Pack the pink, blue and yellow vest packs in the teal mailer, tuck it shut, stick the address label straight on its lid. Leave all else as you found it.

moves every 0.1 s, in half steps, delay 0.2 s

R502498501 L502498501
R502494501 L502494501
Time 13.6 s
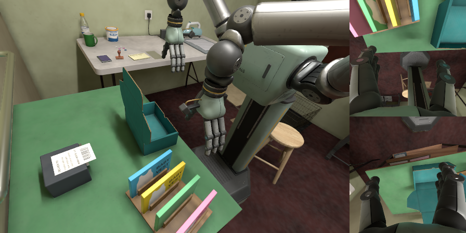C540 R505572432500600501546501411126t500425645i523574647m500574647r477574647e528489504 L532589342500600501455500589126t500576645i523426647m500426647r477426647e601498317

R502482501e497482497 L502482501e497484501
R503464499e497464497 L502464501e496466500
R504450500e499454497 L502450501e497454501
R504446502e502456496 L504446500e499456502
R502450501e502456496 L503450499e499458502
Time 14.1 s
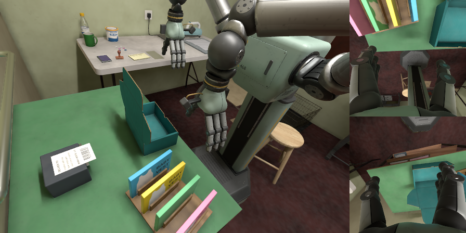C540 R505565432500600501546501411126t500425645i523574647m500574647r477574647e528482504 L532582342500600501455500589126t500576645i523426647m500426647r477426647e601491318

R502458501e498460495 L502458501e497460501
R502460501e497460497 L502462501e495460502
R502462501e497460497 L502462501e496462500
R504470502e493464497 L504468502e495466497
R502482501e493478497 L504482502e495478497
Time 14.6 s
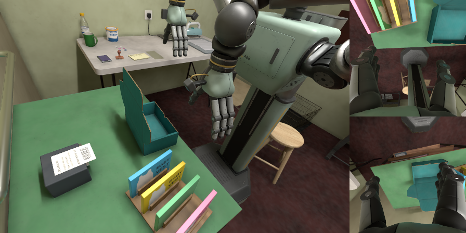C540 R505552432500600501546501411126t500425645i523574647m500574647r477574647e529471504 L532569341501600501455500589126t500576645i523426647m500426647r477426647e602480318

L502496501
hold
hold
hold
hold
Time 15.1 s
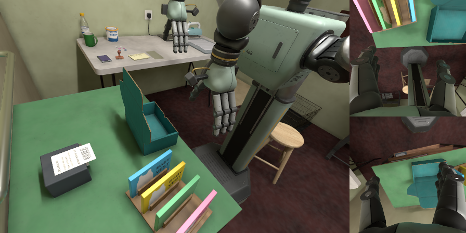C540 R504551432500600501546501411126t500425645i523574647m500574647r477574647e528468504 L532569341501600501455500589126t500576645i523426647m500426647r477426647e601477317

B500493504
B499479511
B498465517
B498461519
R498500514 B499469515
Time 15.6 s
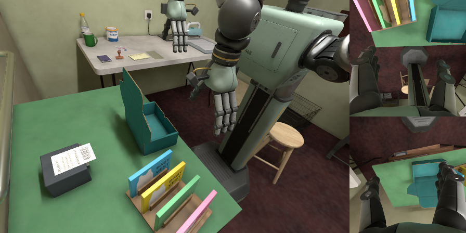C540 R502551434500600502548501412126t500425645i523574647m500574647r477574647e523468508 L532569344500600501452499588126t500576645i523426647m500426647r477426647e601477324

B500484508
hold
hold
hold
hold
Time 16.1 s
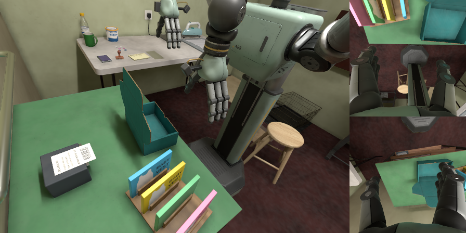C540 R498551439500600501551501414126t500425645i523574647m500574647r477574647e517468512 L531569350501600501450500586126t500576645i523426647m500426647r477426647e602477330

hold
hold
hold
hold
hold
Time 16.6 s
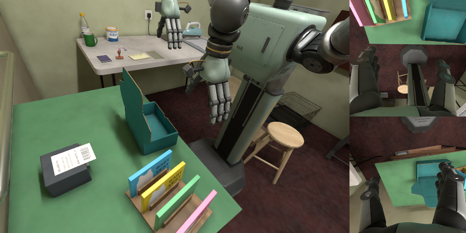C540 R498551441500600501551500414126t500425645i523574647m500574647r477574647e518468513 L530568351501600500450500586126t500576645i523426647m500426647r477426647e601477331

R483510485497478503500t500501500i500499500m500499500r500499500 L503522455500494500500t500498500i500501500m500501500r500501500
R459522475492456503500t500505500i500495500m500495500r500495500 L500544414500490500500t500495500i500505500m500505500r500505500
R447528467490450502500t500508500i500492500m500492500r500492500 L497554395500488500500t500492500i500508500m500508500r500508500
R448528465490450502500t500510500i500490500m500490500r500490500e466528482 L497552395499488502500t500490500i500510500m500510500r500510500
R449526468489448504500t500510500i500490500m500490500r500490500e465530480 L501552397499488502500t500490500i500510500m500510500r500510500e498550466
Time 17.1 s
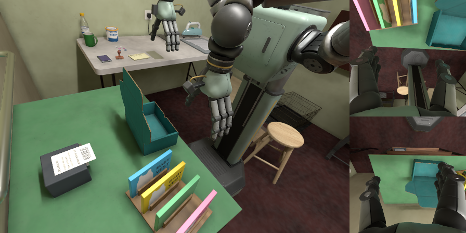C540 R491555435500600496571498429121t500429645i523569647m500569647r477569647e514470510 L530576336501600501445500583122t500571645i523431647m500431647r477431647e602482326

R452526471489448504500t500508500i500490500m500490500r500490500e467532481 L502550400499488502500t500491500i500511500m500511500r500511500e494554469
R450526470489448504500t500507499i500490499m500490499r500490499e466536478 L501552397499486502500t500493500i500511500m500511500r500511500e489554475
R451526469489448504500t500506499i500489499m500489499r500489499e465538475 L498550398497488501500t500494500i500511500m500511500r500511500e483556479
R449526468489448504500t500506500i500489500m500489500r500489500e467536472 L499550401498488499500t500494500i500511500m500511500r500511500
R449528468489448504500t500507499i500489500m500489500r500489500e468538465 L500546410498488499500t500493500i500511500m500511500r500511500e476550489
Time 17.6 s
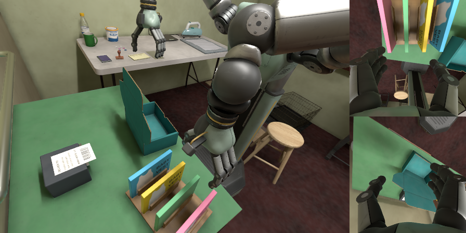C540 R475564425502599486597495476091t500442645i523551646m500551646r477551646e505479505 L530592305500600501434500575091t500558646i523449647m500449647r477449647e601496318

R448526470489448504500t500508499i500489500m500489500r500489500e471538462 L499534429499492502500t500492499i500511500m500511500r500511500e480546491
R448526470489448504500t500509500i500488500m500488500r500488500e476532456 L501524450499494502500t500491499i500511500m500511500r500511500e485536495
R451526469489448504500t500510500i500488500m500488500r500488500e478532448 L502512472t500490500i500512500m500512500r500512500
R452526469489450504500t500510500i500488500m500488500r500488500e479534444 L502504492t500490500i500512500m500512500r500512500
R457522474491454505500t500510500i500488500m500488500r500488500e484532444 Lt500490500i500505500m500505500r500505500
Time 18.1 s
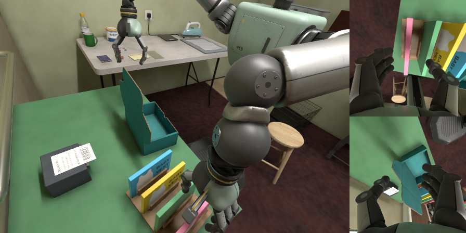C540 R461572415509598480597496525064t500453645i523534647m500534647r477534647e498488495 L530600290500600501430500571064t500547645i523466647m500466647r477466647e597505316

R464518479492462503500t500510500i500495500m500495500r500495500e488530448 L501498503t500490500i500505500m500505500r500505500
R474512486495474502500t500511500i500495500m500495500r500495500e492522459 Lt500490500
R486506492497484503500t500512500i500496500m500496500r500496500 Lt500489500
R495502497t500512500 Lt500496499i500504499m500504499r500504499
Rt500503500 Lt500488497i500508498m500508498r500508498
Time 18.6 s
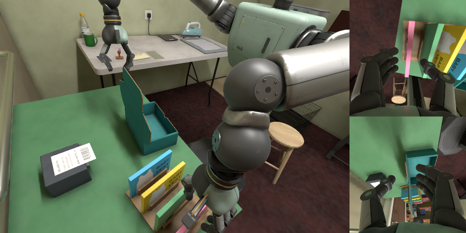C540 R453575410513597478587500550041t500466645i523525646m500525646r477525646e496494484 L529600289500600500430500571045t500535645i523472647m500472647r477472647e597505316

Rt500512496i500493498m500493498r500493498 Lt500498500i500501500m500501500r500501500
Rt500502500i500500501m500500501r500500501 Lt500496500i500501500m500501500r500501500
Rt500502500i500499500m500499500r500499500 Lt500500501i500496501m500496501r500496501
Rt500508498i500497499m500497499r500497499
R503498503t500501501i500502500m500502500r500502500 L503496503
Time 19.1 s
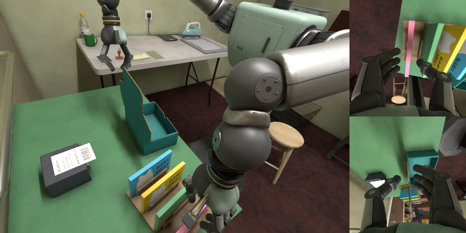C540 R453576410513597478587500550029t500474644i523521647m500521647r477521647e496494484 L530600290500600500430500571035t500528645i523475646m500475646r477475646e597506316

R505498504 Li500499500m500499500r500499500
R505498504 L503496503
hold
hold
L501522503500498500500t500498500i500502500m500502500r500502500
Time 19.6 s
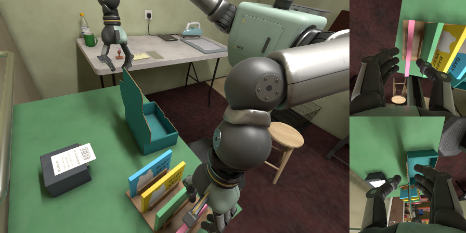C540 R453576411513597478587500550029t500476645i523523646m500523646r477523646e496494485 L530600290500600500430500571038t500528645i523473647m500473647r477473647e597505316

L500544504t500495500i500505500m500505500r500505500
L503548503i500505500m500505500r500505500
L502538501t500495500i500505500m500505500r500505500e492538494
L504524502t500495500i500505500m500505500r500505500
L504510502t500495500i500505500m500505500r500505500
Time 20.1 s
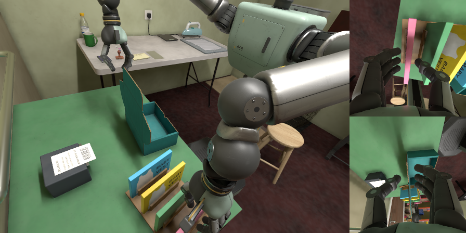C540 R453576411513597478587500550030t500475645i523523646m500523646r477523646e496494485 L530610290500600500429500571027t500523645i523478647m500478647r477478647e596511314

Lt500495500i500505500m500505500r500505500
Lt500495500i500505500m500505500r500505500
Lt500495500i500505500m500505500r500505500
Lt500495500i500505500m500505500r500505500
Lt500495500i500505500m500505500r500505500
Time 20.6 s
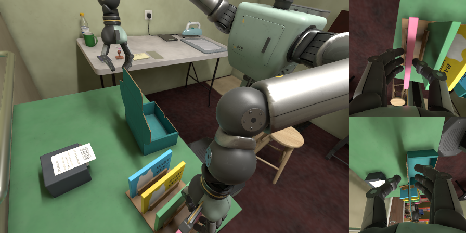C540 R453576411513597478587500550030t500475645i523523646m500523646r477523646e496494485 L530611290500600500429500571013t500516645i523486647m500486647r477486647e597513314

Lt500501500i500505500m500505500r500505500
Lt500498499i500501499m500501499r500501499
Lt500494498i500502499m500502499r500502499
Lt500488495i500503498m500503498r500503498
Lt500488495i500505498m500505498r500505498
L501490503
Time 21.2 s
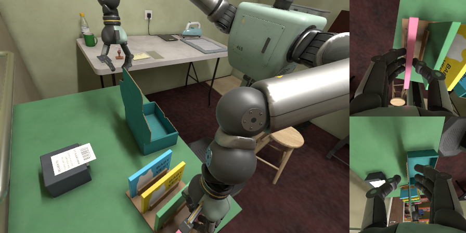C540 R453576411513597478587500550030t500475645i523523646m500523646r477523646e496494485 L530611290500600500429500571009t500515645i523488647m500488647r477488647e597513314

L501458503t500490496m500506498r500506498
L502420505499498502500
L507400514498494504500
L512400527500490504500
L516400542501482507500
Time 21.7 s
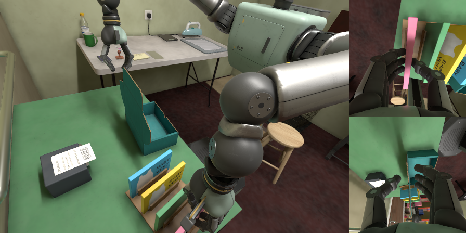C540 R453576410513597478587500550030t500475645i523523646m500523646r477523646e496494485 L530600290499600500428499570009t500514644i523488647m500488647r477488647e600506314

L520404553502474510500e547448504
L523402561502470510500e551434513
L523404565502470510500e550444512
L517412569503470512500e545454512
L507432571503470512500e535462514
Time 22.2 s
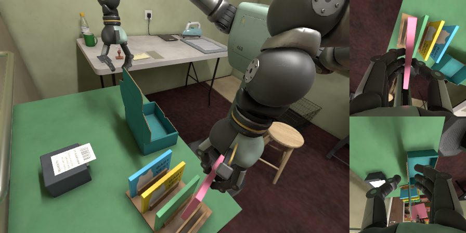C540 R453576411513597478587500550030t500475645i523523646m500523646r477523646e496494485 L534573303491600500416493553008t500514644i523488647m500488647r477488647e615491315

L488468578503470512500e511482509
L470498585503468512500e485498504
L456526590503468512500e463508503
L448538593503468512500
L448542595502466514500
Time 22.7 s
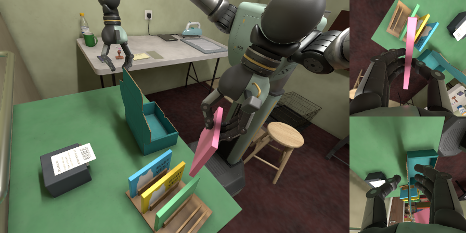C540 R453576411513597478587500550030t500475645i523523646m500523646r477523646e496494484 L530563324479598497405481527008t500514644i523488647m500488647r477488647e618487317

L447542597502466514500
L447542597502466514500
L448542595502468514500e413506535
L448542595502468514500e408506546
L447542597504466515500e403512557
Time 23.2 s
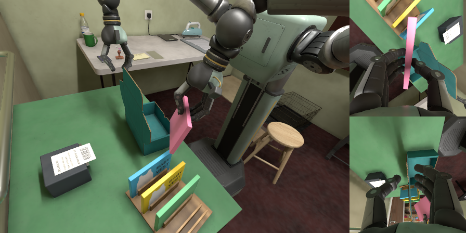C540 R453576411513597478587500550030t500475645i523523646m500523646r477523646e496494485 L515575349470595490405469497008t500514644i523488647m500488647r477488647e598489323

L447542597504466515500e402518565
L448542593502468514500e402522574
L452540590502468514500
L455536583502470514500
L468526560499478511500
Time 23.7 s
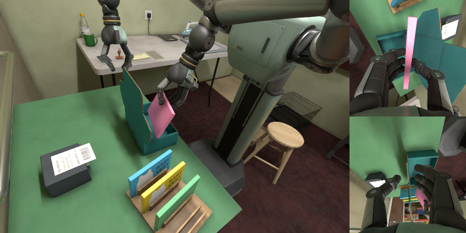C540 R453576411513597478587500550030t500475645i523523646m500523646r477523646e496494485 L499588377462590481417457465008t500514644i523488647m500488647r477488647e572493342

L481516537499488506500
L494506517501494503500
L501500503
hold
hold
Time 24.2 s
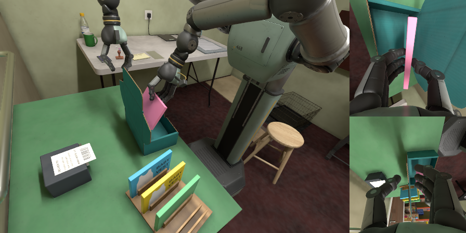C540 R453576411513597478587500550030t500475645i523523646m500523646r477523646e496494485 L493593387460589476423453456008t500514644i523488647m500488647r477488647e563497352

hold
hold
hold
L503498497
hold
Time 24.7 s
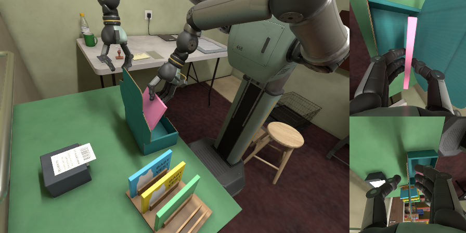C540 R453576411513597477587500550030t500475645i523523646m500523646r477523646e496494485 L493593387460589476423453456008t500514644i523488647m500488647r477488647e563497352

hold
hold
L491528491
L478558486
L473572483501500503500
L474566484501502503500e481546502
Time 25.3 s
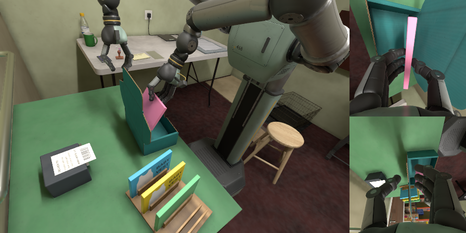C540 R453576411513597477587500550030t500475645i523523646m500523646r477523646e496494485 L491599385460589476423454456008t500514644i523488647m500488647r477488647e561502352

L480556486e485538504
L486540492e489528506
L494526495e492522503
L499512497
L501504498
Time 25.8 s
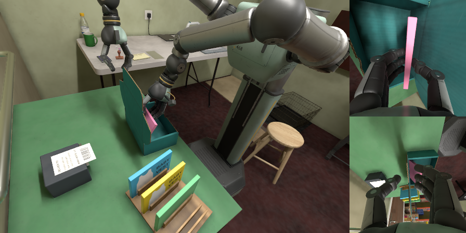C540 R453576411513597477587500550030t500475645i523523646m500523646r477523646e496494485 L485613382459588477423453456008t500514644i523488647m500488647r477488647e558510353

hold
hold
hold
L503500499t500495498i500503499m500503499r500503499
Lt500499500i500501500m500501500r500501500
L503502499t500501500i500499500m500499500r500499500
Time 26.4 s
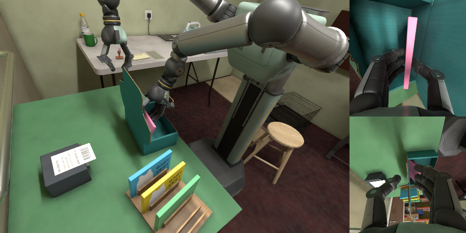C540 R453576411513597477587500550030t500475645i523523646m500523646r477523646e496494485 L485614382459588477423453456009t500515645i523488647m500488647r477488647e558511353

L504502500i500499500m500499500r500499500
L506502501t500501500i500499500m500499500r500499500
L506500501i500498500m500498500r500498500
L506502501501500498500t500505500i500495500m500495500r500495500
L506502501t500509500i500491500m500491500r500491500
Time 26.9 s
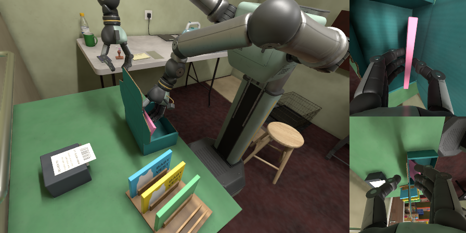C540 R453576411513597477587500550030t500475645i523523646m500523646r477523646e496494485 L485615382459588477423453456013t500517645i523486647m500486647r477486647e558511353

L507506503502500496500t500511500i500489500m500489500r500489500
L509510504505500494500t500512500i500488500m500488500r500488500
L511516505507500490500t500513500i500488500m500488500r500488500
L514520504508500486500t500513500i500488500m500488500r500488500
L511522505508500486500t500513500i500488500m500488500r500488500
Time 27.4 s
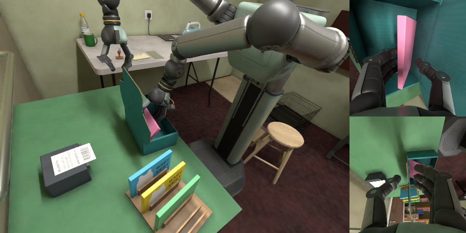C540 R453576411513597477587500550030t500475645i523523646m500523646r477523646e496494485 L487618383465592481420460455044t500532645i523470647m500470647r477470647e557513352

L509522504508500486500t500513500i500488500m500488500r500488500
L507526503510500483500t500513500i500488500m500488500r500488500
L504526500511500481500t500513500i500488500m500488500r500488500
L501526498510500483500t500513499i500488499m500488499r500488499
L501526498509500484500t500511499i500487499m500489499r500488499
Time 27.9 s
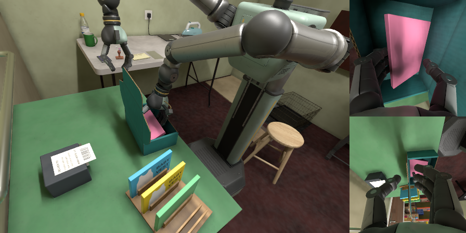C540 R453576411513597477587500550030t500475645i523523646m500523646r477523646e496494485 L489626384480597489415478451079t500549645i523453647m500452647r477452647e556519353

L501520498508500486500i500489499
L501514498506500487500t500504500i500491499m500496500
L503508499505500489500i500499500r500499500
L504504502507500490500i500502500
L504500500505500494500
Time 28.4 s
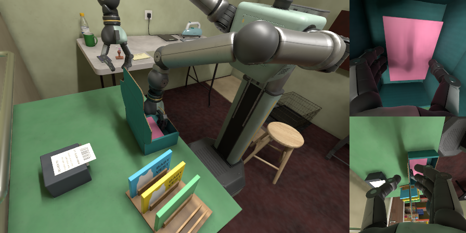C540 R453576411513597477587500550030t500475645i523523646m500523646r477523646e496494485 L489631384493600496413492451097t500558645i523441646m500443647r477443646e553524357

L504500500503500495500
hold
hold
hold
L504456500t500496500i500505500m500504500r500504500
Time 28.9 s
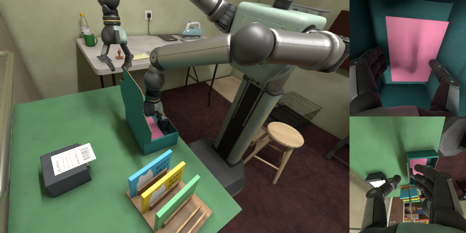C540 R453576411513597477587500550030t500475645i523523646m500523646r477523646e496494485 L489631384497600498413496450098t500558645i523443646m500443647r477443646e553525358

L506414496t500493500i500508500m500507500r500508500
L513404486500506500500t500490500i500511500m500510500r500510500
L521418472500514500500t500490500i500511500m500511500r500511500
L530438450501524498500i500512500m500512500r500511500e534448460
L540452428501532498500t500494500i500512500m500512500r500512500
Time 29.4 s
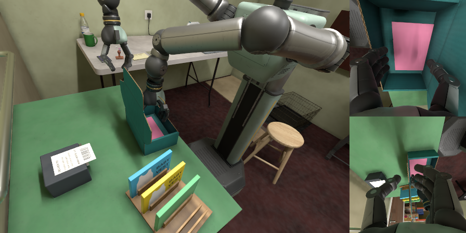C540 R453576411513597477587500550030t500475645i523523646m500523646r477523646e496494485 L491613381496600498411496455080t500550645i523453646m500453647r477453646e557513353

L548462410501540498500t500494500i500512500m500512500r500512500
L554472402499546497500t500493500i500512500m500512500r500512500
L557474396499548497500t500492500i500505500m500506500r500510500
L556474398499548497500t500490500i500504500m500505500r500505500
L555474400501548498500t500489500i500504500m500504500r500503500
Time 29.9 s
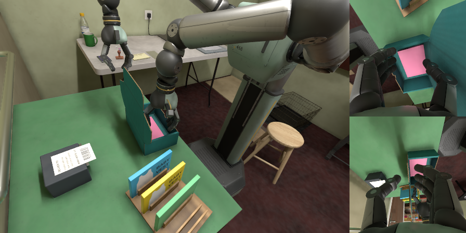C540 R453576411513597478587500550030t500475645i523523646m500523646r477523646e496494485 L503603357497600499400497492055t500542645i523469646m500469647r477470647e572502336

L552476401501548498500t500499500i500501500m500501500r500501500e558486456
L535480408499548497500t500496500i500503500m500504500r500504500e539500467
L516486417499550497500i500501500m500501500r500501500e518512480
L483494433498552499500t500495500m500501500e484512506
L455502450498550499500t500498500e452520528
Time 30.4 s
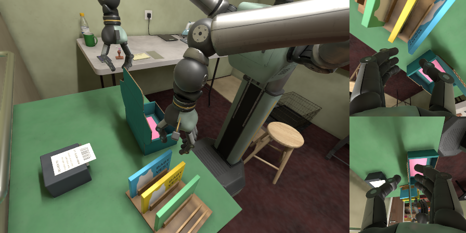C540 R453576411512597478587500550030t500475645i523523646m500523646r477523646e496494485 L514598330499600501409498540043t500533645i523472646m500473647r477474646e586499325

L436506466498546499500t500496499i500502500m500502500r500502500e430534543
L437510480498538499500t500498500i500501500m500499500r500499500e426538550
L452508489498528499500t500498500m500501500r500501500e442530546
L470504493498518499500t500494499i500502500m500502500r500502500e460524534
L488500497499508502500t500499500i500499500m500499500r500499500
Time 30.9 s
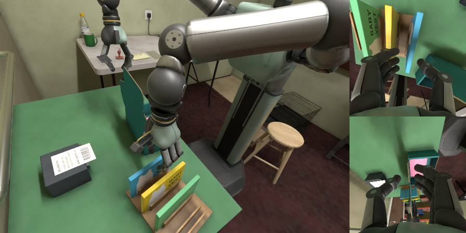C540 R453576411513597478587500550030t500475645i523523646m500523646r477523646e496494485 L499600322501600501428500570039t500530645i523474646m500474647r477474646e572505335

Lm500499500
hold
hold
hold
hold
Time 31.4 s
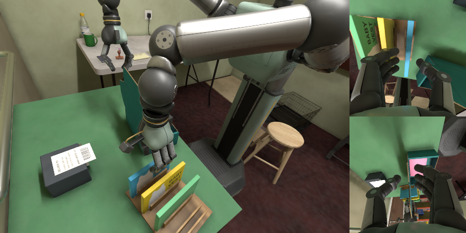C540 R453576411513597478587500550030t500475645i523523646m500523646r477523646e496494485 L497600322500600501430499571038t500529645i523473646m500473647r477473647e570506336

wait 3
L505522503t500497500i500503500m500503500r500503500
L505544503498500499500t500495500i500504500m500505500r500505500
L504548502m500505500
L502536501t500495500i500504500m500505500r500505500e489540499
L504520502t500495500i500504500m500505500r500505500
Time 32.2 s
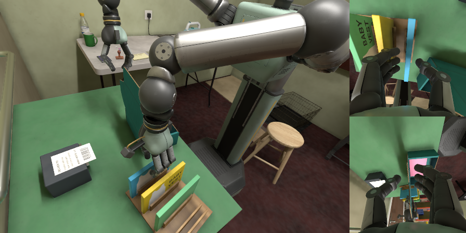C540 R453576411513597478587500550030t500475645i523523646m500523646r477523646e496494485 L498608322500600500430500571031t500525645i523476646m500477647r477477646e569510336

L504510502i500504500m500505500r500505500
Lt500496500i500504500m500505500r500505500
Lt500496500i500504500m500505500r500505500
Lt500496500i500504500m500505500r500505500
Lt500496500i500504500m500505500r500505500
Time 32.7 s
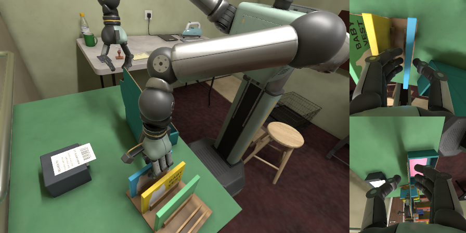C540 R453576411513597478587500550030t500475645i523523646m500523646r477523646e496494485 L498611322500600500430500571018t500519645i523481646m500484647r477484647e569514335

L504498500t500496500i500504500m500505500r500505500
Lt500496500i500504500m500505500r500505500
Lt500501500i500504500m500501500r500505500
Lt500501500i500504501r500500499
Li500504500m500500499r500499499
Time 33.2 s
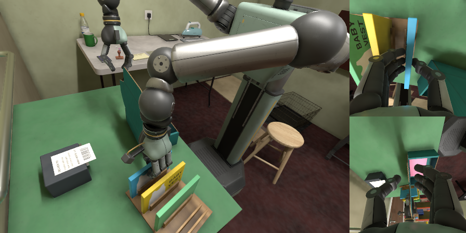C540 R453576411513597478587500550030t500475645i523523646m500523646r477523646e496494485 L498611322500600500430500571011t500517645i523487646m500488647r477489647e569514335

Li500505500
L504492502t500498500i500501500m500501500r500501500
L504456502t500494498i500502499m500503499r500503499
L506418505499498502500t500490496i500504498m500505498r500505498
L519402515500490504500t500488495i500505497m500506498r500506498
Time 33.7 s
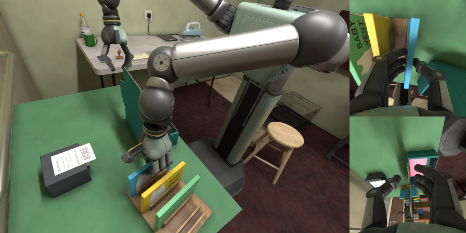C540 R453576411513597478587500550030t500475645i523523646m500523646r477523646e496494485 L498608322500600500430500571011t500517645i523489647m500489647r477489646e569512335

L538408526503480508500
L559414540502466514500t500490496i500505498
L575420552503456517500e603450444
L581426559504452520500e602456455
L580426565503448521500e599458466
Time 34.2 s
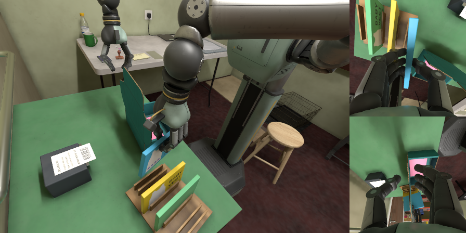C540 R453576411513597478587500550030t500475645i523523646m500523646r477523646e496494485 L511581332488599499413490549009t500516644i523490646m500490646r477489646e589497324

L568440568504448520500e576464484
L544458573505452518500e541474497
L504494577503456517500e489492510
L468522584504458515500e443502524
R499500502 L447544588504460515500e412510539
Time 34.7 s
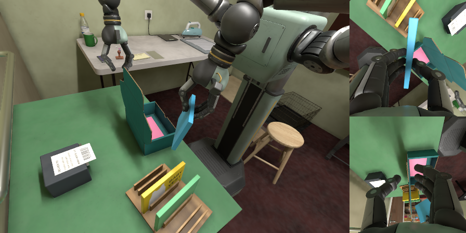C540 R453575411512597478587500550030t500475645i523523646m500523646r477523646e496494484 L521571349472596493404473510009t500516644i523490646m500490646r477489646e605489320

L437550590504460515500e397514552
L436552592503462517500
L436550592503462517500
L438550586501462516500
L444546580502466514500
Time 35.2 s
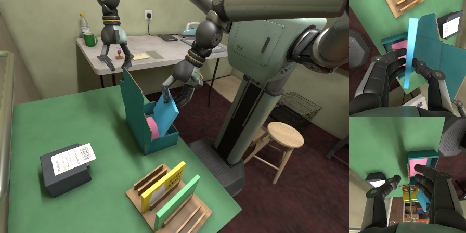C540 R453576411513597478587500550030t500475645i523523646m500523646r477523646e496494485 L502586375463591483413459471009t500516644i523490646m500490646r477489646e578493335

L457536560503474512500
L474522538502482510500
L491508516
hold
hold
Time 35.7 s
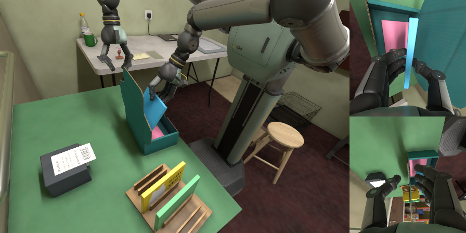C540 R453576411513597477587500550030t500475645i523523646m500523646r477523646e496494485 L493593387460589477423454456009t500516644i523490646m500490646r477489646e563499350

hold
hold
hold
hold
L503498497
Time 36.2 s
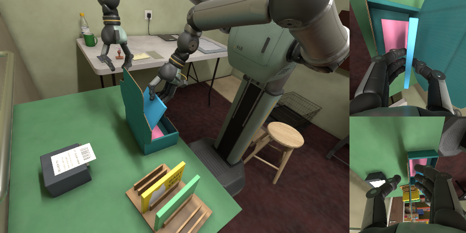C540 R453576411513597477587500550030t500475645i523523646m500523646r477523646e496494485 L493593387459589477423453456009t500516644i523490646m500490646r477489646e563499350

hold
hold
hold
L490524493e490514507
L476552485500498500500
L472560480
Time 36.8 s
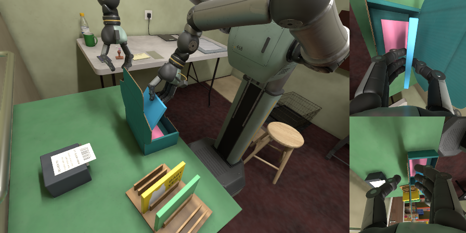C540 R453576411513597477587500550030t500475645i523523646m500523646r477523646e496494485 L492597385460589477423454456009t500516644i523490646m500490646r477489646e563500350

L475556482499500502500
L482546487
L490534493
L495520496
L499510497
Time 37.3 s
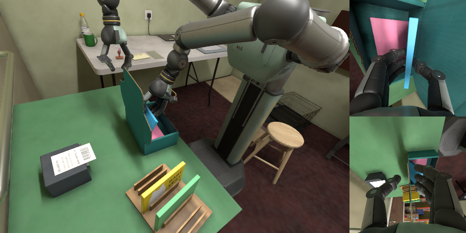C540 R453576411513597478587500550030t500475645i523523646m500523646r477523646e496494485 L486609382459588476424453456009t500516644i523490646m500490646r477489646e559510351

hold
hold
hold
L503498499t500495499i500503499m500503499r500503499
L503500499t500499500i500501500m500501500r500501500
L503502499t500501500i500499500m500499500r500499500
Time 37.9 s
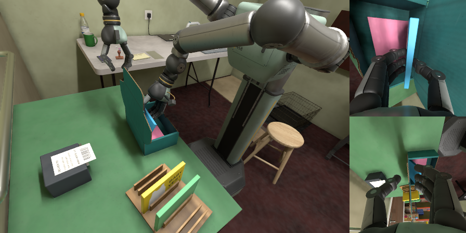C540 R453576411513597477587500550030t500475645i523523646m500523646r477523646e496494485 L486611382459588476424453456009t500516645i523490646m500490646r477489646e558511351

L504502500
L506502501t500501499i500498500m500498500r500498500
L506502501501500498500
L505502503t500505500i500495500m500495500r500495500
L505502503501500498500t500508500i500490500m500490500r500490500
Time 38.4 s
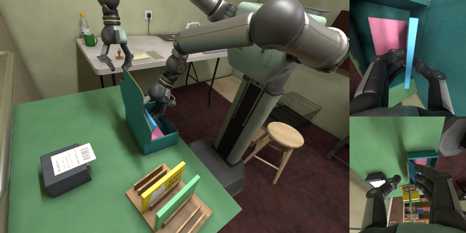C540 R453576411513597478587500550030t500475645i523523646m500523646r477523646e496494485 L486612382460589477423453456013t500518645i523488647m500488647r477488646e558511351

L507506503502500496500t500511500i500487500m500487500r500487500
L510510502503500493500t500512500i500486500m500486500r500486500
L511516505507500490500t500513500i500487500m500487500r500487500
L511520505508500488500t500513500i500488500m500488500r500488500
L512522503508500486500t500513500i500488500m500488500r500488500
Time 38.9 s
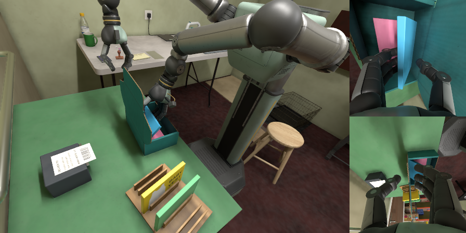C540 R453576411513597477587500550030t500475645i523523646m500523646r477523646e496494485 L488615383466592480420460454046t500533645i523470647m500470647r477470647e558513351

L510522502509500484500t500513500i500488500m500488500r500488500
L507524503510500483500t500513500i500488500m500488500r500488500
L504526502510500483500t500513500i500488500m500488500r500488500
L503526499510500483500t500513500i500488500m500488500r500488500
L501526498510500483500t500511500i500490500m500490500r500490500
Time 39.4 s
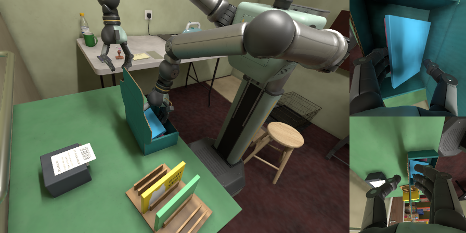C540 R453576411513597477587500550030t500475645i523523646m500523646r477523646e496494485 L489622384481597488416477451081t500551645i523452647m500452647r477452647e556518352

L499520497509500484500t500507500r500493500
L501516498508500488500t500502500
L503510499507500490500
L504504500505500489500
L504500500504500491500
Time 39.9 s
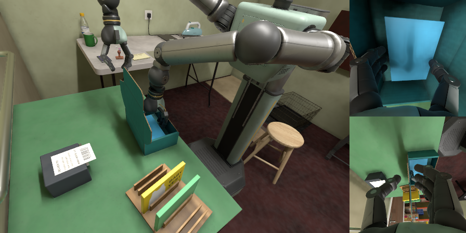C540 R453576411513597477587500550030t500475645i523523646m500523646r477523646e496494485 L489627384492600495414491450096t500558645i523444647m500444647r477444647e554523355

hold
L504498500501500498500
hold
hold
L505458498t500496500i500500499m500500499r500501500
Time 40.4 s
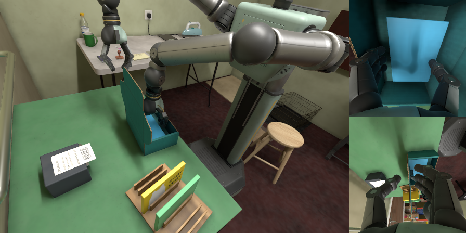C540 R453576411513597477587500550030t500475645i523523646m500523646r477523646e496494485 L490627384497600497413496450096t500557645i523444647m500444647r477444647e553524357

L511416496500502500500t500493500i500504500m500504500r500504500e511446490
L523406484500510500500t500490500i500507500m500507500r500508500e522434477
L537416473500520500500t500490500i500510500m500510500r500510500
L553424456501532498500i500511500m500511500r500511500
L566432442501540498500t500495500i500511500m500511500r500511500
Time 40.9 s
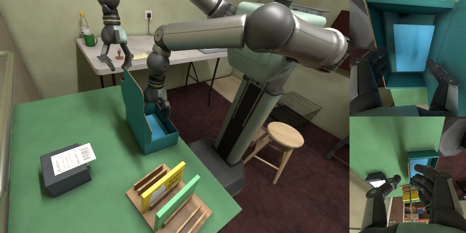C540 R453576411513597477587500550030t500475645i523523646m500523646r477523646e496494485 L494610381497600497410496457081t500549645i523450647m500450647r477451647e558511351

L575438433501546498500t500496500i500512500m500512500r500511500
L576442431499548497500t500495500i500512500m500512500r500512500
L569448426499550497500t500493500i500512500m500512500r500512500
L556460422499548497500t500492500i500505500m500505500r500505500e565464459
L535478415500546496500t500490500i500505500m500505500r500505500
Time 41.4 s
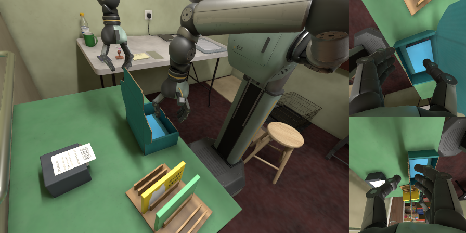C540 R453576411513597478587500550030t500475645i523523646m500523646r477523646e496494485 L512593363497600499400497499057t500542645i523467647m500468647r477467647e578497333

L515494406499546497500t500489500i500503500m500503500r500504500
L495512396499546497500t500498499i500503499m500503499r500504499
L481524392499546497500t500499500i500502500m500502500r500502500
L475528392498546499500t500497500e481528498
L476526394500544500500t500497500i500501500r500501500e477536498
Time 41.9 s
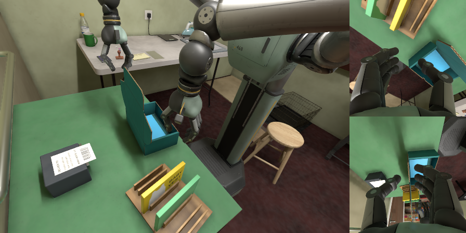C540 R453576411513597478587500550030t500475645i523523646m500523646r477523646e496494485 L514593337499600500409499541043t500533645i523473646m500473646r477473647e586496327

L478522404500540500500t500492498i500503499m500503499r500503499e473540501
L482520419498534499500t500498500i500500499m500500499r500500499e469542506
L490514445498524499500t500498500i500499500m500499500r500499500
L494508466497516501500
L498502486
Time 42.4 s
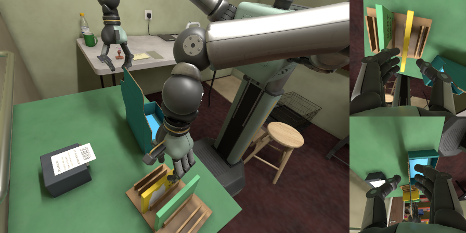C540 R453576411513597478587500550030t500475645i523523646m500523646r477523646e496494485 L509600312500600500428500570038t500529645i523473646m500473646r477474646e580504327

hold
L504498502500500500500
hold
hold
hold
hold
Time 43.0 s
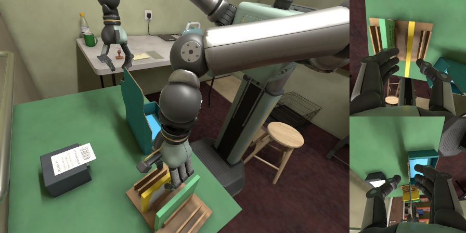C540 R453576411513597478587500550030t500475645i523523646m500523646r477523646e496494485 L508600311500600500430500571038t500528645i523473646m500473647r477473646e580505327

L503500503
hold
L503500503
L503498503
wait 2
L504520502t500497500i500503500m500503500r500503500
L503542503t500495500i500504500m500505500r500505500
L503546503i500504500
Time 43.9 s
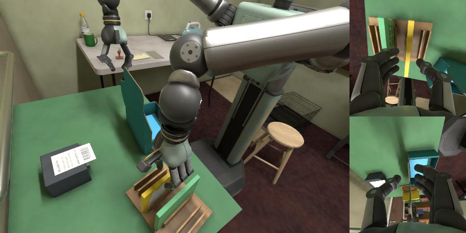C540 R453576411513597478587500550030t500475645i523523646m500523646r477523646e496494485 L508601311499600500430500571038t500528645i523473646m500473647r477473646e579506327

L502536501500500500500t500495500i500504500m500505500r500505500e487536499
L502520501t500495500i500504500m500505500r500505500e490534498
Li500504500m500505500r500505500e491522500
L502498501t500496500i500504500m500505500r500505500
Lt500496500i500504500m500505500r500505500
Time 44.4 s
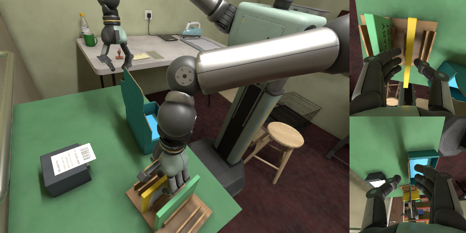C540 R453576411513597478587500550030t500475645i523523646m500523646r477523646e496494485 L508610311500600500430500571024t500522645i523479646m500480647r477480647e578512326

Lt500496500i500504500m500505500r500505500
Lt500496500i500504500m500505500r500505500
Lt500496500i500504500m500505500r500505500
Lt500496500i500504500m500505500r500505500
Lt500501500i500504500m500501500r500501500
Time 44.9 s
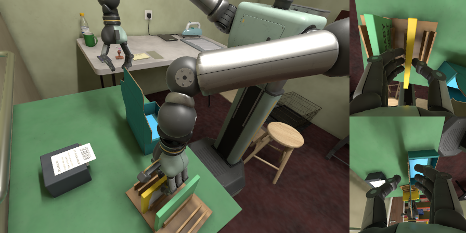C540 R453576411513597478587500550030t500475645i523523646m500523646r477523646e496494485 L508610311500600500430500571012t500517645i523484646m500487647r477487647e579513326

Lt500501500i500504501
Li500505500
Lt500499500i500501500m500501500r500501500
L504492502t500494498i500501499m500503499r500503499
L503460503t500490496i500503498m500505498r500505498
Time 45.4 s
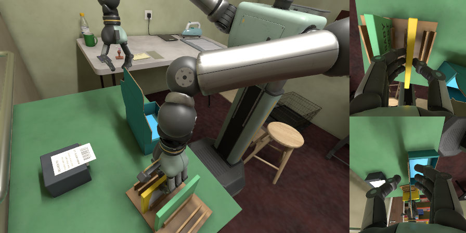C540 R453576411513597478587500550030t500475645i523523646m500523646r477523646e496494485 L508610311500600500430500571012t500518645i523489647m500488647r477488647e579513326

L504424506502498501500t500488495i500505497m500506497r500506497
L506414520501492503500
L509424542501482507500m500506498r500506498
L515442568501470512500
L517456587501460516500
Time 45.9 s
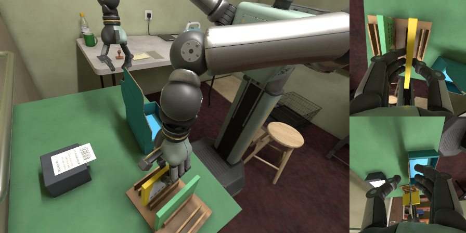C540 R453576411513597478587500550030t500475645i523523646m500523646r477523646e496494485 L509594316497600500425497566008t500515644i523489646m500489646r477489646e584504325

L517462602502454519500e543478482
L518466605504454520500e532476493
L519464612504452520500
L519466612504450520500
L516466609504452520500e492474516
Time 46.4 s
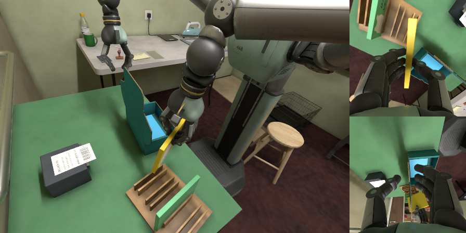C540 R453576411513597478587500550030t500475645i523523646m500523646r477523646e496494485 L512585340482598498408484535008t500515644i523489646m500489646r477489647e595498320

L512470607504452520500e478458534
L499486598505454518500e458468544
L482504593505454518500
L457528579503458517500
L438544568504460515500
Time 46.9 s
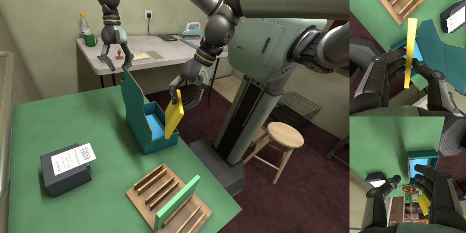C540 R453575411513597478587500550030t500475645i523523646m500523646r477523646e496494484 L513578368467594489406466492008t500515644i523489646m500489646r477489647e587491329

L432552561504462515500
L435550556502466514500
L453536540501474512500
L473522525500484509500
L490508508502494505500
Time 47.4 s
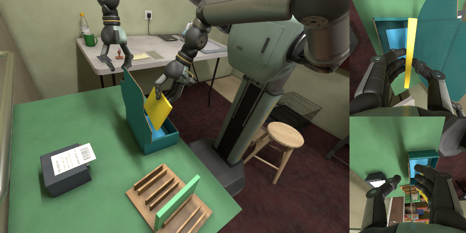C540 R453576411513597478587500550030t500475645i523523646m500523646r477523646e496494485 L496591386461589478421455459008t500515644i523489646m500489646r477490647e565498348

L500502500501498503500
hold
hold
hold
hold
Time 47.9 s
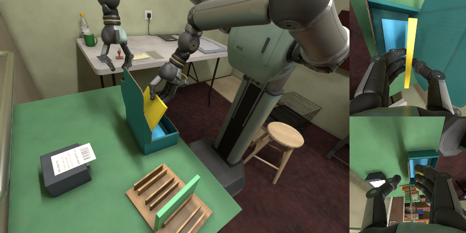C540 R453576411513597478587500550030t500475645i523523646m500523646r477523646e496494485 L494592387459588477423453456008t500515644i523489646m500489646r477490647e563500350

L503496499
L503496497
hold
hold
hold
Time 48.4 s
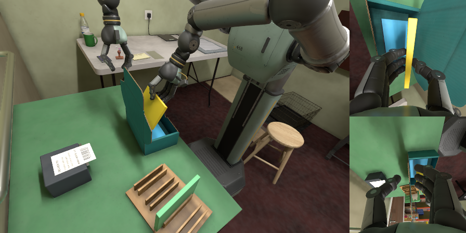C540 R453576411513597477587500550030t500475645i523523646m500523646r477523646e496494485 L494592387459588477423453456008t500515644i523489646m500489646r477490647e563500350

L483530488e489518504
L466560478
L466564478
L475550482
L486530492
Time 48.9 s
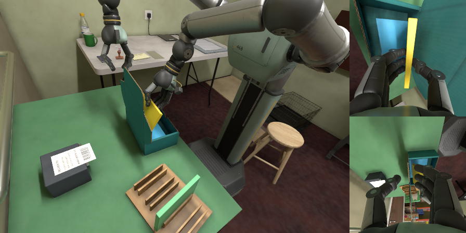C540 R453576411513597477587500550030t500475645i523523646m500523646r477523646e496494485 L488602383459588477423453456008t500515644i523489646m500489646r477490647e560506350

L497516497
L501504498
hold
hold
hold
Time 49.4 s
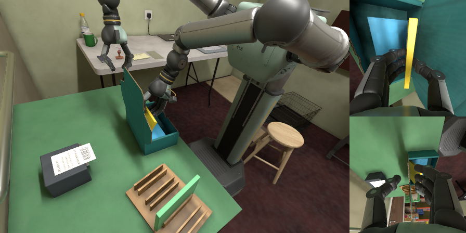C540 R453575411513597477587500550030t500475645i523523646m500523646r477523646e496494485 L486607382459588477423453456008t500515644i523489646m500489646r477489647e559509350

Lt500495499i500502500m500503499r500503499
L503500499t500499500i500501500m500501500r500501500
L504502500t500501500i500499500m500499500r500499500
L504502502m500499500
L504502502501500498500t500501500i500499500m500499500r500499500
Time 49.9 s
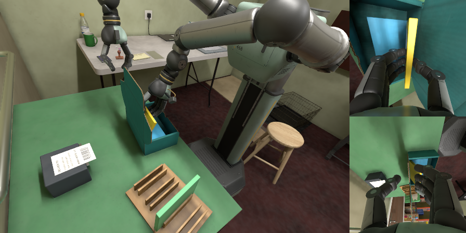C540 R453576411513597478587500550030t500475645i523523646m500523646r477523646e496494485 L486608382459588477423453456011t500517645i523488646m500488647r477489647e559510350

L506502501t500501500i500498500m500498500r500498500
L506502501t500505500i500495500m500495500r500494500
L506502501501500498500t500509500i500490500m500490500r500489500
L507506503503500495500t500511500i500488500m500487500r500487500
L509510504503500493500t500512500i500487500m500487500r500487500
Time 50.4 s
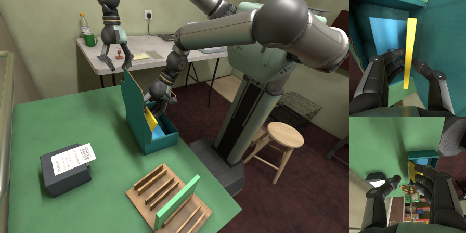C540 R453576411513597477587500550030t500475645i523523646m500523646r477523646e496494485 L487609382460589477423454456020t500521645i523483646m500484647r477483647e559510350

L511516505506500492500t500513500i500487500m500487500r500488500
L511518505508500488500t500513500i500488500m500488500r500488500
L512522503508500486500t500513500i500488500m500488500r500488500
L510524502509500484500t500513500i500488500m500488500r500488500
L508526502510500483500t500513500i500488500m500488500r500488500
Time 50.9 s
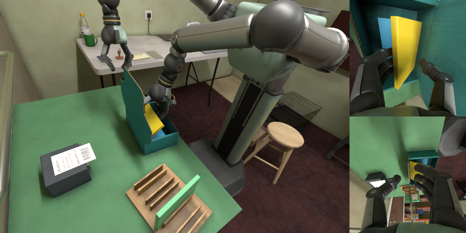C540 R453576411513597477587500550030t500475645i523523646m500523646r477523646e496494485 L489614384469594482419465454056t500538645i523465646m500465647r477465647e558513350

L504526502510500483500t500513500i500488500m500488500r500488500
L503526499510500483500t500513500i500488500m500488500r500488500
L501524498510500483500t500511500i500490500m500490500r500490500
L501520498509500484500t500506500
L501516498508500488500t500502499
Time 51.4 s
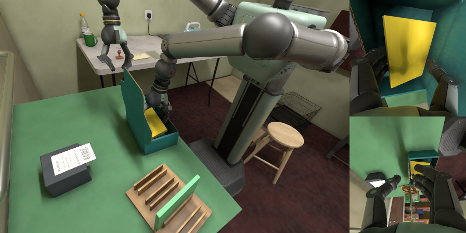C540 R453576411513597478587500550030t500475645i523523646m500523646r477523646e496494485 L490621384485599492414483451091t500556646i523447647m500447647r477447647e556519352

L502510501505500489500
L504504502505500489500i500499500
L504500500506500492500t500501500
L504500500504500495500
hold
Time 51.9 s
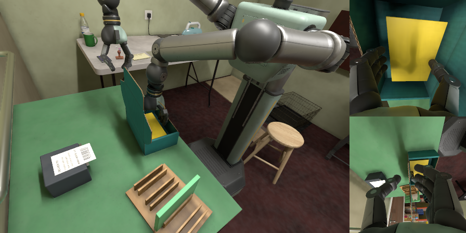C540 R453576411513597477587500550030t500475645i523523646m500523646r477523646e496494485 L490624384496600498413495451095t500557645i523444647m500444647r477444647e554522356

hold
hold
R511518496 L508456497t500495500i500503500m500502500r500502500
R518536495501500498500 L515412496t500492500i500506500m500506500r500505500
R517532497 L524394491504500502500t500489500i500509500m500509500r500509500e525432474
R510514498 L533396485506500501500t500490500i500511500m500511500r500510500e537422468
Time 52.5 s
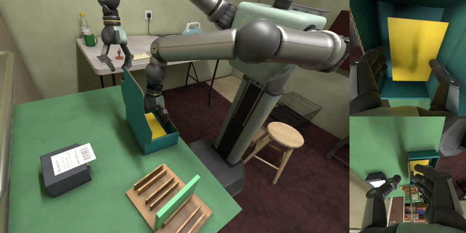C540 R454579411513597478587500550030t500475645i523523646m500523646r477523646e495496485 L490618384497600498413496451094t500557645i523445647m500445647r477445647e556517354

R507504499 L544394476508500502500i500512500m500511500r500511500e550418459
L553396471507500503500t500495500i500512500m500511500r500511500
L558400469507500503500t500495500i500512500m500511500r500511500e565440449
R503498499 L554404468510500502500t500493500i500511500m500511500r500511500e569436459
L544414461510500502500t500492500i500512500m500512500r500512500e566448462
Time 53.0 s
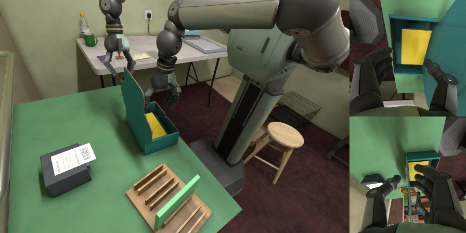C540 R455582410513597478587499550030t500475645i523523646m500523646r477523646e494497485 L501590379494600504413496450068t500546645i523461647m500461647r477460647e571497341

L528434453510500502500t500491500i500511500m500512500r500512500e553472467
L502464437510500502500t500490500i500505500m500506500r500506500
L479494422510500502500t500488500i500504500m500505500r500505500
L461516412512500503500t500491500i500501500m500502500r500502500
L452528408511502505500t500497499i500504499m500504499r500504499
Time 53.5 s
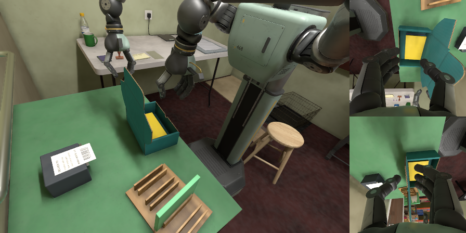C540 R455582410513597478587499550030t500475645i523523646m500523646r477523646e494497485 L507573365491599513413498450042t500535645i523475647m500475647r477474647e584490331

L453532415509500504500t500499500i500501500m500501500r500501500
L461526427507500503500t500496500r500501500
L473516453t500497500i500501500m500501500r500501500
L485510471501500503500t500493498i500503499m500503499r500504499
L495504487t500498500i500499500m500499500r500500499
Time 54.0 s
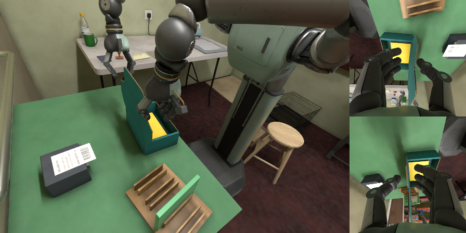C540 R455582410513597478587499550030t500475645i523523646m500523646r477523646e494497485 L495581342488597522413501451032t500527645i523477647m500478647r477477647e579498331

Li500499500r500499500
Lm500498500
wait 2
L502498501
R503508499t500504500i500497500m500497500r500497500 L503508503t500496500i500503500m500503500r500504500
R504522495499502502500t500505500i500495500m500495500r500495500 L503524508502500501500t500495500i500504500m500505500r500505500
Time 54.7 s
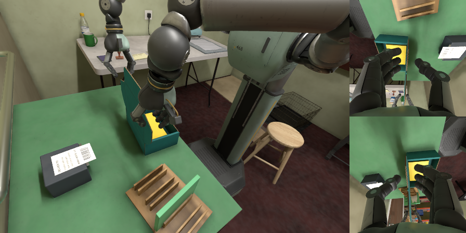C540 R455582410513597478587499550030t500475645i523523646m500523646r477523646e494497485 L494582341488597522413500451030t500525645i523478646m500477646r477477647e579499331

R504534491t500505500 L503536512t500495500i500504500r500505500
R504538491t500505500i500495500m500495500r500495500 L501538512t500495500i500504500m500505500r500505500
R506536492t500505500i500495500m500495500r500495500 L499536511t500495500i500504500m500505500r500505500
R508530493t500505500i500495500m500495500r500495500 L498530510t500495500i500504500m500505500r500505500
R506520496t500505500i500495500m500495500r500495500 L499522506499500502500t500495500i500504500m500505500r500505500
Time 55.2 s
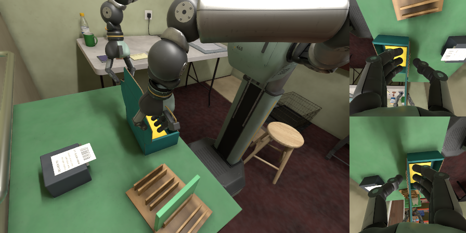C540 R456591408513597478587500549017t500482645i523517647m500517647r477517647e492502484 L493591343487597523413500451018t500519645i523483646m500483647r477484647e578504329

R505510498t500505500i500495500m500495500r500495500 L501512503t500495500i500504500m500505500r500505500
R504504500t500505500i500495500m500495500r500495500 Lt500495500i500504500m500505500r500505500
Rt500505500i500495500m500495500r500495500 Lt500495500i500505500m500505500r500505500
Rt500505500i500495500m500495500r500495500 Lt500495500i500505500m500505500r500505500
Rt500505500i500495500m500495500r500495500 Lt500495500i500505500m500505500r500505500
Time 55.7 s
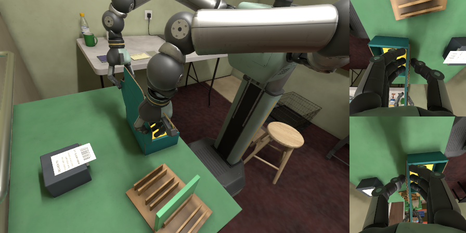C540 R456594407513597477587500549003t500488645i523509647m500509647r477509647e492504484 L493594344487596523413500451004t500512645i523489646m500490647r477491647e577506329

Rt500503498i500499499m500499499r500499499 Lt500500499i500505500m500504500
Rt500508496i500497498m500497498r500496498 Lt500498499i500500499m500501499r500502499
Rt500514493i500494497m500494497r500494497 Lt500493497i500502499m500503498r500504498
Rt500514493i500493497m500493497r500493497 Lt500486494i500503498m500505497r500506497
Rt500514493i500492497m500492497r500492497 Lt500483492i500507497m500507497r500508496
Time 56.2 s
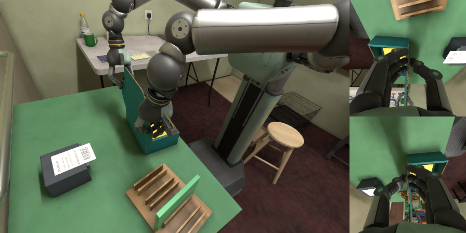C540 R456594407513597477587500549000t500491645i523507646m500508646r477508647e492504484 L493594344487596523413500451001t500512645i523492646m500493647r477494647e577506329

L504498502t500485493m500508497
hold
Ri500493497
hold
R502496501
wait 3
R510496502500520496500 L506498505503480497500
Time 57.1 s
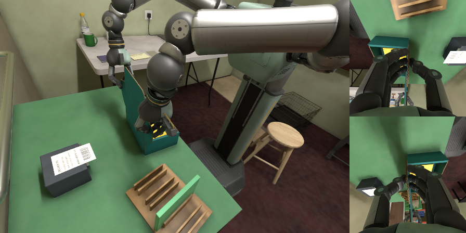C540 R456594407513597477587500549000t500491645i523507646m500507646r477507647e492504484 L493594344487596523413500451000t500509645i523493646m500494647r477494647e577506329

R516496503502538492500 L512498512507460494500
R520498505502544490500 L515498516508454493500
R521496503501546487500 L513498515508456493500
R521498503501546487500 L512498517510456493500
R520498500501544489500i500495498r500490496 L511498518509454495500
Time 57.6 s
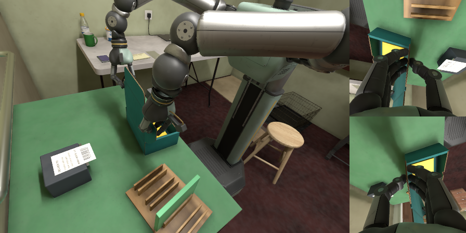C540 R459594408512596475598493520000t500491645i523506646m500507646r477508647e491506489 L495594346485596523433507426000t500509645i523494646m500494647r477493647e581509325

R522498499498544490500 L511500518510454498500
R524500500495546491500e496518533 L513500519511454501500
R525500498491544491500e498518539 L514502522512456503500
R526502496488544492500 L511502523513456506500
R526502496488544492500 L511504523515456507500
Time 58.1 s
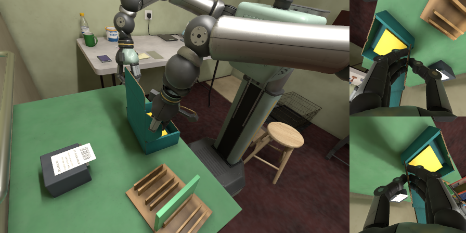C540 R464594408508594468596484479000t500491644i523506646m500507646r477508647e490510499 L498594350476594523469515406000t500509645i523494646m500494647r477493647e588514319

R526502496488546492500 L511504525514456508500
R527502495485544495500 L511506525513456510500
R528504495482542496500 L511506525512458512500
R526506496478540499500 L511508525511460518500t500487494r500510496e535524481
R526508496475540502500 L511512525511460523500
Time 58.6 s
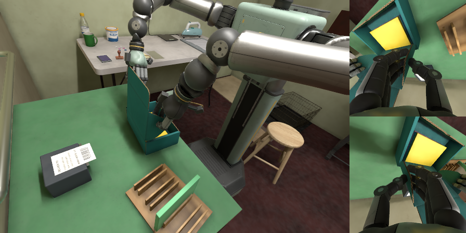C540 R470595407497589455579475444000t500492644i523507646m500507647r477507647e490518512 L500595355460589520507525404000t500509644i523493646m500493647r477493647e597521312

R528510497473540505500 L511514523511462525500
R526510496475534506500e508526535 L510514522508466526500
R524514500475526511500 L512518521504474526500
R522518504479516517500 L516520518496484527500
R523522508481506522500t500512495i500492497r500491495 L519524515489494528500
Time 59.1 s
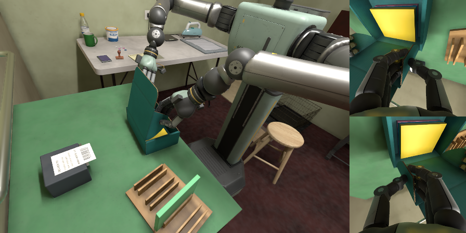C540 R477598407473575439559463428000t500492644i523508647m500508647r477507647e493525523 L503598362434575508531537413000t500508644i523492646m500493647r477493647e606529308

R522524510484500526500 L518526513485500528500
R522524510485496528500 L519528511485502528500
R520526509485496528500 L517528510486504526500i500508497m500509496r500511495
R517528510487496529500 L517528510483504527500
R516528509487496529500i500491496m500491496 L516530509481504527500
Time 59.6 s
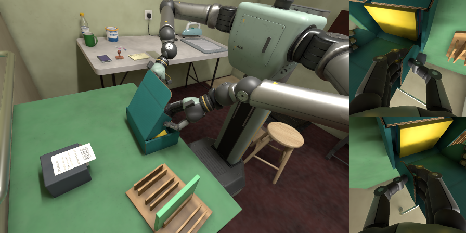C540 R481604409459559431566467433000t500492644i523508647m500508647r477507646e497537533 L507603364419559500524533409000t500508644i523492646m500493647r477493647e615541306

R514528508487496529500 L515530507481504527500e527578513
R511528509487496529500e509554495 L514528504482502525500e518580517
R508522506489496524500 L510522502486502520500e505558518
R506516505492498516500 L508516502489502515500
hold
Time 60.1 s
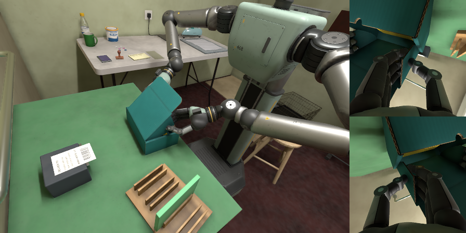C540 R484610411448539424575477438000t500492644i523508647m500508647r477508647e500550535 L510610366408539494516523404000t500508644i523492647m500493647r477493647e622559309

hold
Lt500488495i500508496m500510495
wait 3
R504498500t500506498i500496498m500495498r500495498
Rt500501500i500499500m500499500r500500501
Rt500499500i500501500m500501500r500501500
hold
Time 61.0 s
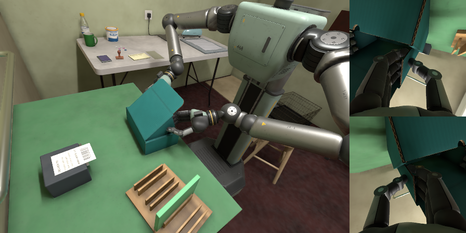C540 R484611411447537423575478438000t500492644i523508647m500508647r477508647e501552534 L511611366407537493515521403000t500509644i523493646m500493647r477493647e622561310

Rt500499499i500501499m500501499r500501499
Rt500499500i500501500m500501500
Rt500495500i500505500m500505500r500505500
R504498502t500490500i500509500m500508500r500508500
R509496504t500485500i500511500m500511500r500510500
R516492508t500482500i500512500m500512500r500511500
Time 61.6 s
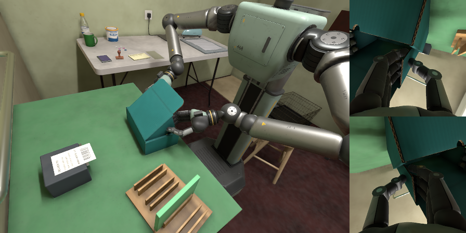C540 R485611412448537423575478438009t500486645i523513647m500513647r477513647e501552534 L511611366407537493515521403000t500509644i523493646m500493647r477493647e622561310

R527484517i500512500m500512500r500512500
R535478529502498501500t500489500i500512500m500512500r500512500 Lt500489495r500511494
R525476547507494503500t500491500i500512500m500512500r500512500 L502500501
R505476557514488504500t500490501i500512500m500512500r500512500
R489472552522480504500t500489501i500512500m500512500r500512500
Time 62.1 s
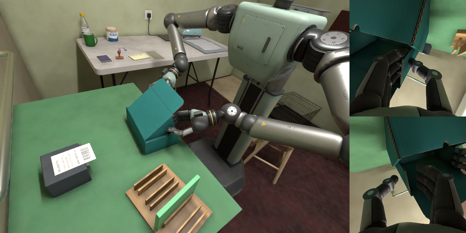C540 R491606420450539423578481440048t500466645i523532647m500532647r477532647e505550542 L511611366407537494515521403000t500509644i523493646m500493647r477493647e622561310

R480468544529474504500t500488500i500512500m500512500r500512500
R479462536535472505500t500487500i500512500m500512500r500512500
R482458529537470506500t500487499i500512499m500512499r500512499
R493452515540468505500t500487499i500512499m500512499r500512499
R505444503543464507500t500487500i500512500m500512500r500512500
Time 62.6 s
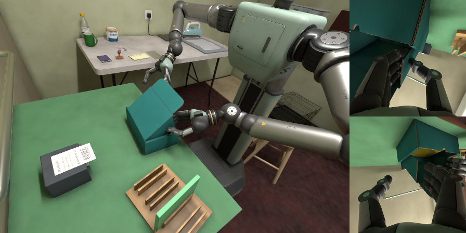C540 R487598429464556425590499456079t500451645i523548647m500548647r477548647e515535557 L511611366407537493515521403000t500509644i523493646m500493647r477493647e622561310

R518440490545464507500t500491500
R528438482547464508500m500505500r500505500e433430421
R537444473546464506500
R543452460546464506500
R554468439545462503500
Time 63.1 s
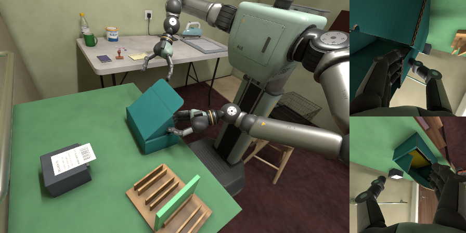C540 R492584428482581444598516491102t500440645i523560647m500560647r477560647e503520542 L511611366407537493515521403000t500509644i523493646m500493647r477493647e622561310

R561490420543464498500e452418322
R567502407543464498500
R568506404543464498500
R568508410539466496500e521444310
R569510417537468495500e552432319 Lt500490496i500508496r500512495
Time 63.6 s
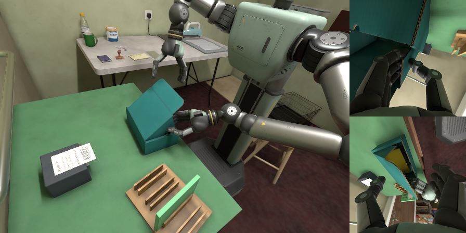C540 R509582405497598481594509534103t500439645i523560647m500560647r477560647e493500495 L511611366407537494515521403000t500509644i523493646m500493647r477493647e622561310

R554510439528476497500e558446364
R537512467515486500500e538478418
R522514490506494501500e515498463
R511512505
R506508507
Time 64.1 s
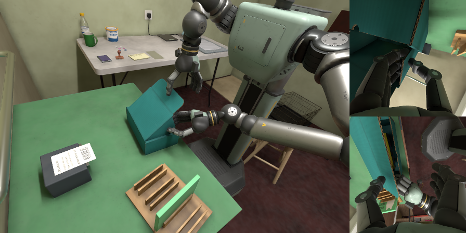C540 R520585394499600500587501549103t500439645i523560647m500560647r477560647e503489464 L511611365407537494515521403000t500509644i523494646m500493647r477493648e622562310

hold
hold
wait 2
Rt500499500
hold
R500500504 Lr500513493
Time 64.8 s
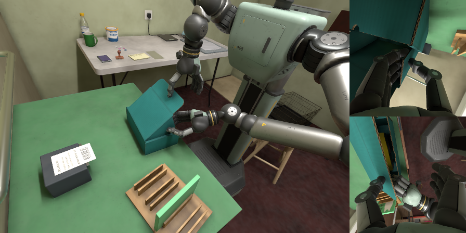C540 R521586395499600500587501549104t500438645i523560647m500560647r477560647e503490464 L511611366407537493515521403000t500509644i523494646m500493647r477493647e622562310

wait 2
R501500503t500501500
hold
Lt500492497i500505497m500508496r500510495
Lt500497499i500502499m500503499r500503499
Lt500501500i500499500m500499500r500499500
hold
Lt500501500i500499500m500499500
Lt500501500r500500499
Lt500503500i500497500m500497500r500497500
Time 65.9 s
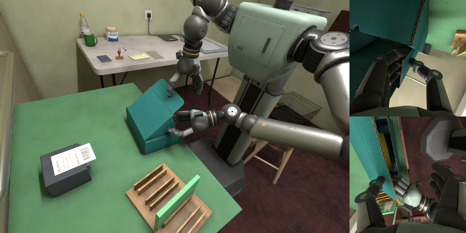C540 R520586395499600500587501549104t500438645i523560647m500560647r477560647e503490464 L511611365407537494515521403002t500511644i523492646m500491647r477491648e622561310

Rt500501500 Lt500508500i500493500m500493499r500492499
Lt500513500i500490500m500490499r500489499
Lt500514500i500490501m500490500
Lt500507500
Lt500502500
L505496504i500498500
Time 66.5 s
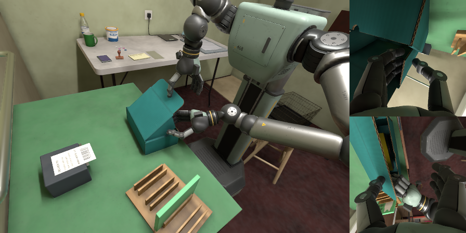C540 R520586395499600500587501549104t500438645i523560647m500560647r477560647e503490464 L511611366407537494515521403026t500524645i523481647m500481647r477480646e622561310

L522486514
L542478524
L553476513496504498500
L551476495494508495500
L544476472490514489500
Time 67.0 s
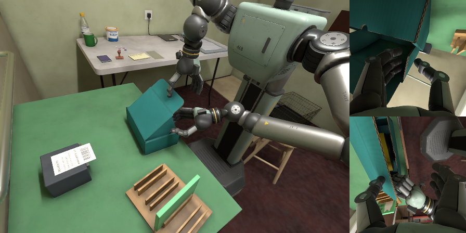C540 R520586395499600500587501549104t500438645i523560647m500560647r477560647e503490464 L517608368407537494515521403026t500523645i523479647m500479647r477479646e627561309

L539474454487522481500
R501500503 L524472452484526477500
R503502503 L507470455483526475500
R504506506500498500500 L492472461484528473500e498428495
R509514509 L459476464479532468500e445436490
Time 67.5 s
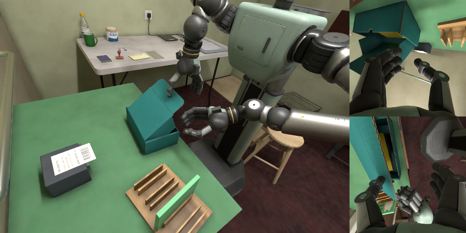C540 R521587395499600500587501549104t500438645i523560647m500560647r477560647e503490464 L526601358414551506497507400026t500523645i523479647m500479647r477479646e644540305

R513522510 L427480471476536465500e391442494
R515528511 L405480476474540461500e353438505
R517530512499500502500 L401482481474540461500e340434523
R518532513t500502501 L400488492474540461500
R517532512499498502500 L408498504474538461500
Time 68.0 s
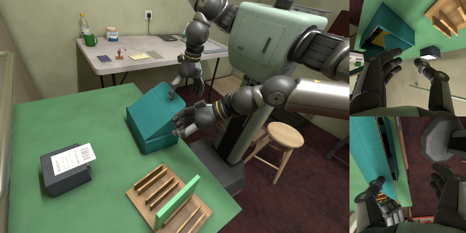C540 R523592396499600500587501550104t500438645i523560647m500560647r477560647e502493463 L510596350436575518467494406026t500523645i523479647m500479647r477479646e617523306

R515532511 L414512524473540463500
R513534510497500501500t500501500 L421528543473540463500
R510530507 L433536551476536467500
R510528507499500502500 L438534553478532470500
R508526506499500502500 L448534546479528473500
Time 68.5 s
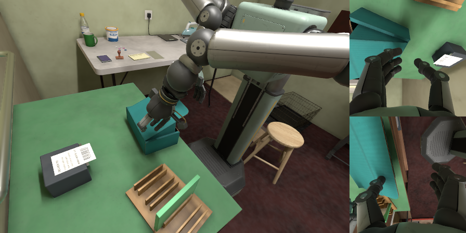C540 R527601399497600498586504550103t500439645i523560647m500560647r477560647e500498461 L487601355473595515432492427026t500523645i523479647m500479647r477479646e573513330

R509526504t500499500 L455534541481526478500
R506526505 L461534537485524480500
R506526505499500502500t500499500 L473528530489516486500
R505528503t500499500 L486520525492510494500
R506524501499500502500t500499500 L501514512
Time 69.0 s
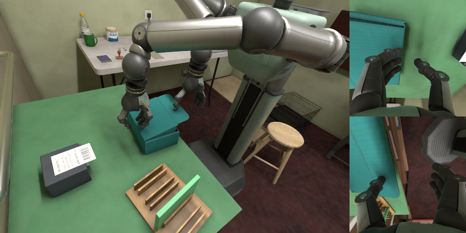C540 R529608400496600497586505550103t500439645i523560647m500560647r477560647e499502458 L475611366499600504415501448026t500523645i523479647m500479647r477479646e549521369

R504516500 L508510502
R504510500t500499500
L504500500
hold
hold
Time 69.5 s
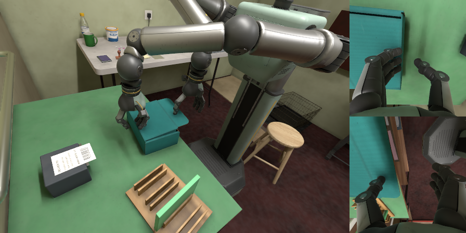C540 R529613400494600497586506550104t500438645i523560647m500560647r477560647e499505457 L474614368500600501413501450026t500523645i523479647m500479647r477479646e549523372

hold
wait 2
R503498497 L506498501
hold
hold
L506498501
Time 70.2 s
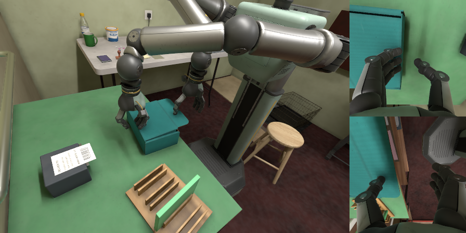C540 R529613400495600497586506550104t500438645i523560647m500560647r477560647e499505457 L474613368500600501413501450026t500523645i523479647m500479647r477479646e549523372

hold
L505502498
R502500501 L506508496497502501500
R504504502 L506514496
R509514509499500502500 L505514498
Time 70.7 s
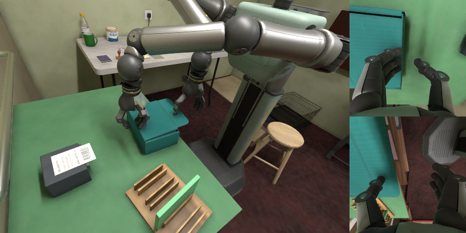C540 R529613400495600497586506550104t500438645i523560647m500560647r477560647e499505457 L474614368500600501413500450026t500523645i523479647m500479647r477479646e549523371

R514522513 L505512498
R516530514500502500500t500501500
R515534511501502498500e501520489 L503512497
R517538512t500503500 Lr500499501
R517544512503500497500 Li500499501m500499501
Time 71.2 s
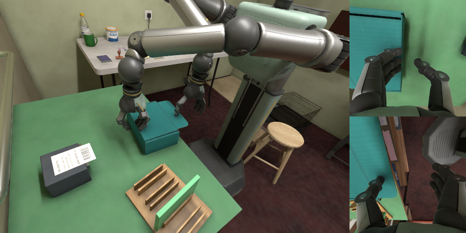C540 R532618402494600496587508549107t500435644i523560647m500560647r477560647e499508455 L474615368500600500413500451026t500523645i523480646m500480646r477480646e549524372

R512548508t500509502 Lm500498501
R505546503t500508502
R502538501502500496500 L504512500i500498501r500498501
R498526499t500503501
R495510496499500502500 L506512501m500497501
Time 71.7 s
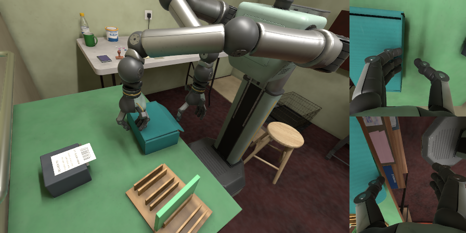C540 R535629404494600497587506550100t500442645i523560647m500560647r477560647e499516452 L474615368500600500413500451026t500523645i523480646m500480646r477480646e549525372

R492496494497500505500t500498500 L508512502
R484484491493500510500t500496500 Li500497502
R480476486490500517500t500493499 L508512502m500496502r500497502
R478474486489500519500t500489498 L510512502r500495502
R478472486490500517500t500487498 Li500493503m500493503r500493503
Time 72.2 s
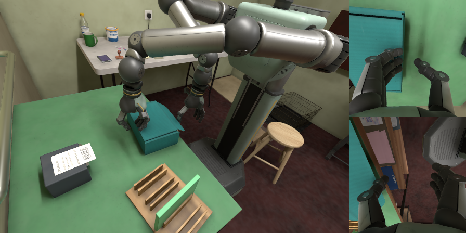C540 R533629403487599493586515549095t500448647i523560647m500560647r477560647e499515450 L474615368500600500413500450024t500523645i523483645m500482645r477483645e549524371

R476472485490500517500t500486497 Li500491503m500492503r500492503
R476474485491500516500t500487497 Li500491503m500492503r500492503
R480474486494500513500t500489497 Li500491502m500492502r500492502
R482474487497500507500t500491497e505476503 Li500490502m500491502r500491502
R481474489 Li500490502m500491502r500491502
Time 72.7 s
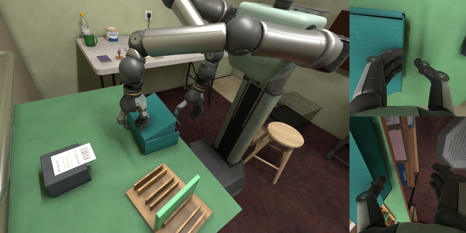C540 R528623400475596485583529548104t500439645i523560647m500560647r477560647e502510449 L475615368499600500413500450024t500523645i523482646m500481646r477482646e549523370

R479476488501500498500 Li500490502m500491503r500491502
R478484486505502494500 Li500490502
R478488486505502489500t500496499 Li500489502m500491503r500490502
R480490486505500489500 Lm500490503
R484490491503500493500
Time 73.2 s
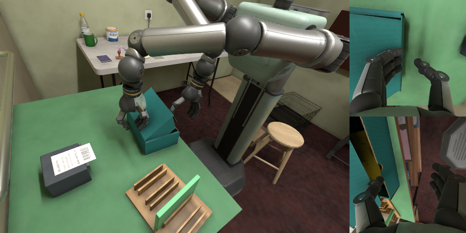C540 R523618397477596487584526548107t500436644i523560647m500560647r477560647e501507452 L474614368499600500413500450025t500523645i523481646m500480646r477480646e549523371

R492490494t500497500 Li500489502
R497492497500500500500 Lr500491503
Li500492502
Rt500498500 Li500493502
R497498497500500500500 Lr500493502
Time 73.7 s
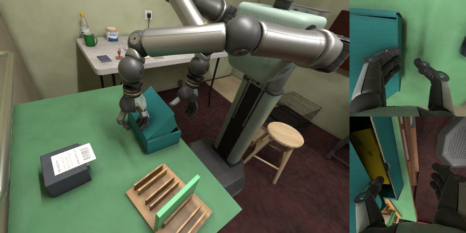C540 R521617396481597489585522548106t500436645i523560647m500560647r477560647e500506454 L475615368500600500413500450028t500523645i523477647m500478647r477478647e549523371

R496502498503498495500t500499500 Li500494502m500494502
R496506500504498491500 L509516504i500495502
R496508500507498490500 L507514503498500499500m500494501r500494501
R496506500506498492500t500500499 L508506502i500496502m500495501
R497502501 L513490500500498500500r500495501
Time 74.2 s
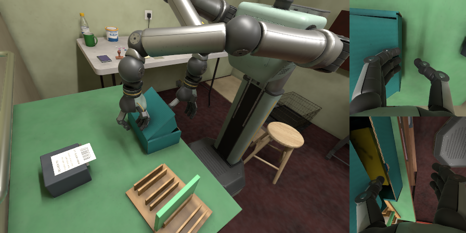C540 R520619396486599492585516551106t500437645i523560647m500560647r477560647e499508455 L475615368500600500413500450029t500523645i523476647m500477648r477477647e549524371

L523474502i500497501
R500498500 L538460513499498502500i500498500m500498500r500497501
Rt500499500 L551454523i500502499m500503499r500501500
L555456530i500504498m500504498r500503499e526454453
L549470527i500504499m500504499r500503499e522464466
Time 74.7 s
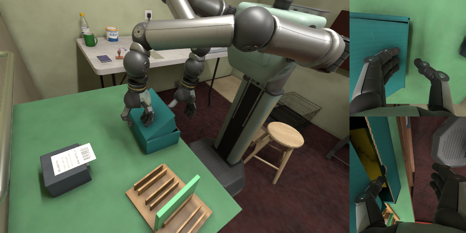C540 R520619396488599492585515551104t500438645i523560647m500560647r477560647e498508456 L483606371499600500414499449031t500523645i523475648m500475648r477475648e554515360

R502498501 L536492521i500503499r500503499
R502496501 L526510516m500501500
R505494503 L520522514
R507490503 L519524511
R510488507 L516520509r500498501
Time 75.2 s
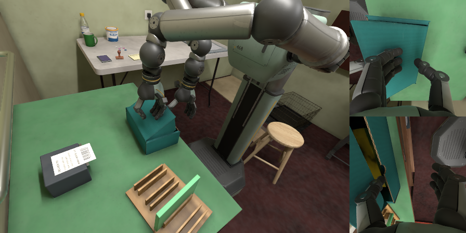C540 R521619397488599493585514551103t500439645i523560647m500560647r477560647e498508456 L490606375500600500414500449025t500523645i523481646m500481646r477481646e558510353

R512484508 L514520508m500497501r500497501
R515478507 L512524508i500496501r500495501
R515472507t500496499 L512526508i500495502m500495502r500494502
R517464510t500495499 L510526507m500494502r500494502
R520462514t500495499 L507524503i500495502r500495502
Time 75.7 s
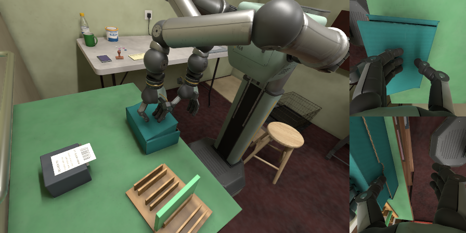C540 R524613399488599492585515551103t500439645i523560647m500560647r477560647e499505457 L493611377500600500414500449025t500523645i523480646m500481646r477480646e558513351

R523462513t500498500e507472508 L507524503m500496501r500496501
R519468511t500501500 L505520503m500497501
R513478506 L504516502
R507488503 L504512502i500498500m500499500
Li500499500r500501500
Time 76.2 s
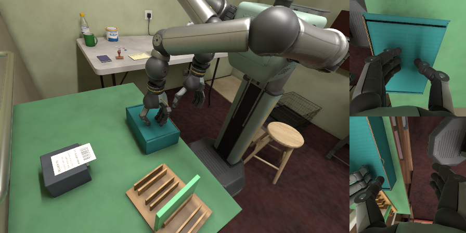C540 R528605401487599492585515551105t500437645i523560647m500560647r477560647e500498459 L493615377500600500414500449029t500523644i523477647m500477647r477477647e557515351

Lt500500501i500500499m500501500
Lt500498500i500503499m500503499r500503499
Lt500494499i500505499m500505499r500505499
R488496492498500504500t500503501i500499500m500498500r500498500 L504504500500502500500t500490497i500506498m500507498r500507498
R453488468492498512500t500507501i500495500m500495500r500494500 L508484497501510503500t500486496i500508498m500508498r500507498
R421478442486498520500t500510500i500492500m500491500r500491500 L511464490503520508500t500487496i500507498r500506498
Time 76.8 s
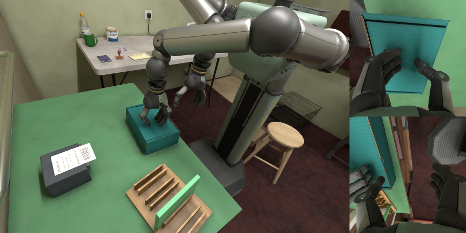C540 R528605401487599492585515551105t500438645i523560647m500560647r477560647e500498459 L493616377499600499414499449024t500522644i523481646m500480646r477480646e558515350

R406474431484498526500t500511500i500489500m500489500r500489500e507488494 L517458482504534515500t500491497i500506499m500505499r500505499
R404474432483498527500i500489500m500489500r500489500e509492491 L524466476504544520500t500507504i500496502m500497502r500496502
R511502509502502496500t500495500i500489500m500489500r500488500e497506503 L505502504499496497500t500506504i500498502m500499502r500491504
R503500503501500498500t500490500i500489500m500489500r500488500e497504501 L503500503500498500500t500503504i500501502m500501502r500492504
Rt500495500i500489500m500488500r500488500 Lm500504501r500499502
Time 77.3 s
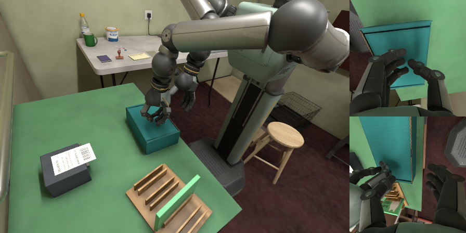C540 R515600389472594482579533551065t500463645i523546647m500545647r477545647e503495457 L494610374496600503408498461011t500514643i523485646m500485646r477491645e561511346

Rt500503500i500488500m500488500r500488500 Lt500497501i500504500m500504500
R502500501t500504500i500488500m500488500r500488500 Lt500496499i500502499m500503499r500501500
Rt500507500i500488500m500488500r500489500 Lt500490496i500505498m500506498r500504498
Rt500510500i500494500m500495500r500495500 Lt500499500i500501500m500501500r500499500
Rt500512500i500494500m500495500r500496500
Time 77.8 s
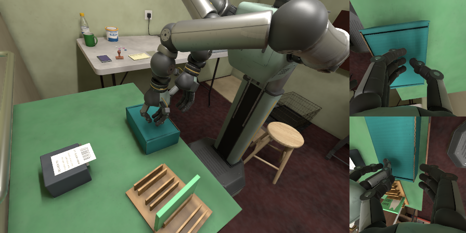C540 R514600386472594480578535553047t500464645i523529647m500528647r477527647e503495457 L493609373491600503406493465002t500510644i523490646m500491646r477492646e564510343

Rt500504499i500497499m500497499 Li500499501
Rt500501500i500498500m500499500r500499500
Rt500502500i500499500m500499500r500499500 L510492487502510505500
Rt500504500i500498500m500499500r500498500 L534478459502530514500
R498500499500502500500t500509498i500495499m500495499r500495499 L555466433504546524500
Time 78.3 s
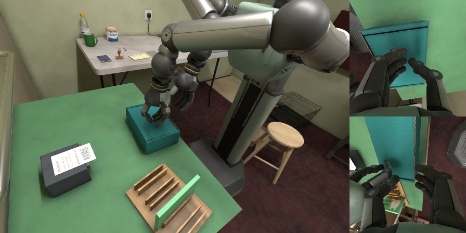C540 R513600387472594480578534552035t500472645i523524647m500524646r477524647e503495457 L493609373490599503406492467003t500511645i523490646m500491647r477490646e565510341

R494498493498500504500t500502500i500499500m500499500r500499500 L560462426505552527500
R483498485494500508500i500501500r500501500 L558466432506552525500
R463498476490500513500 L546472442506552525500
R443500465487500518500 L536478455506552525500
R426500455482500525500 L526484468504552524500e574508464
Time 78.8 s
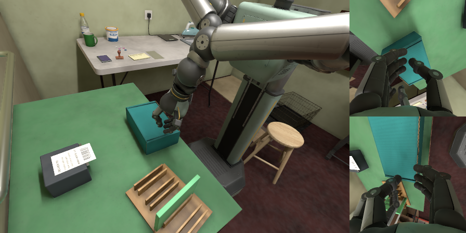C540 R510600384468592477577539551028t500476645i523522646m500522646r477522646e503496457 L506600356473595515404472507003t500511645i523490646m500491647r477490646e594506317

R416500448480498530500 L517488477504552524500e556510475
R410500446479498532500 L512490483504552524500e545516479
R410500443477498531500 L512494488504552524500e533516485
R411506444477498531500e499534478 L509494489504552524500e523514489
R413514445480498530500 L508494488504548524500e514512493
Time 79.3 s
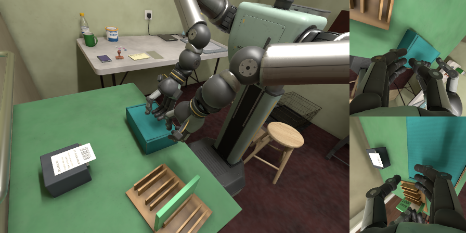C540 R488600370448577463563564543029t500476645i523523647m500522646r477523646e502502453 L512597348464586535427450548003t500511645i523490646m500491647r477490646e610509310

R417524442480498528500e490568478 L509496491504540520500
R419534441481498527500e478600490 L507496494504532515500
R424548445483500523500e483612494 L503496499502520510500
R428554451484500521500e495604482 L502498501500510504500
R442548458485498517500e507584479
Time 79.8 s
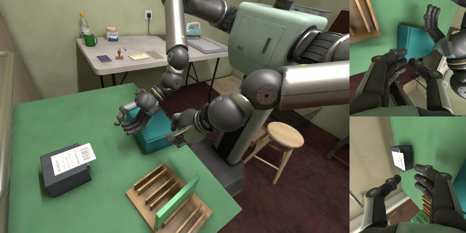C540 R462608351430551450542586529029t500476645i523523647m500522646r477523646e500522448 L514596346466578553461437567003t500511645i523490646m500491647r477490646e613511309

R455538464489498515500e510576483
R471524476493498510500e509560491 L503496503500500500500
R484514486495498506500 L501496503
R495506497
R499500502
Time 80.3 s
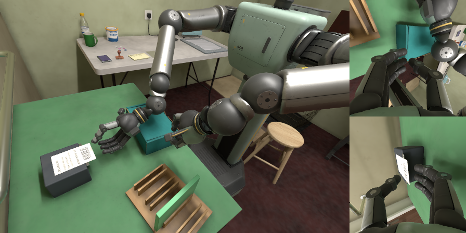C540 R451617342426539446532592522029t500476645i523523647m500522646r477523646e501538445 L514596345466578553462437568003t500511645i523490646m500491647r477490646e613511309

hold
hold
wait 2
L497498505
hold
R500496504
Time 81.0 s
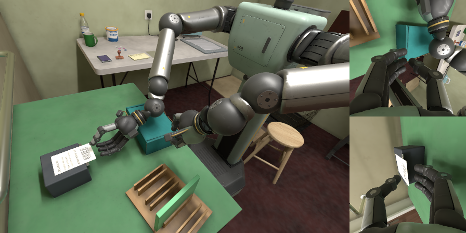C540 R450617342426538445531592522029t500476645i523523647m500522646r477523646e502538445 L513596346466578553462437568003t500511645i523490646m500491647r477490646e612511309

hold
hold
R494502493e503520497
R485506484e510532492
R481508485e513534486
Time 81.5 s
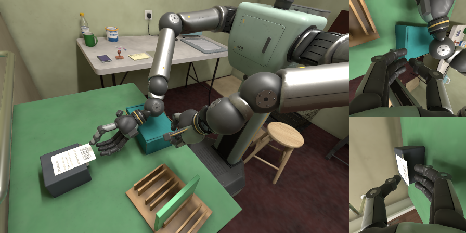C540 R450617342426538445531592522029t500476645i523523647m500522646r477523646e502539445 L513596346466578553462437568003t500511645i523490646m500491647r477490646e612511309

R480502486e515524483
R486504492
R491498496
hold
hold
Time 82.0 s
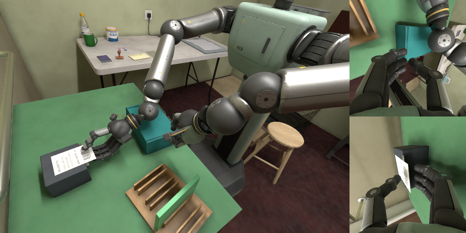C540 R445619338426538445531592522029t500476645i523523647m500522646r477523646e504544442 L513596346466578553462437568003t500511645i523490646m500491647r477490646e612511309

hold
R501496503t500509500i500496501m500494500r500496501
Rt500513496m500491497
Rt500514496m500491497
R501498503t500513495i500495500m500491497r500495500
Rt500511496i500494500m500492497r500495500
Rt500511497i500494500m500492497r500494500
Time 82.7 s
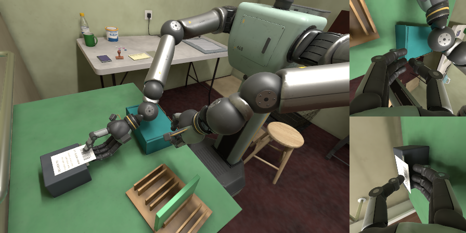C540 R445619338426538445531592522009t500487642i523519648m500514644r477519647e504544442 L513596346466578553462437568003t500511645i523490646m500491647r477490646e612511309

Rt500510497i500495499m500492496r500494499
Rm500492496
Rt500509497
Rt500510497
Ri500499500
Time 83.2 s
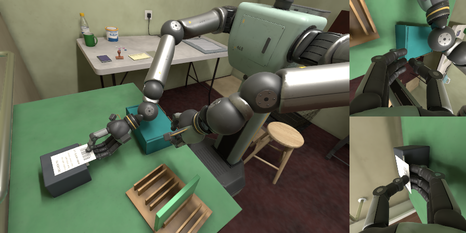C540 R445619338426538445531592522000t500495641i523512647m500510643r477511646e504544442 L513596346466578553462437568003t500511645i523490646m500491647r477490646e612511309

hold
R503500503m500491496
R501490503t500508496
R499476502
R498464499
R496460498
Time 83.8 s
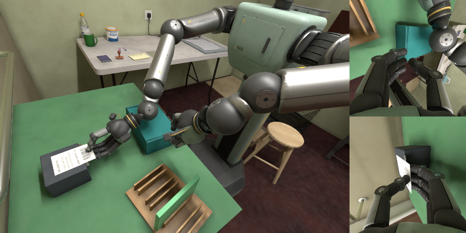C540 R445615337426538445531592522000t500497641i523511647m500510643r477511646e503542443 L513596346466578553462437568003t500511645i523490646m500491647r477490646e612511309

R496456498t500508496
R495450497
R497444503500498500500
R502442510500492500500
R514446531500480500500
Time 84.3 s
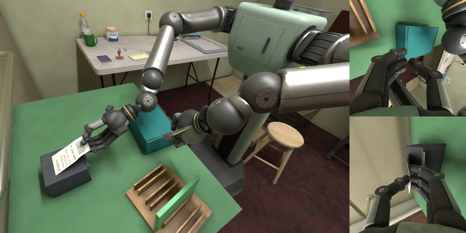C540 R444603337426538444531592523000t500497641i523511647m500510643r477511646e501535445 L513596345466578553462437568003t500511645i523490646m500491647r477490646e612511309

R529456551500466500500e457440588
R543468570500454500500e451458616 L500498504
R549476580500448500500e454488639
R552480583502444501500e464512646
R554480584502444501500e478516639 L500498504
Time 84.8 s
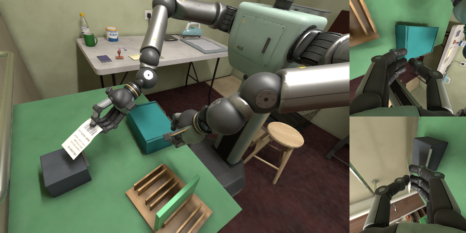C540 R453594350448539424523592532000t500497641i523511647m500510643r477511646e490523471 L513596346466578553462437568003t500511645i523490646m500491647r477490646e612511309

R555484582500444500500e491518626 L497502512
R555494582500442500500 L490506522
R554508580500442500500e505514584 L480512539
R554518580500442500500e507522567 L470516555498500499500
R553524581501442498500e508520554 L466518564
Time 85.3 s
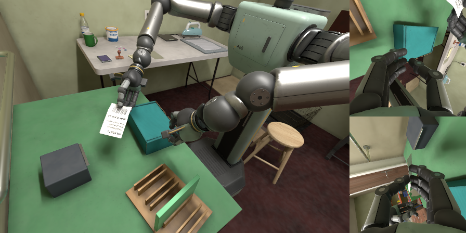C540 R469592373496540409502591540000t500497641i523511647m500510643r477511646e488526503 L510598352466578553462437568003t500511645i523490646m500491647r477490646e609511309

R553526581503442499500e507518538 L464518565
R551526576502444501500e503516521 L467520562
R550524569500448500500e502504505 L469518558498498499500
R539518553500460500500e498502495 L477512545
R526512534502474501500 L487508527
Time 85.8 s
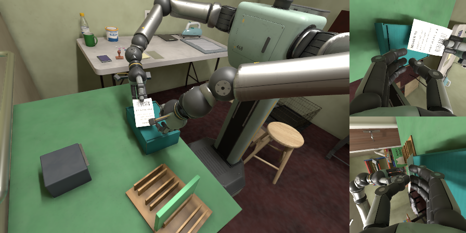C540 R482598392537541417484591538000t500497641i523511647m500510643r477511646e490529514 L501603367467579552461438569003t500511645i523490646m500491647r477490646e595514314

R514504517 L496500514
R506502505501496498500
L503498499
hold
hold
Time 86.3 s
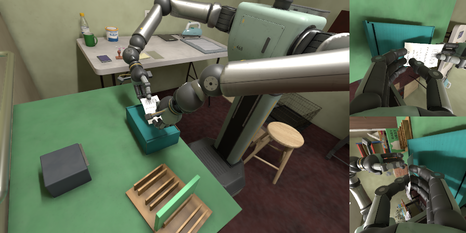C540 R486600396547541422480591536000t500497641i523511647m500510643r477511646e490529514 L499604371467579552461439569003t500511645i523490646m500491647r477490646e592515316

hold
L503498499
R503500499 L503498497
hold
R503498499
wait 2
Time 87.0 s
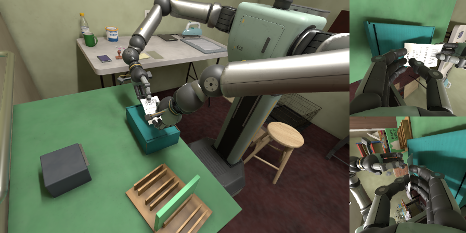C540 R486600396547541422480591536000t500497641i523511647m500510643r477511646e489529513 L499604370467579552461439569003t500511645i523490646m500491647r477490646e593515316

R496512498 L498506510
R493526497 L492514518
R493532497 L487518523
R495530497 L487520523
R500526500 L490518522
R502520501 L493518521
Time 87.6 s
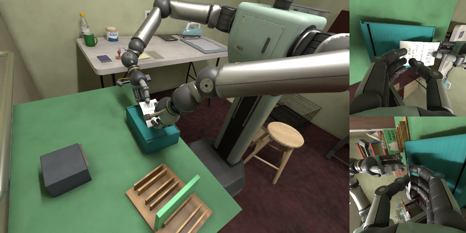C540 R484606395547541422480591536000t500497641i523511647m500510643r477511646e489533510 L497607374467579552461439569003t500511645i523490646m500491647r477490646e588518317

R504512502 L496520514
R503506499 L498520508
L501522503
L502522501
L502516501
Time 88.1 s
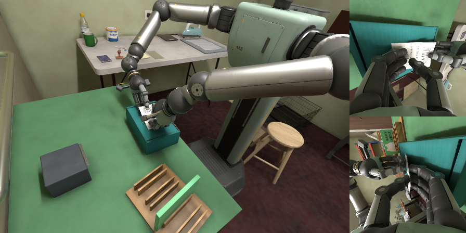C540 R484610395547541422480591536000t500497641i523511647m500510643r477511646e489535509 L495613378467579552461439569003t500511645i523490646m500491647r477490646e585521319

L502512501
Lm500498501r500498501
Lm500496501
Li500497502r500496502
Li500496502m500495502
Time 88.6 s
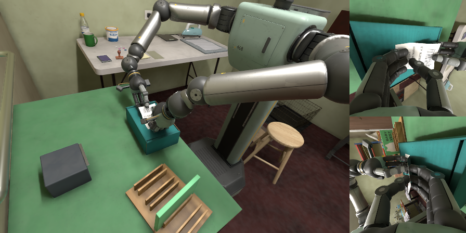C540 R484610395546541422480591536000t500497641i523511647m500510643r477511646e488535509 L495615378466579551461439569000t500511645i523492645m500493646r477493645e584522319

Rt500506497m500493497 Lr500495502
R502496501t500501499m500498499 L501510503i500495502m500494502r500494502
R503494499t500499500m500501500 L504512502i500494502r500494502
R503494499t500498500i500501500m500501500r500501500 L504514502m500493502r500494503
R501494498t500498500i500502500m500502500r500502500 Li500493503m500493503r500493503
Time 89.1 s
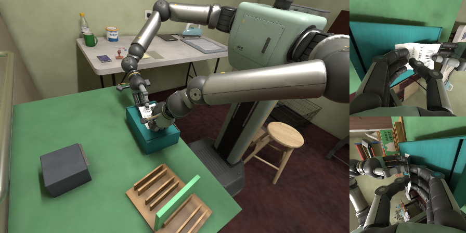C540 R484610395547541422480591536000t500496642i523511647m500511643r477511646e489535509 L494615378466579551461439569001t500511645i523492646m500492646r477493645e584522319

R501494498t500498500 Lm500492503
R501494498t500497500i500504500m500503500r500504500 Lr500492503
R501494498t500490502i500507500m500509502r500507500 Li500492503m500492503
R503494499t500484502i500509500m500517503r500510500 Lm500491503r500491503
R503496499t500482503i500511500m500523503r500511500 Li500491503
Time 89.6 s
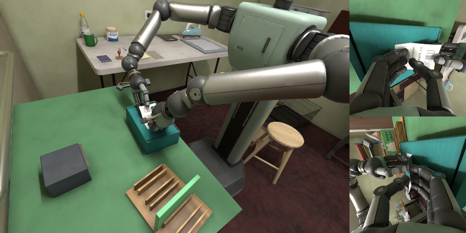C540 R484608395547541422480591536005t500492642i523515647m500515643r477515646e489534509 L494615378466579551461439569001t500511645i523492646m500492646r477492646e584522320

R503496499t500485502m500522502 Lm500490504r500490504
R503496497m500517501 Li500491503
R503496499m500511500r500502500 Li500490503r500490504
R501498503
R497498505m500505500 Lm500490503r500489503
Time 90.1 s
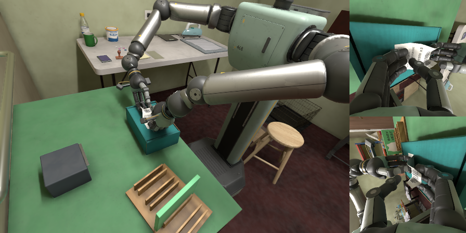C540 R485607394546541422480591536046t500474645i523526647m500538647r477526647e488533509 L494615378466579552461438569002t500511645i523491646m500491646r477492646e584522319

R494496513t500499500m500502500
R490492517m500501500 Li500490503
R490490517m500498500 Lm500489504r500489504
R490490517m500493500r500497499
Rm500491500r500496498 Li500490504r500488504
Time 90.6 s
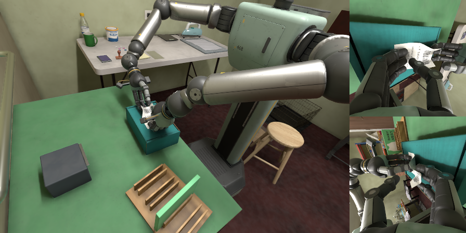C540 R483606396547541421481591536050t500473645i523526647m500541647r477530648e489533511 L494615378466578552462438568002t500511645i523491646m500491646r477491646e584523320

Rm500492500
Rm500494500
R498498499m500496500r500499500
Rm500496500
R500498500m500496500 Lm500489503
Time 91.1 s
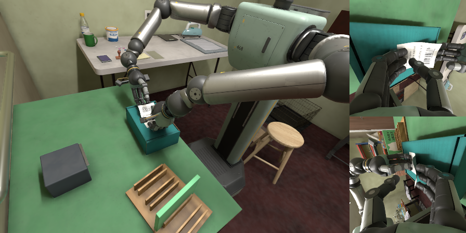C540 R482605398546541421480591536040t500473645i523526647m500531647r477526646e489532512 L494615378466578552462438569003t500511645i523490647m500490647r477490647e584522319

R495500511 Lr500488504
R487502523m500497500
R487502523 Li500490503
R492500516e503506508
R497500507e502508505
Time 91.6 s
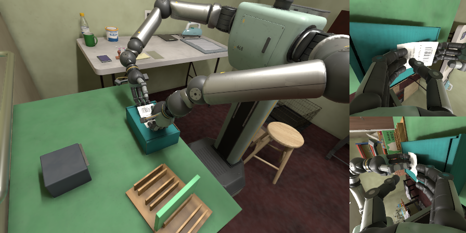C540 R480606402546541421480591536036t500473645i523526647m500526647r477526646e490532514 L494615378466578552462438569003t500511645i523490647m500490647r477490647e584522319

Re500506500
hold
Lr500488503
R500500500
hold
R496502509508500506500
R485504528520498514500e500470504
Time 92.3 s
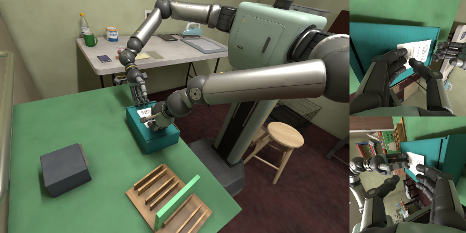C540 R480606403547541422480591536035t500473645i523526647m500526647r477526646e490533515 L494615378466578552462438569003t500511645i523490647m500490647r477490647e584522319

R481508537527498517500e501464503
R482518538528498515500e499470497
R489528524523500513500e499490488
R497540505514500508500e496508480 Li500491502
R503538493507500503500e493512477 L505516498
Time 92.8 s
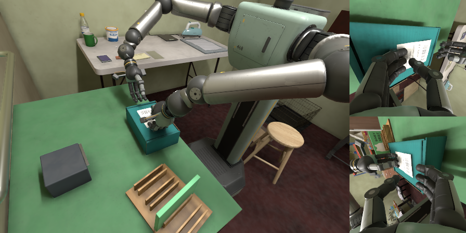C540 R475610411541560432470580552035t500473645i523526647m500526647r477526646e490526516 L494615378466578552462438569004t500511645i523490647m500490647r477490646e584522319

R504528491504500502500e493510481 L504514500
R506514492e494506489 L501514507i500492503r500488504
L493514519
L485514533m500491503
L481516542m500493503r500491503
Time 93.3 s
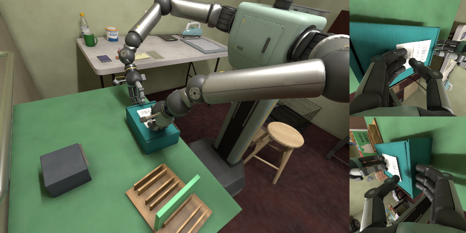C540 R476617410540565435467576556035t500473645i523526647m500526647r477526646e489528512 L493614379466579551461439569005t500511645i523488647m500488647r477488647e583522320

L480516544i500495502
Rr500501500 L480516544i500496502m500494503r500492503
L480516544m500495502r500493502
L481518546i500497501
L483518541i500497501m500495502r500494502
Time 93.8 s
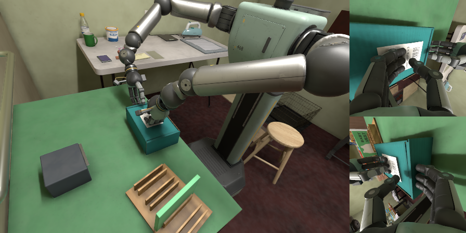C540 R476617410539565435467576556036t500473645i523526647m500526647r477526646e489528512 L487614389466579551461439569006t500511645i523488648m500488648r477488647e576523326

L488516532i500497501m500496502
L494514522i500498501r500494502
L499514513
Lr500495502
Li500498501m500495501
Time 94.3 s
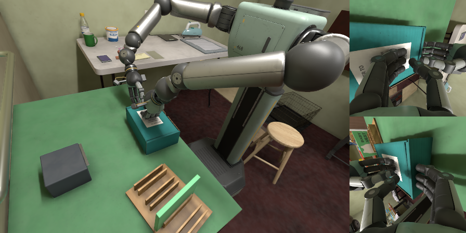C540 R476617410539565435467576556036t500473645i523526647m500526647r477526646e489528513 L484614395466579551461439569004t500511645i523489647m500489647r477488647e572524330

hold
R497494507t500496500i500503500m500504500r500503500 L506500501t500504500i500494501m500491501r500491502
R492482516t500495500i500504500m500505500r500504500 L510476492t500508500i500489501m500487501r500486502
R489468524m500504500e506498520 L520454476t500511500i500485500m500483500r500482501
R491452524 L530442459t500512500
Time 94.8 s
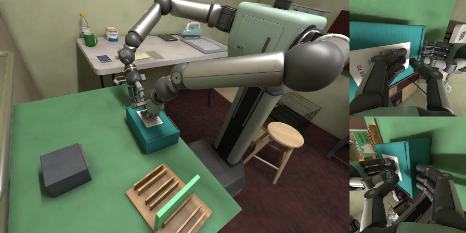C540 R474615413539565435468576556042t500470645i523529647m500529647r477529646e490527514 L484612394467579551461439569017t500515645i523483648m500481648r477480648e573523329

R490442526 L539444443t500512500i500491499r500493498e549462465
R486434526 L544448432t500512500i500493499m500495499r500496498e557466462
R485430528 L546450424r500498499e564468461
R486434526 L546452424e564472466
R486440525 L547452427500500500500m500499500e562474471
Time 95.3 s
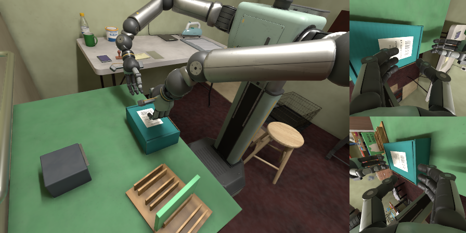C540 R470598420539565435468576556045t500468645i523530647m500530647r477530646e493521522 L495597377466579551461438568043t500531645i523470646m500470646r477470647e587513319

R491454520 L545456435e557478478
R497470512 L536464446e542482486
R500486504 L525476461
L512486479
L506496492
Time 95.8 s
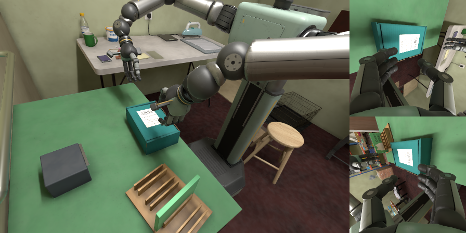C540 R468590423539565435468576556045t500468645i523530647m500530647r477530646e495516526 L504588363466579552461438568045t500532645i523470646m500469646r477470647e602508313

hold
hold
hold
hold
hold
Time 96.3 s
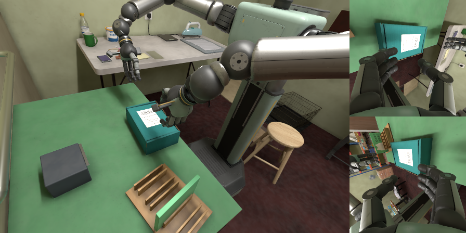C540 R468590423539565435468576556045t500468645i523530647m500530647r477530646e495516525 L504588362466579552461438568045t500532645i523470646m500469646r477470647e603507313

hold
hold
hold
hold
hold
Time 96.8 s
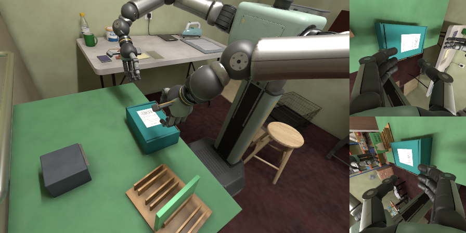C540 R468590423539565435468576556045t500468645i523530647m500530647r477530646e495516525 L504588362466579552461438568045t500532645i523470646m500469646r477470647e603507313

done
